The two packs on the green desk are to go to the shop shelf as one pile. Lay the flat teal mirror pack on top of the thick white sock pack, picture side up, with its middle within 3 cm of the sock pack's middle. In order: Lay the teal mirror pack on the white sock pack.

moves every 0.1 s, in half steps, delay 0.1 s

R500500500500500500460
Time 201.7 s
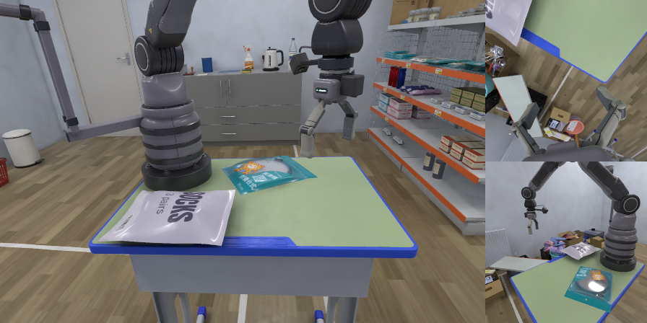C523 R530538349500600499577500564092

R497504514502498501460
R492512538503494503460
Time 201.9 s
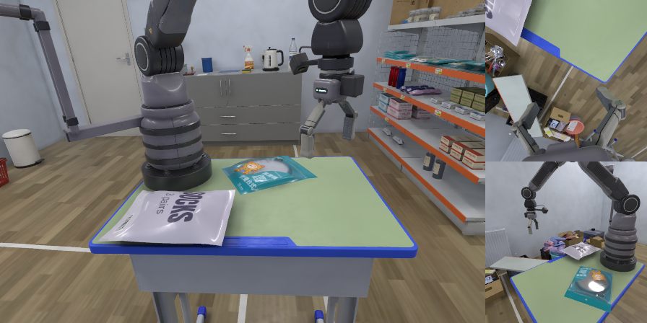C523 R530539350500600500577500564088

R489520562504490506460
R484526582505486508461
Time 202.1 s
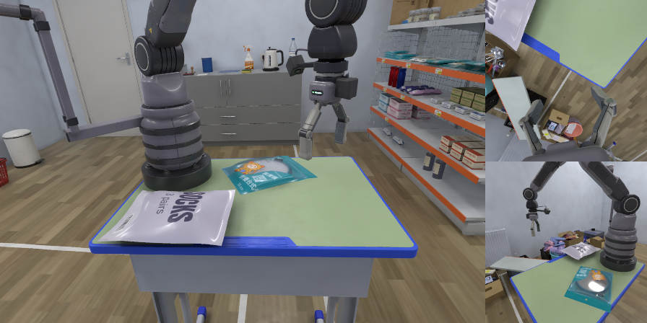C523 R528541357498600501574501567072

R482530592507484509500
R481530595507484509500
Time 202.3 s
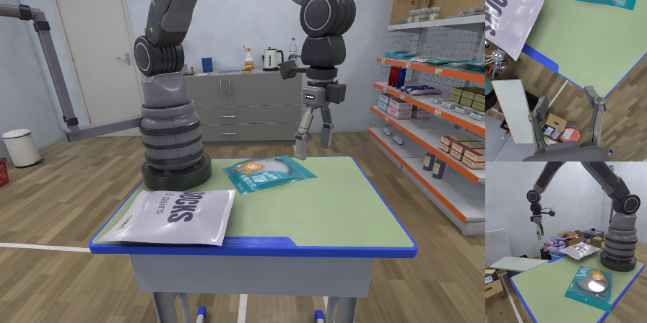C523 R526544367494600504570501571054

R481530593507484509500
R481530595507484509500
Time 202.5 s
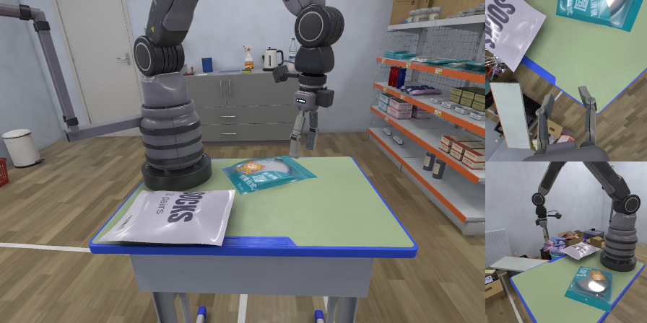C523 R524548377490599506565502576042

R481528593507486509500
R481530595507484509500
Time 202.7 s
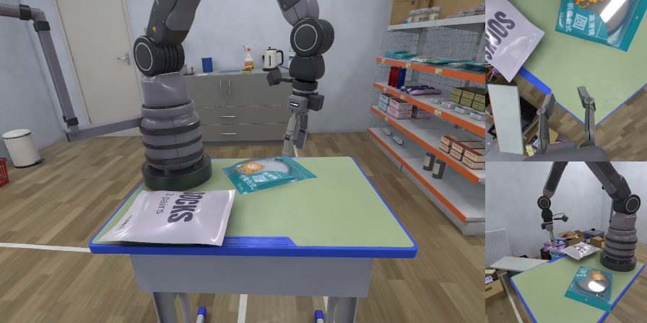C523 R522551388487599507561502579042

R481530595508484507500
R479530593508486507500
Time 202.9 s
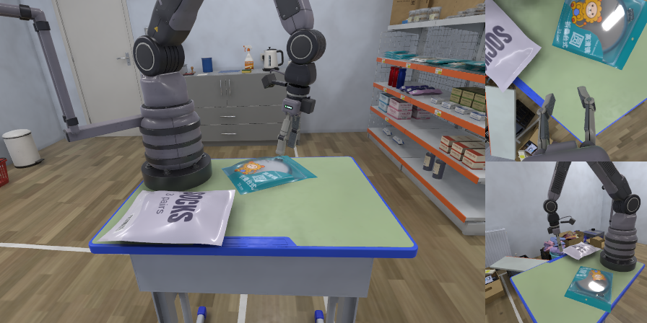C523 R520554398483598509556502583042

R480532591507486509500
R481534593507486509500
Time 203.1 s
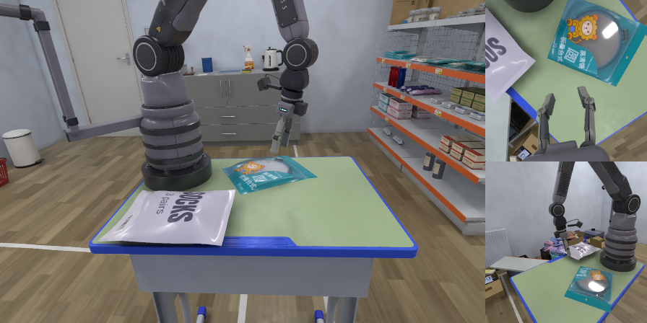C523 R518558408479597510551502586042

R481536593508486507500
R482538592506488507500
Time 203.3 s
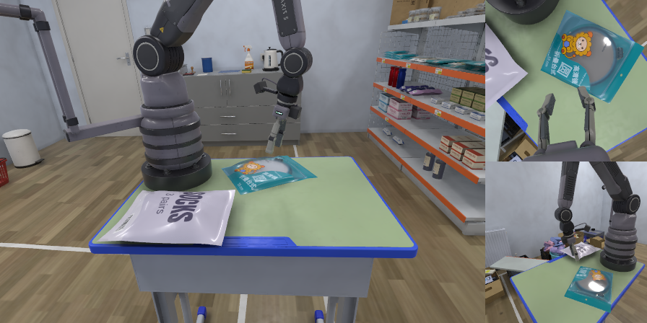C523 R516562419476596512547501588042

R482542587504490506500
R483546583505492504500
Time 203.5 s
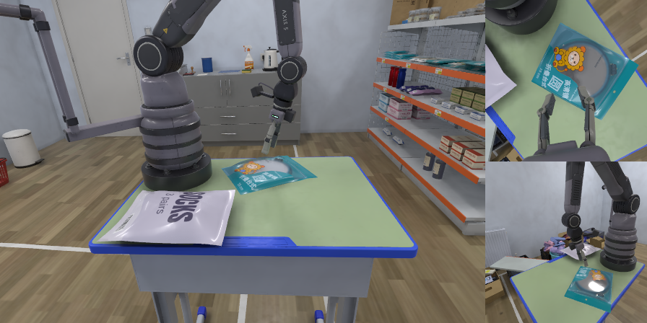C523 R514566429473596512543501590042

R486542570
R490532550502498501500
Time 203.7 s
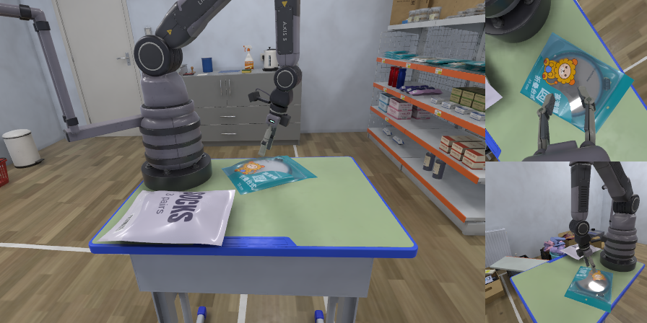C523 R512571437472595513541500591042

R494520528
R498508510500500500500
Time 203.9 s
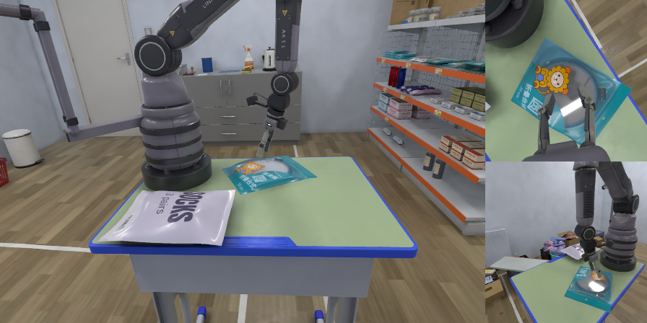C523 R512574440472595513541500591042

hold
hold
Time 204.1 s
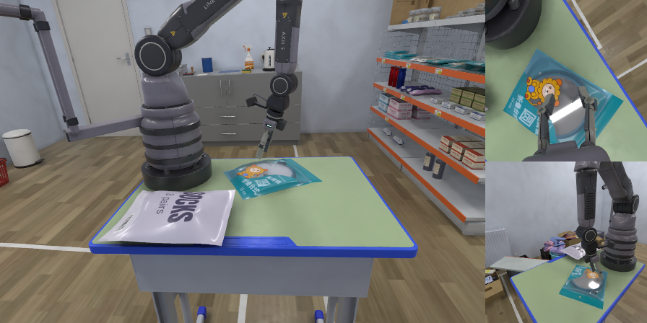C523 R511574440472595513541500591042

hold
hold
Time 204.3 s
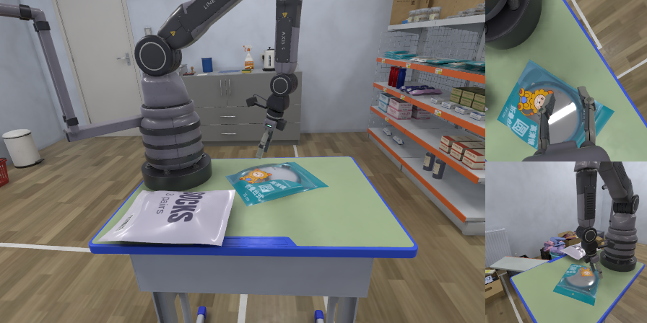C523 R511574440472595513541500591042

hold
R506502474499502497500
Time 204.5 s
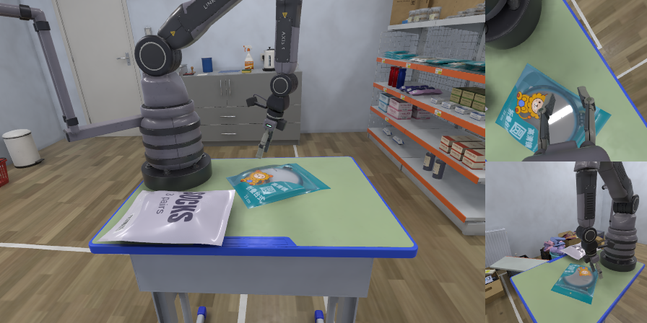C523 R512574440472595513541500591042

R511506449
R516510429498504495500
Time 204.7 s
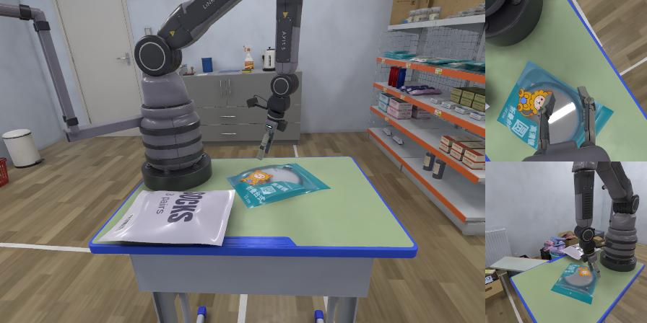C523 R513574435473595513542500591042

R519514422496504494500
R512526440498504495500
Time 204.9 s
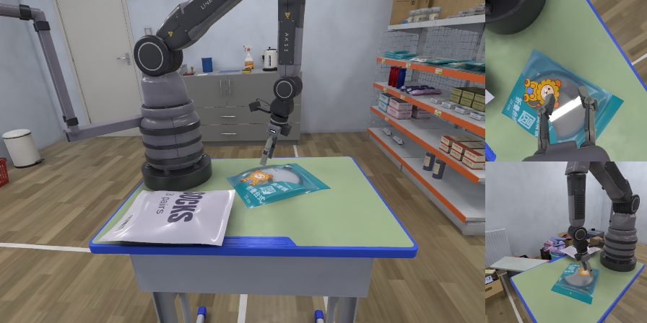C523 R515576426476596512543500590042

R506538468
R502538488
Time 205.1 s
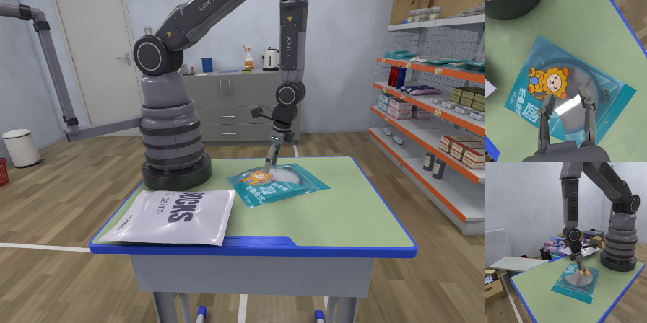C523 R516580422477596512544499590042

R502528494
R506516483498506499500
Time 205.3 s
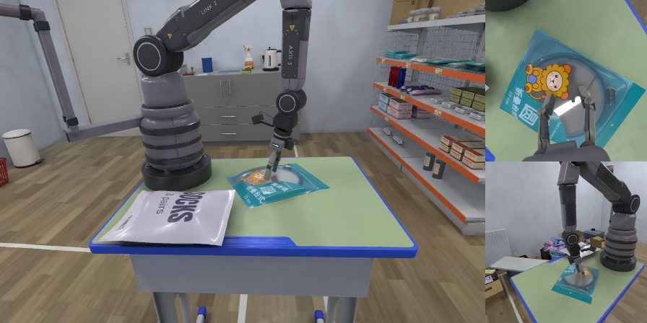C523 R516582422476596512544500590042

R515512465498512499500
R522512448501516498500
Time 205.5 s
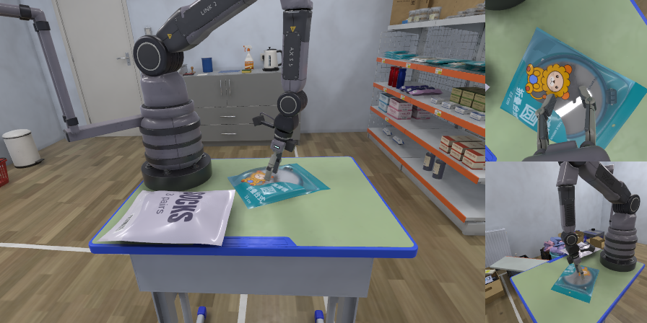C523 R517582419476596513548500588044

R524512438501520498500
R525512435498522499495
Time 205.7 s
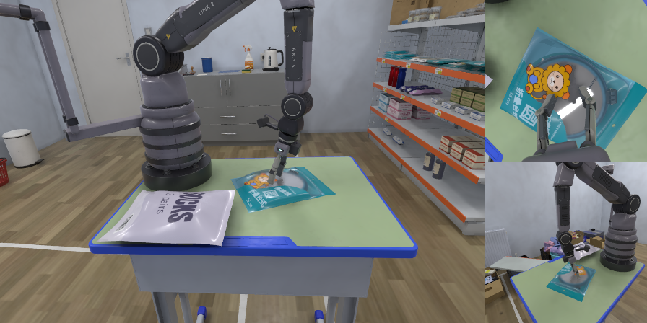C523 R518582414477596515552499585044

R526512433498522499500
R526512433496522499500
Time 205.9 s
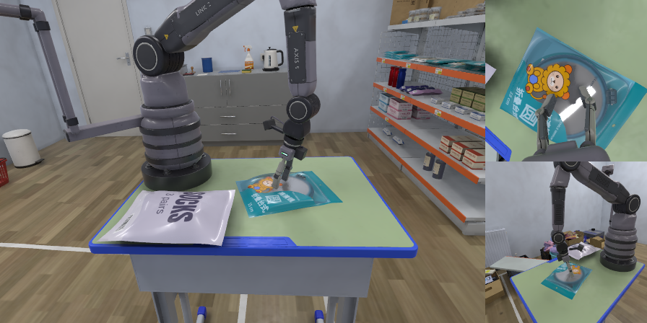C523 R522582406479596517561500579043

R526512433496522499500
R526512433499522497500
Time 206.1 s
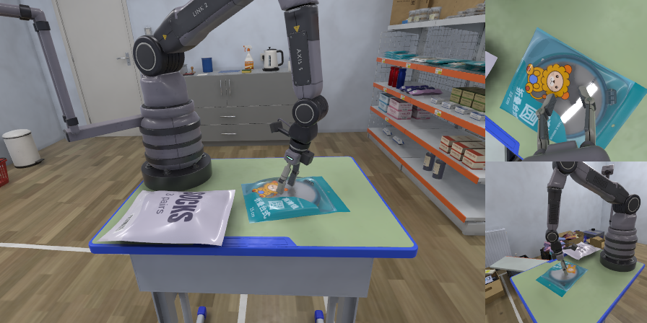C523 R524582399480596518567500574042

R526512433499522497500
R524514432498520499496
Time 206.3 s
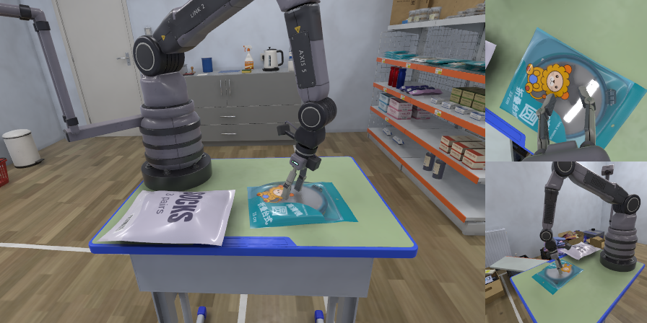C523 R527582392482596520573500568042

R523514434498520499508
R524514432499522497500
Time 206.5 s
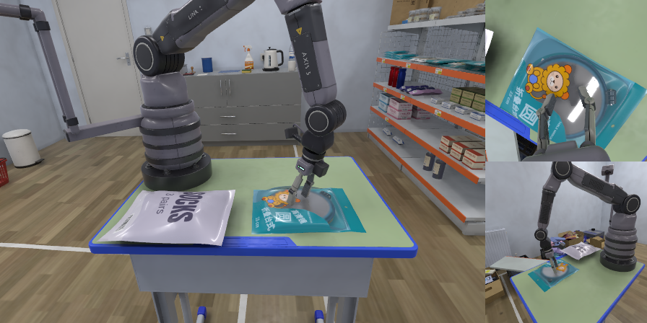C523 R529582385483596521578500562042

R526514433499522497500
R526514433496522499500
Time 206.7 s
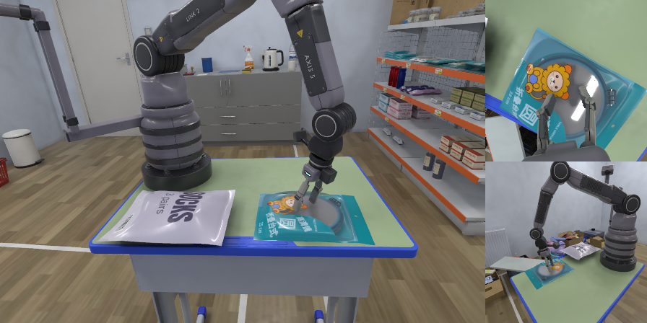C523 R531582380484596523582500557043

R523514434496522499500
R523514434499520497500
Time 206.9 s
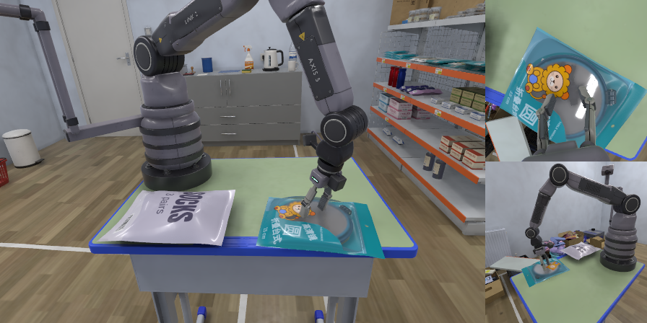C523 R534582372487596523587500549043

R522514438499520497500
R517514449498516499500
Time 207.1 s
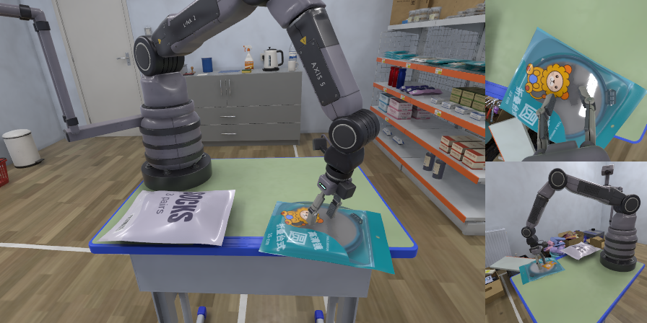C523 R536582367488596525590500544042

R512514464498512499500
R506514479
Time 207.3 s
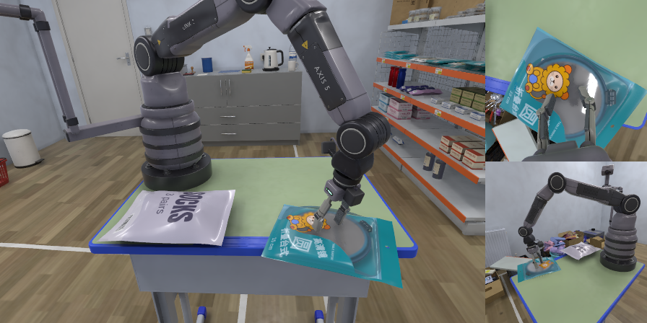C523 R538582361489596525593500538042

hold
R501514496
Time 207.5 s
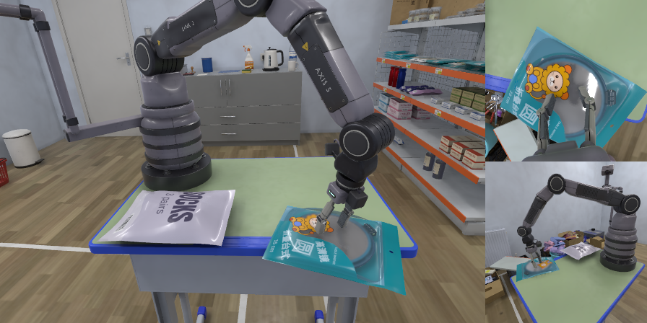C523 R538582360490596525593500537042

hold
hold
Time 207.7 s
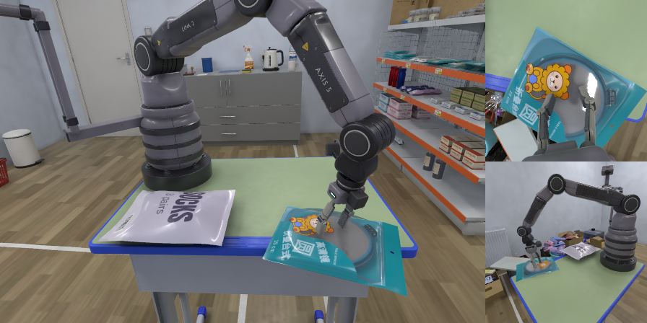C523 R538582360490596525593500537042

hold
hold
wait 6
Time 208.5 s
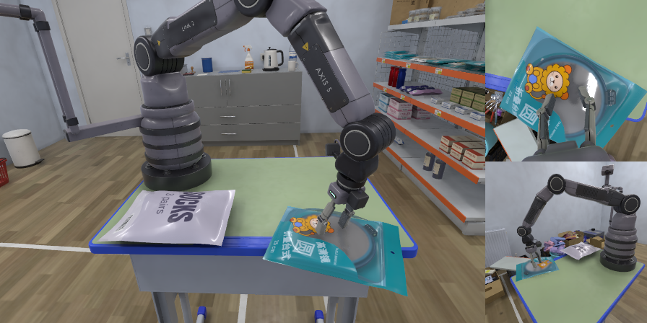C523 R538582360490596524593500537042

hold
hold
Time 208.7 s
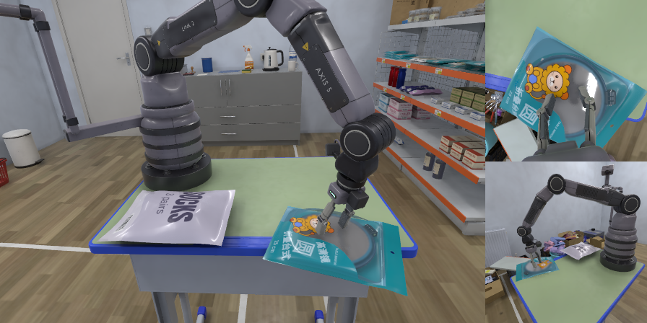C523 R538582360490596524593500537042

hold
hold
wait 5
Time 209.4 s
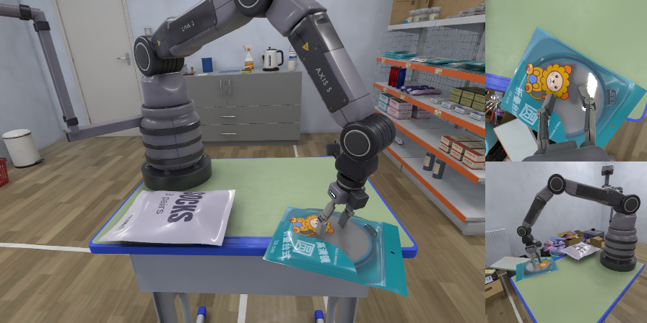C523 R538582360490596524593500537042

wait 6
R500512500499500497510
R500498500502500490508
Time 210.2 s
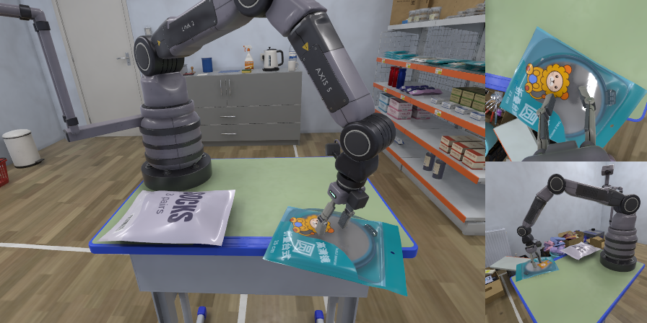C523 R538582360490597524593500537044

R500480500507498481500
R498464495510498474500
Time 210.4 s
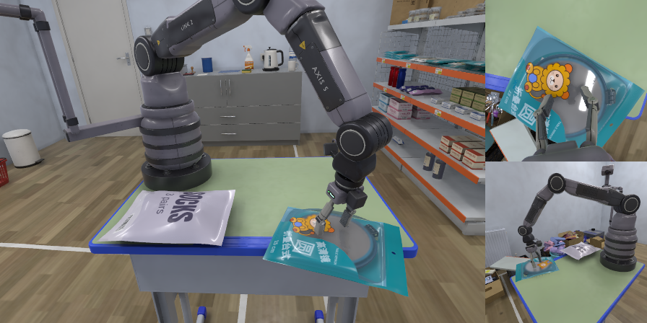C523 R538580360496596527592493538051

R493460484510498469500
R487476473511498466500
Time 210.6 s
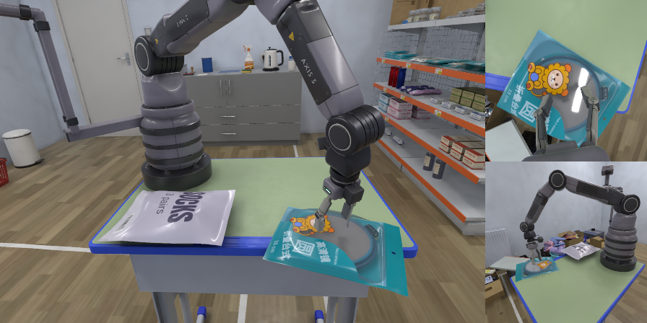C523 R538576358507595530591481538051

R481492465511498466500
R479498460511498466500
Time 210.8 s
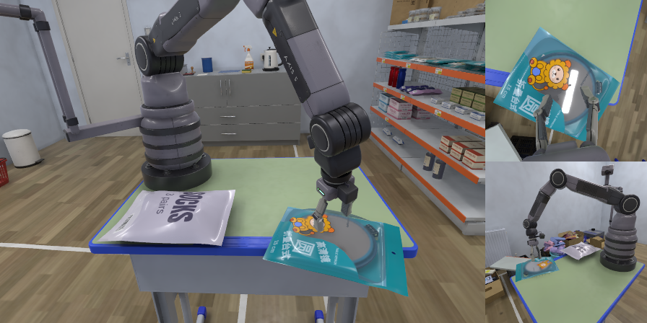C523 R535575355519592534587468537051

R479500460513498466500
R479500460513498466500
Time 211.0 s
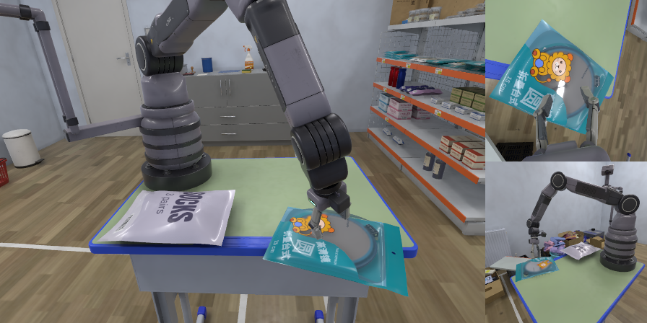C523 R533575350530587539582455536051

R479498460511498466500
R479500460511500466500
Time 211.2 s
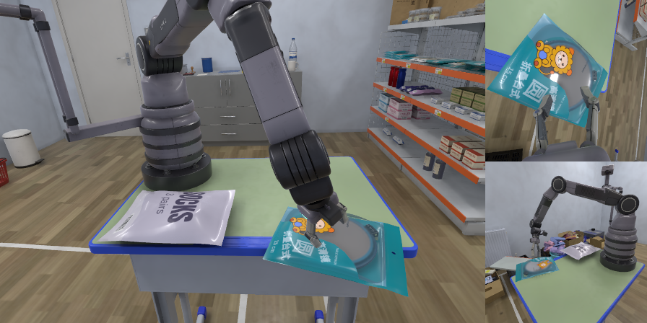C523 R531575346541581543575444534051

R480500458511500466500
R480500458511498466500
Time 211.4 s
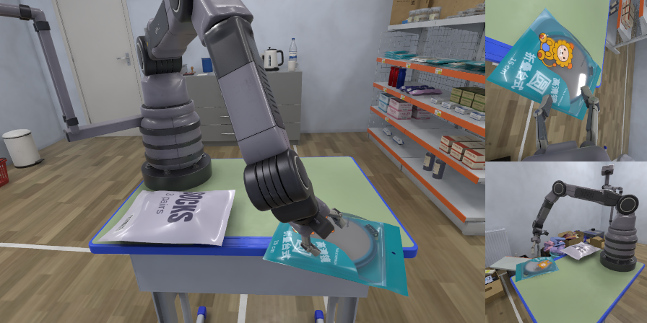C523 R529575341551573546567433532051

R479500460511498466500
R482510468511498466500
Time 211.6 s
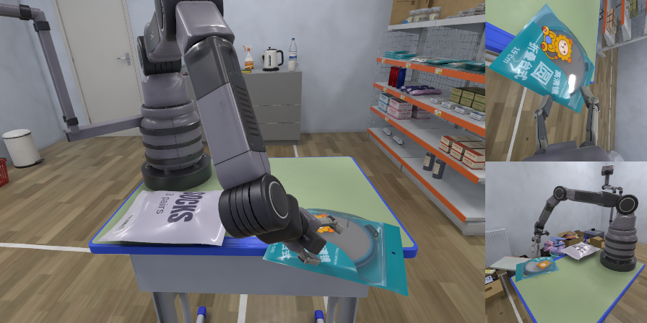C523 R526575337559564549558424529051

R485522473512498464500
R491536484511498466500
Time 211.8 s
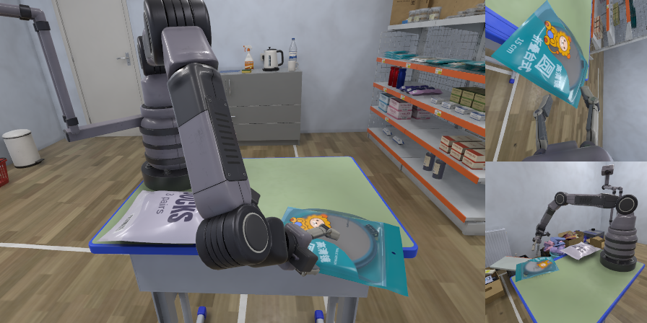C523 R525577334567553553546415526051

R497546492510500468500
R499544497510500474500
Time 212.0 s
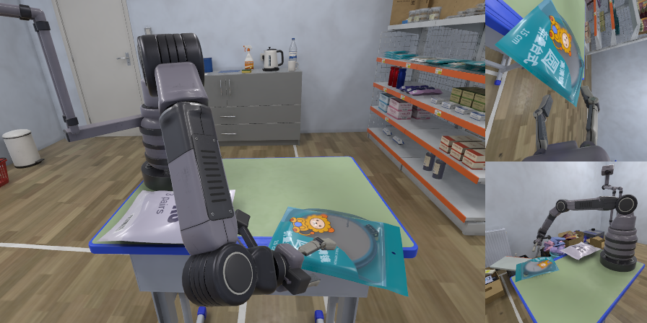C523 R524582333572542555535409523051

R499534502507498481500
R499518502
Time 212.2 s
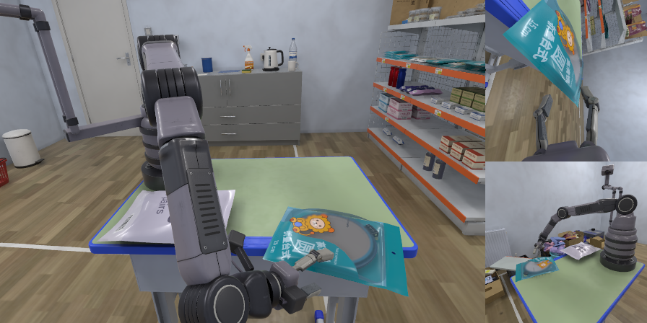C523 R524586333575535557528406521051

hold
R500500500500502500500
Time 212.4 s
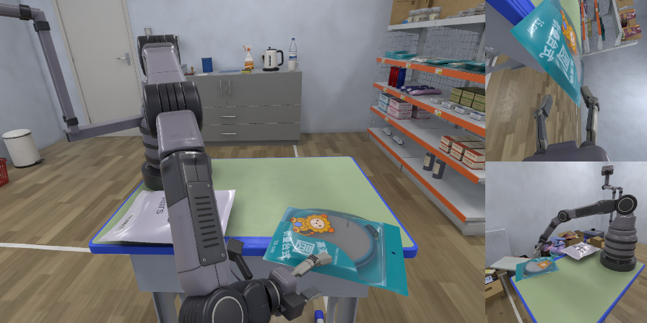C523 R524586333575534557527406520051

hold
hold
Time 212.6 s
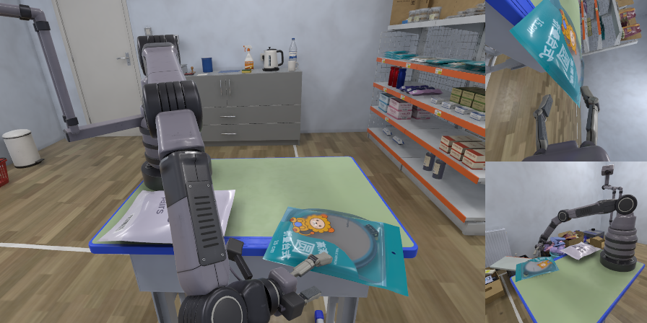C523 R524586333575534556528406520051

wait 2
R503500508505500493500
R507502516509500486500
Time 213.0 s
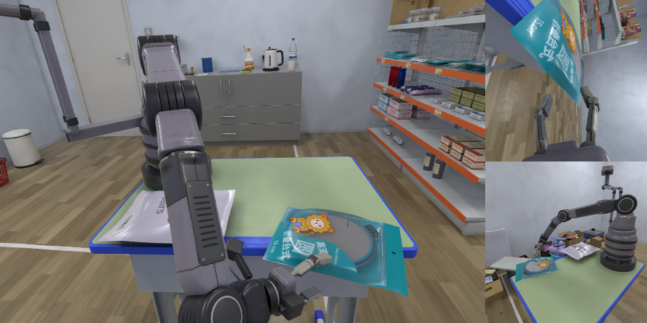C523 R524586333575534556528406520051

R508504523513500482500
R510504530517500477500
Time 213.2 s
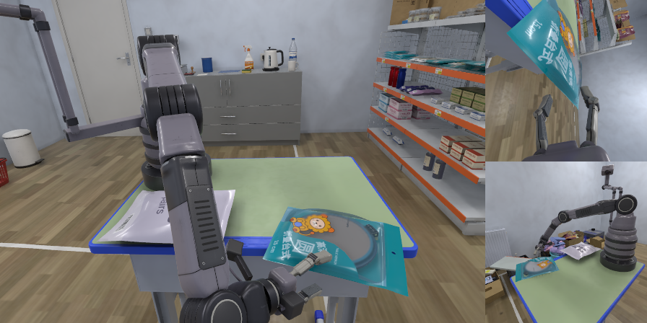C523 R525587335577526558521404516051

R512506535518500475500
R512504535517500477500
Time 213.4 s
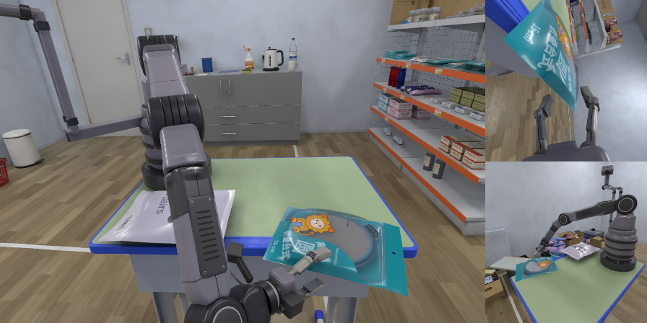C523 R526587339579515559512401509051

R511502532513500482500
R511502528509500488500
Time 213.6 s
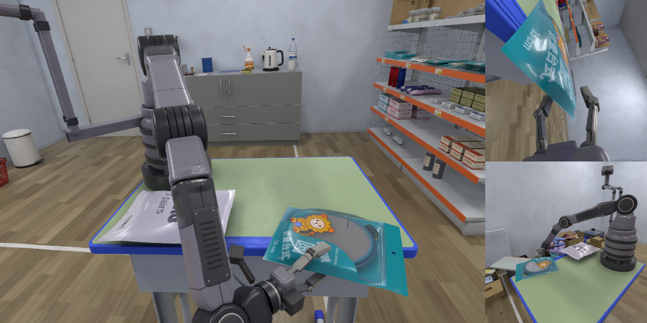C523 R527587342580505560504400503051

R506502517505500493500
hold
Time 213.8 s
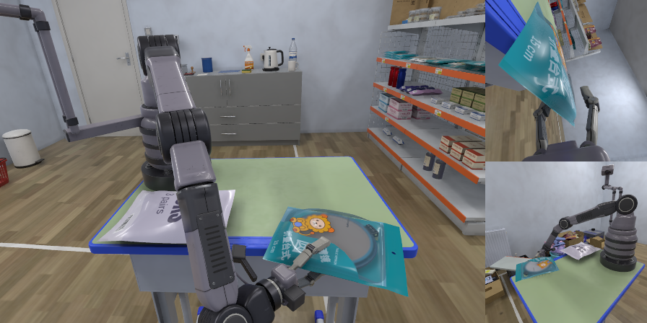C523 R529588345580500560500400500051

hold
R500500500500500500460
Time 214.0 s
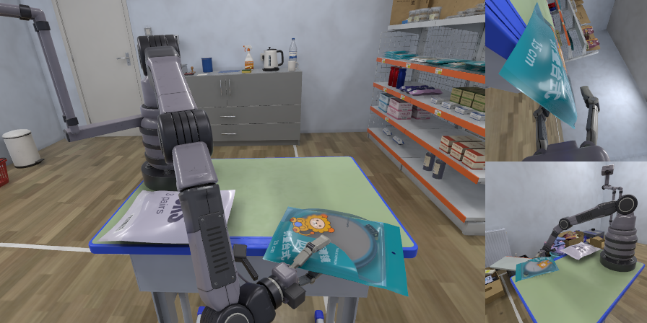C523 R529588345580500560500400500051

R500500500500500500460
R500500500500500500460
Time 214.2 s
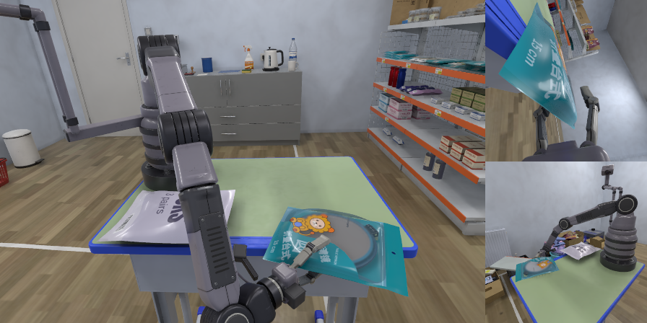C523 R529588346580500560500400500048

R500500500500500500460
R500500500500500500463
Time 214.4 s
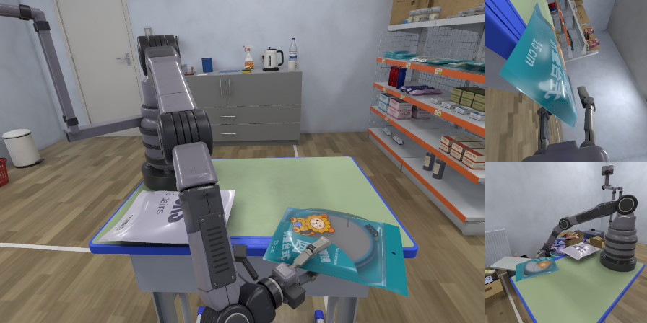C523 R529588346580500560500400500033

hold
hold
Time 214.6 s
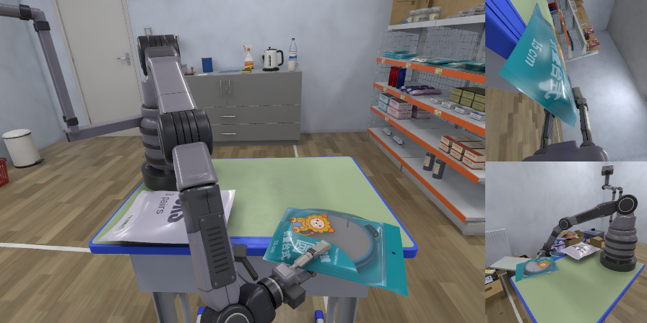C523 R529588346580500560500400500019

hold
hold
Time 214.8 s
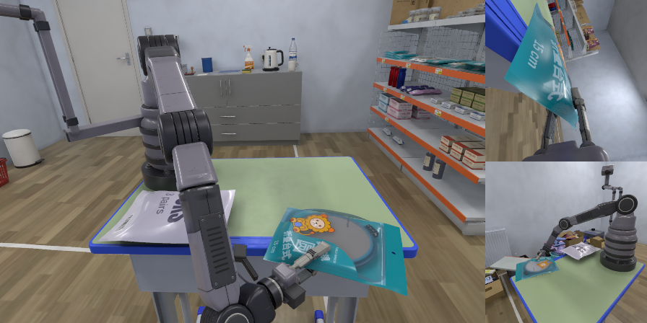C523 R529588346580500560500400500018

hold
hold
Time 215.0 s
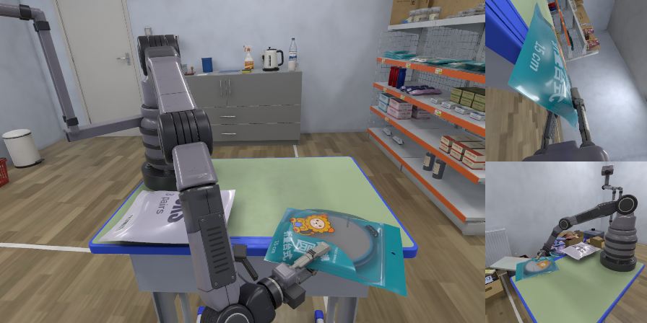C523 R529588345580500560500400500017

hold
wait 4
R500474500
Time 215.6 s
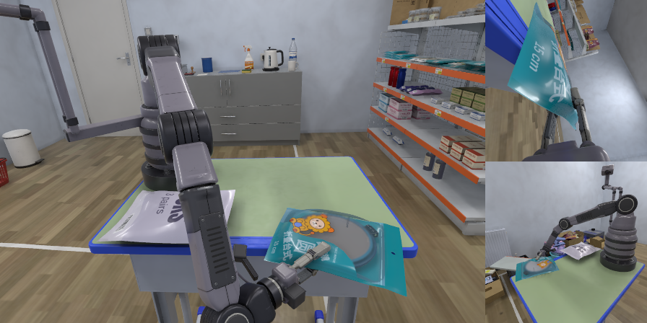C523 R529588345580500560500400500017

R497446501
R489426502499498502500
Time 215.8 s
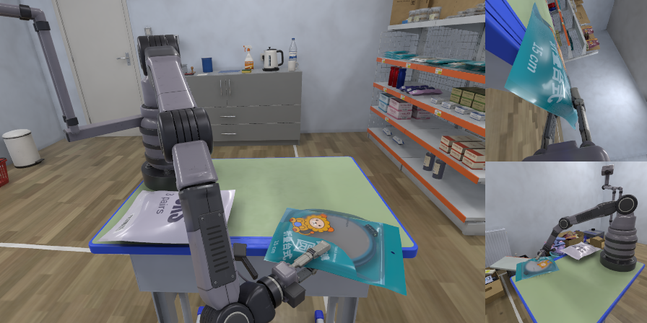C523 R529584346580500560500400500017

R472416506499496502500
R446420512500494500500
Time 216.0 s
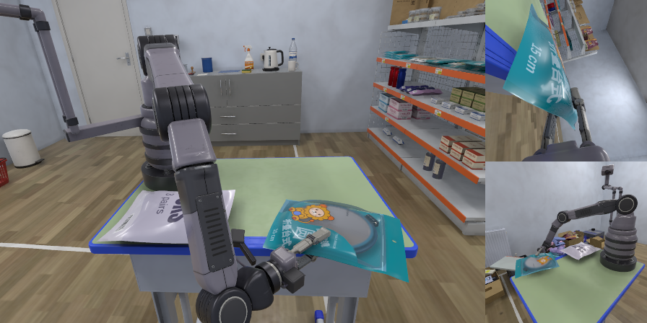C523 R528578346580500560500400500017

R423430517500490500500
R408450522500488500500
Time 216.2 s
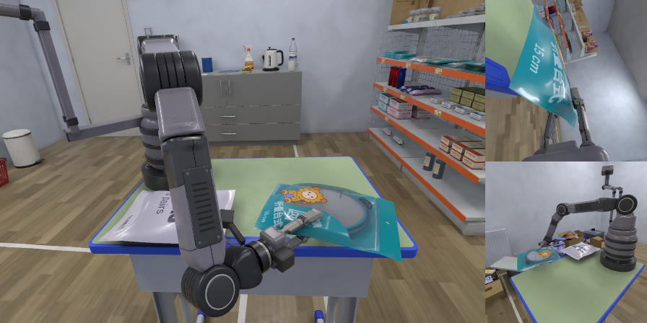C523 R520567348578501562501400500017

R398470525500488500500
R391490527500488500500
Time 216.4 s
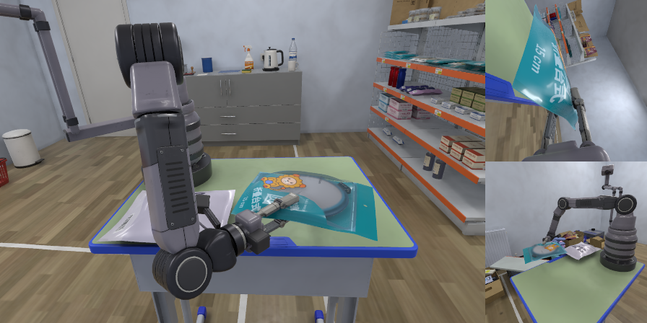C523 R512563349576501564501400501017

R389502526499486502500
R392508525497486501500
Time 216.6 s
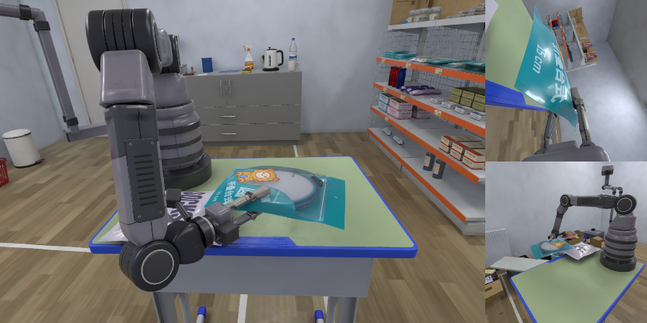C523 R497562353573502568501400501017

R392510525497488501500
R391510527499488502500
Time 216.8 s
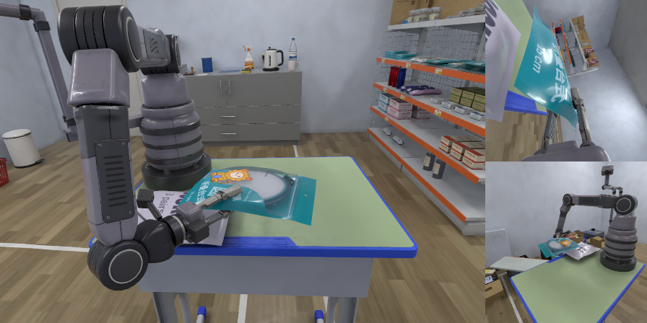C523 R486563356569503572502400503017

R391510527499488502500
R394510526500488500500
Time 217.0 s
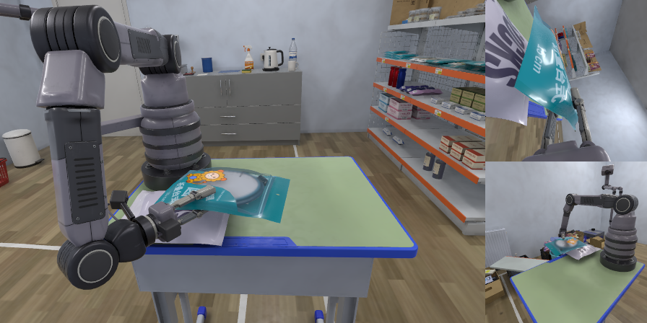C523 R474564359566504575503400503017

R401510524500488500500
R422508519499490502500
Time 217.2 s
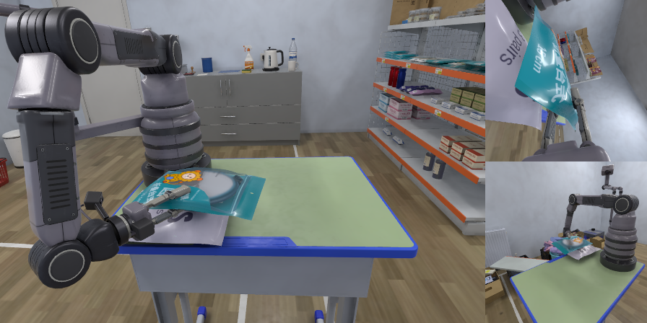C523 R463564361563504577503400503017

R446506512499492502500
R473504504
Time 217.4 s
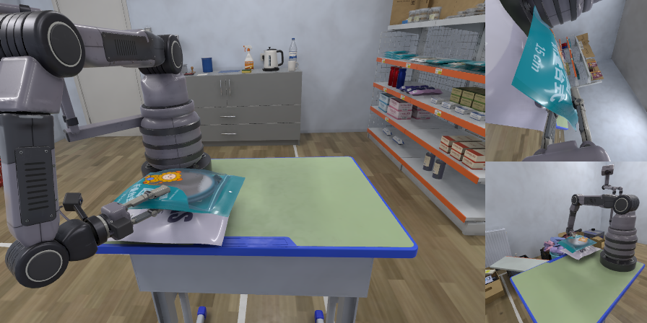C523 R455565363561505579503400504017

hold
R499502502
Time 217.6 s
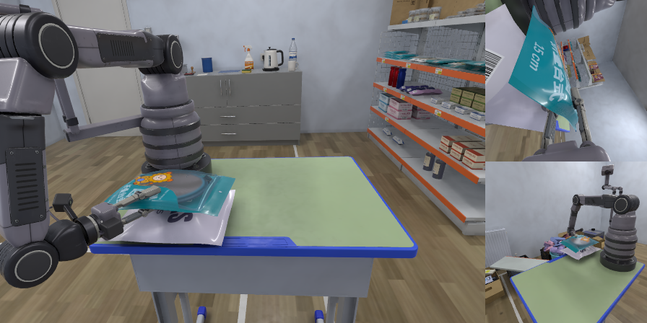C523 R453565363560505580503400504017

hold
R500500500
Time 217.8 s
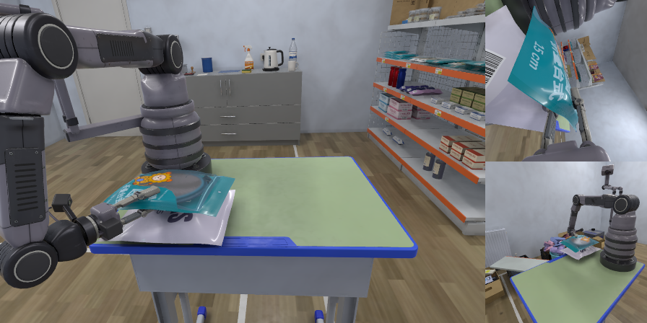C523 R453566364560505580503400504017

hold
hold
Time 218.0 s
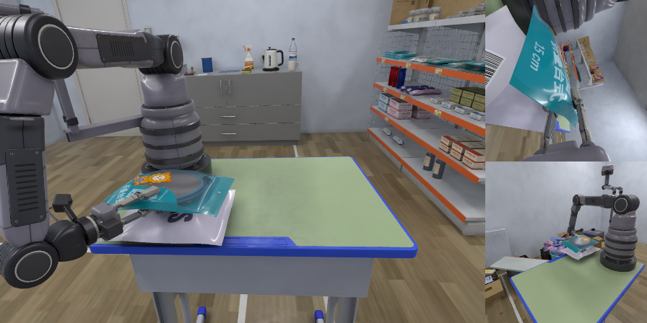C523 R453566364560505580503400504017

hold
hold
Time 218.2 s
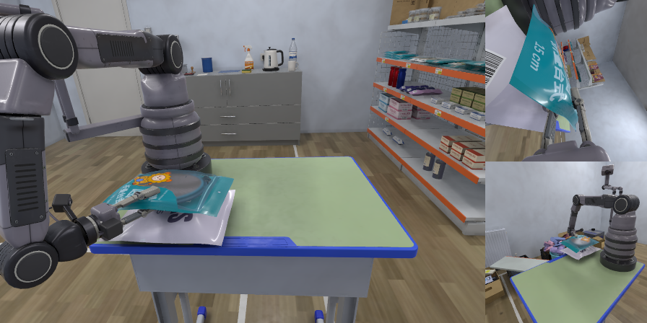C523 R453566364560505580503400504017

hold
hold
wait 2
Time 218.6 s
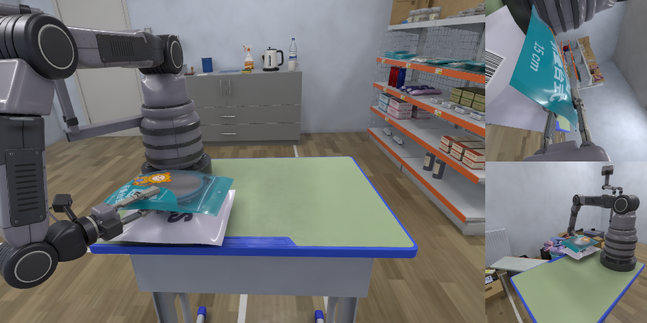C523 R453566364560505580503400504017

hold
hold
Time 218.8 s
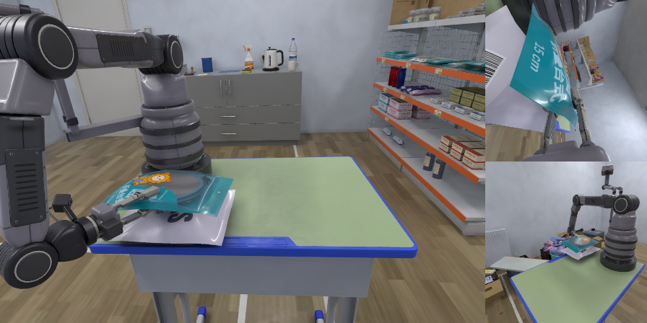C523 R453566364560505580503400504017

hold
hold
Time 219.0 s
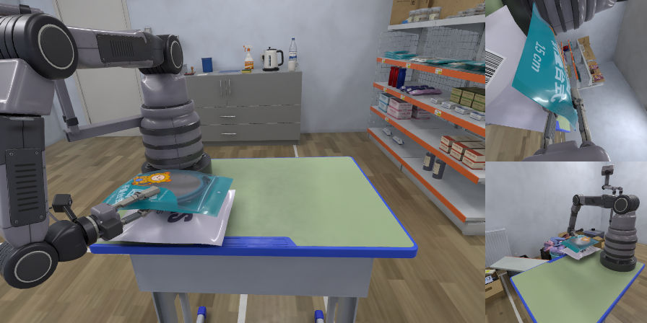C523 R453566364560505580503400504017

hold
hold
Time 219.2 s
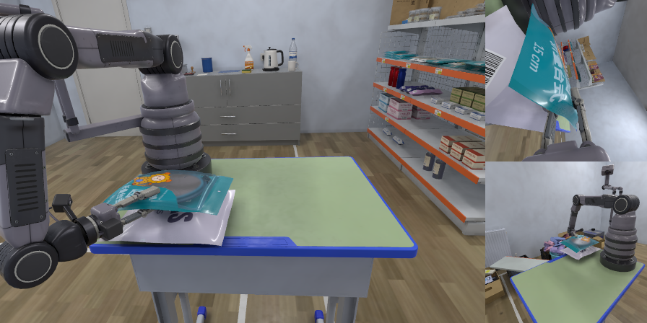C523 R453566364560505580503400504017

hold
hold
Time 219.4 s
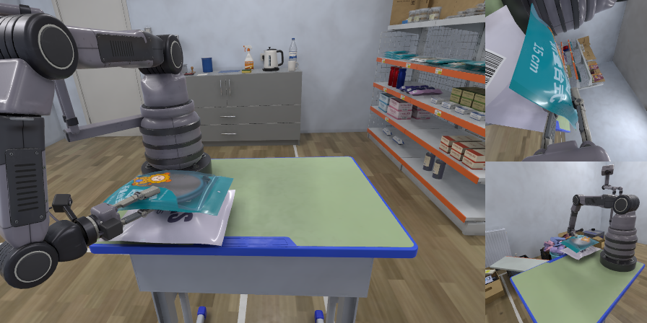C523 R453566364560505580503400504017

hold
hold
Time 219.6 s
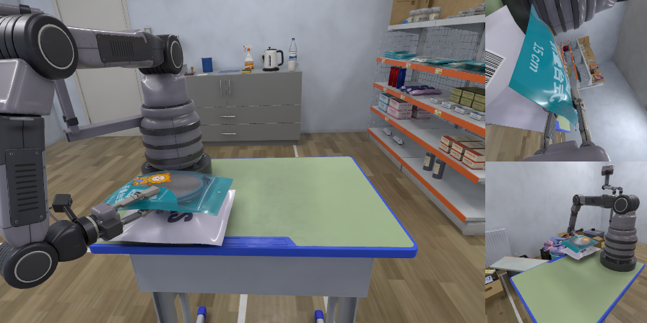C523 R453566364560505580503400504017

hold
hold
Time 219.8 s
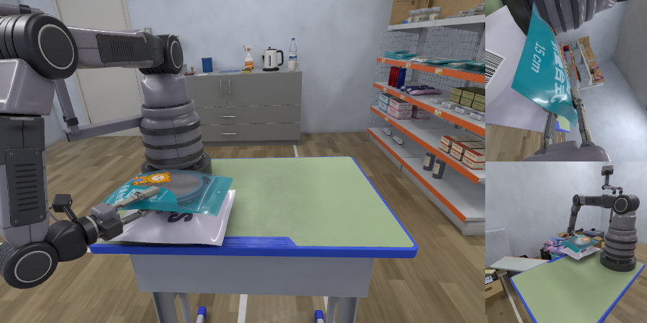C523 R453566364560505580503400504017

hold
hold
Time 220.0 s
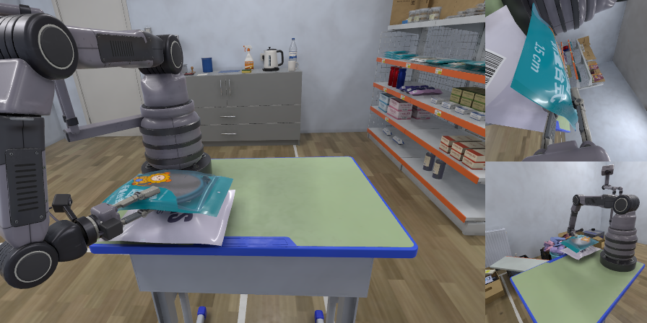C523 R453566364560505580503400504017

hold
hold
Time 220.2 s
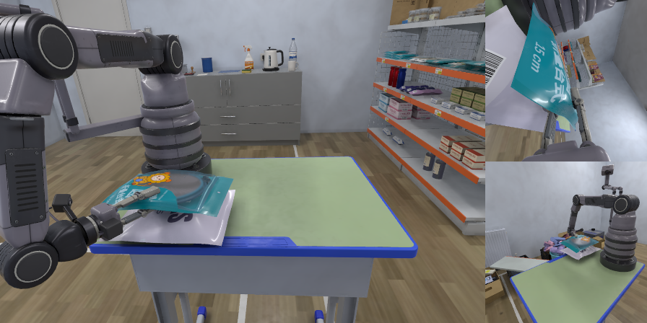C523 R453566364560505580503400504017

hold
hold
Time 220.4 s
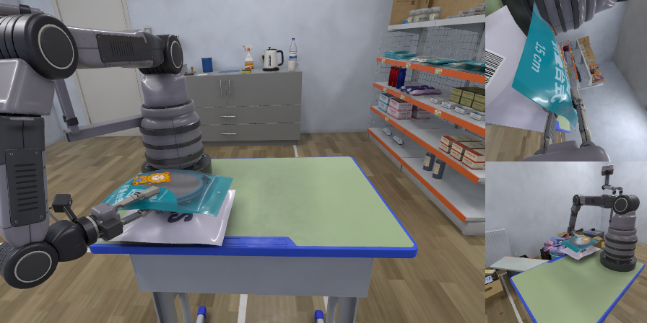C523 R453566364560505580503400504017

hold
R500514504
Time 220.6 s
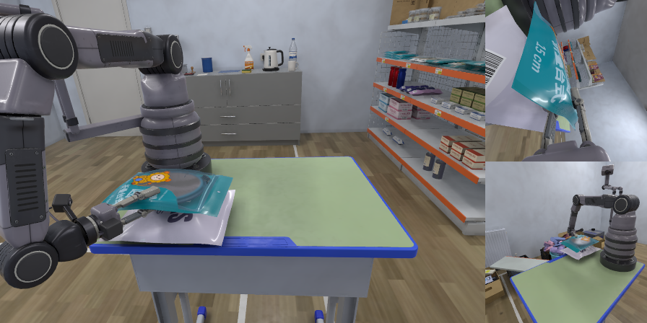C523 R453566364560505580503400504017

R501530509
R502532507
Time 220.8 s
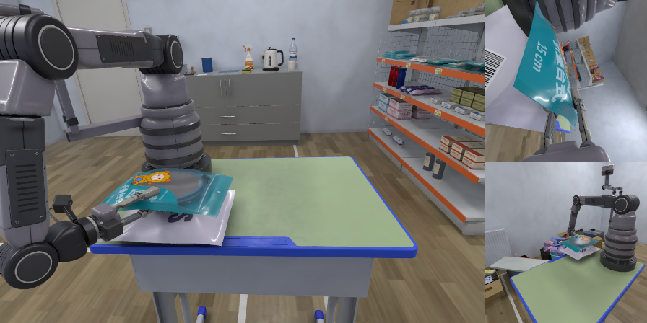C523 R453568364560505580503400504017

R501524503
R500512500
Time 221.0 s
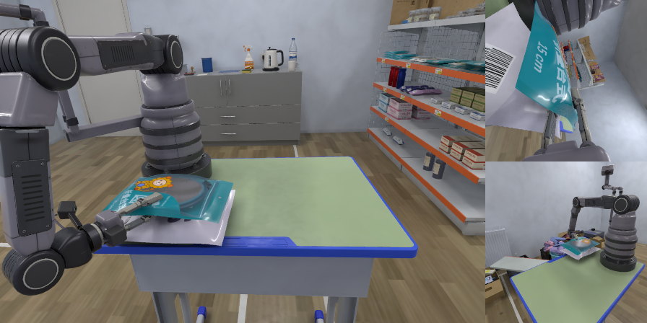C523 R453571365560505580503400504017

hold
hold
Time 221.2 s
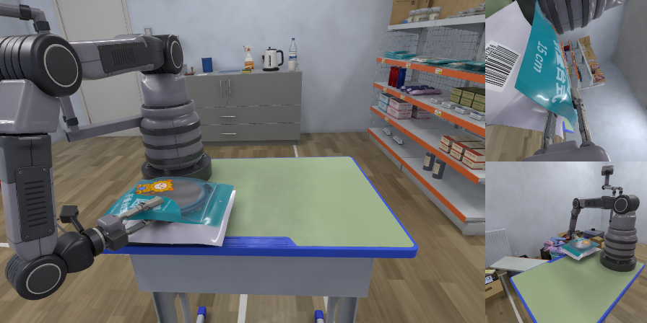C523 R453572365560505580503400504017

hold
R500500500500500500518
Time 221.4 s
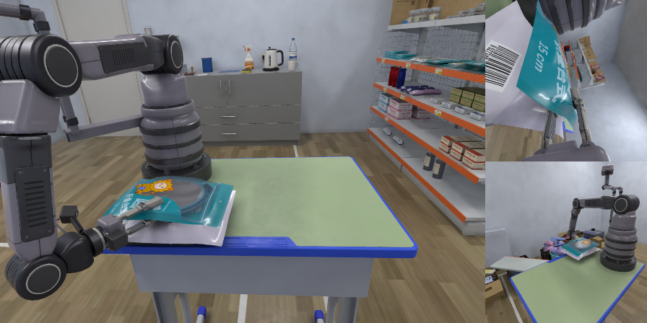C523 R453572365560505580503400504017

hold
hold
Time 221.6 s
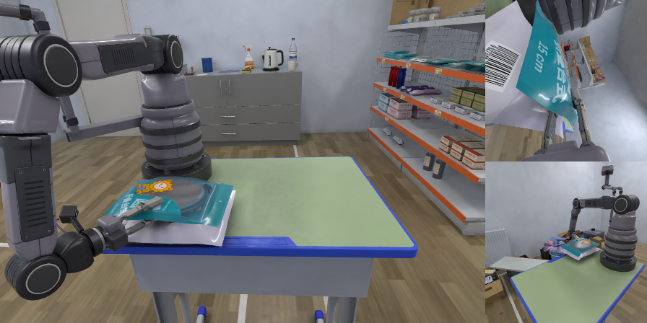C523 R453572365560505580503400504022

hold
hold
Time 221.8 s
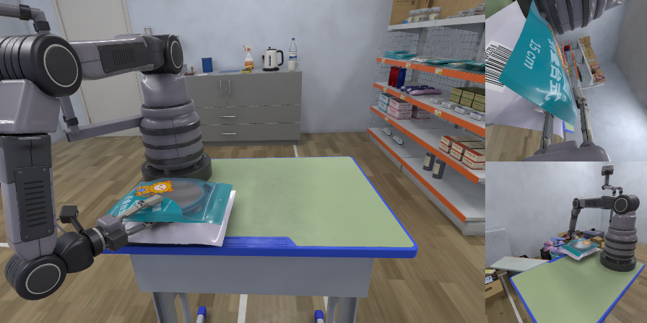C523 R453572365560505580503400504033

hold
R499502497
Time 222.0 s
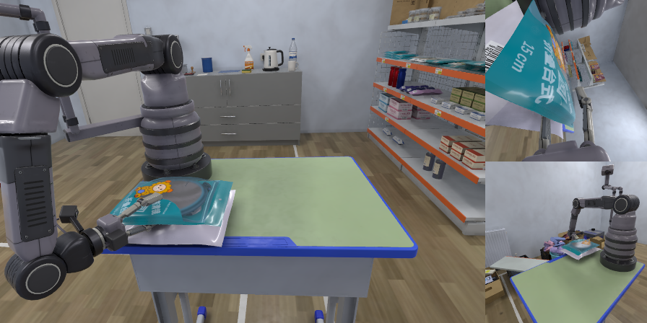C523 R453572365560505580503400504035

R495506462495500502500
R492514420488500508515
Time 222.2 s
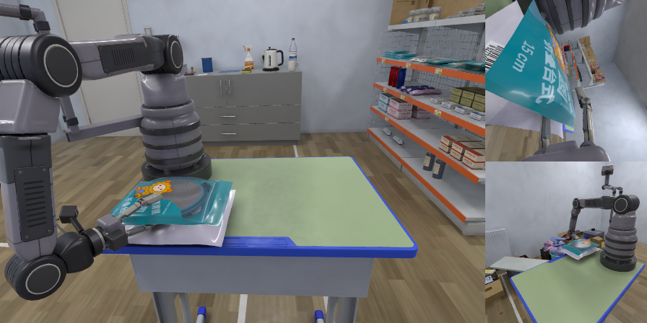C523 R453572364560506580504400504035

R491510411482500514500
R493498429479500516540
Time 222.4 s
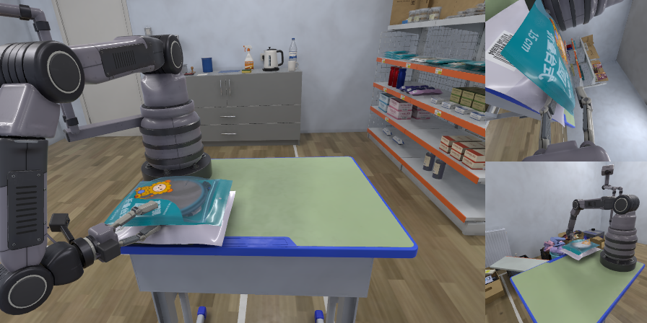C523 R452574354559513580508401510037

R495474440479500516540
R495450445479500516540
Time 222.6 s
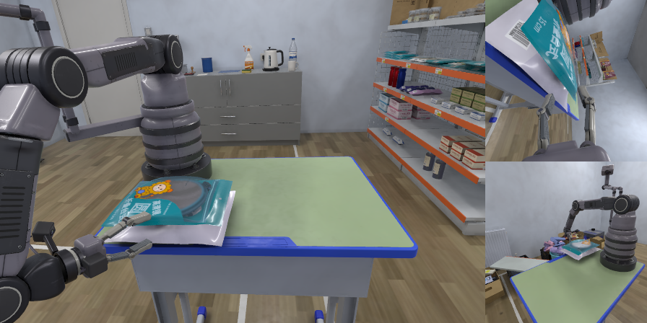C523 R451573346558523578513403518051

R496432460478502517537
R498426478478502517500
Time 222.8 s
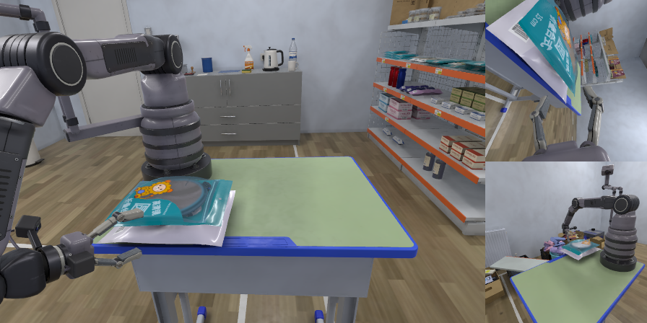C523 R451566341557532576519405526068

R498436489482500514500
R498454493488498510500
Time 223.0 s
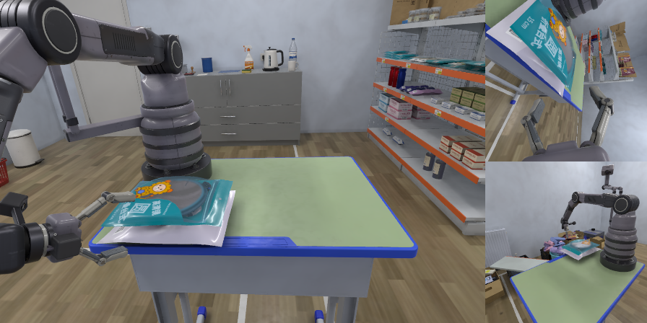C523 R450558339555542572526409533085

R499476497494500504500
R500492500497500501500
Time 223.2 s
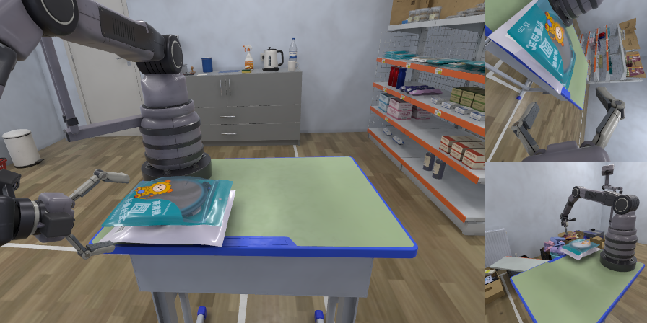C523 R450554338553546571528411537092

hold
hold
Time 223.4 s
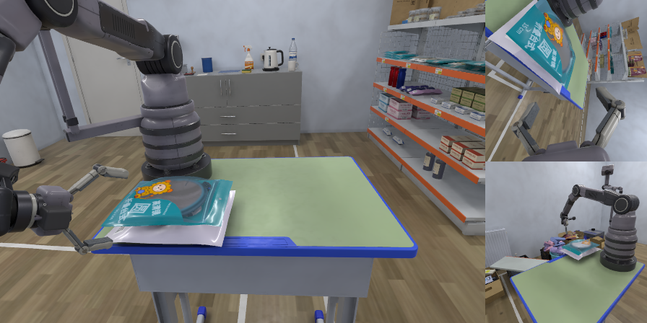C523 R450554338553547571528412537092

hold
hold
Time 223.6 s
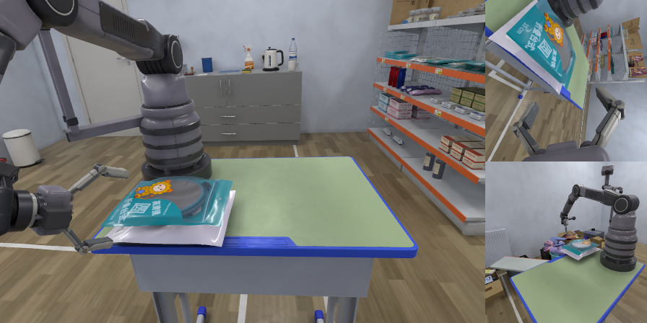C523 R450554338553547571528412537092

hold
hold
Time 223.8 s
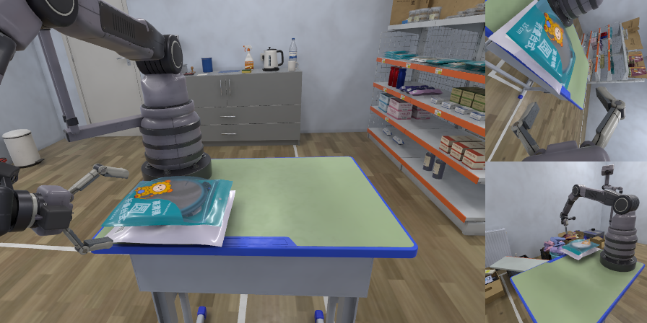C523 R450554338553547571528412537092

hold
hold
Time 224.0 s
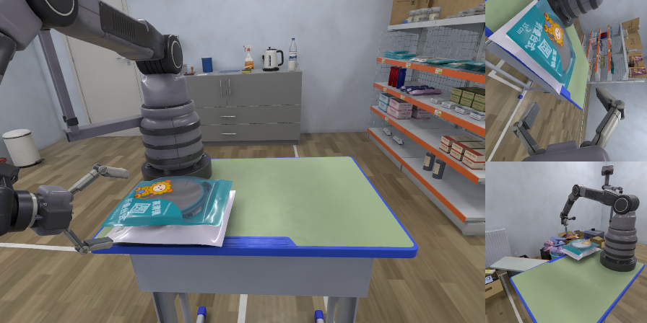C523 R450554338553547571528412537092

hold
hold
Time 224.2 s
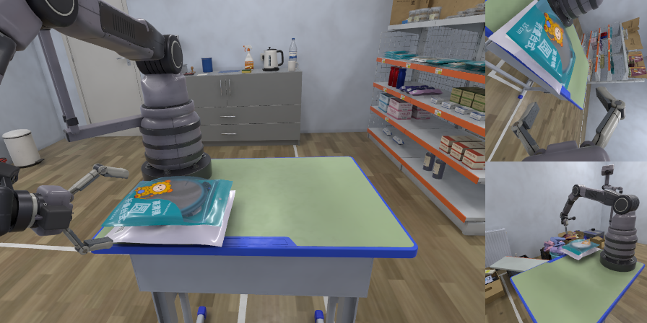C523 R450554338553547571528412537092

done
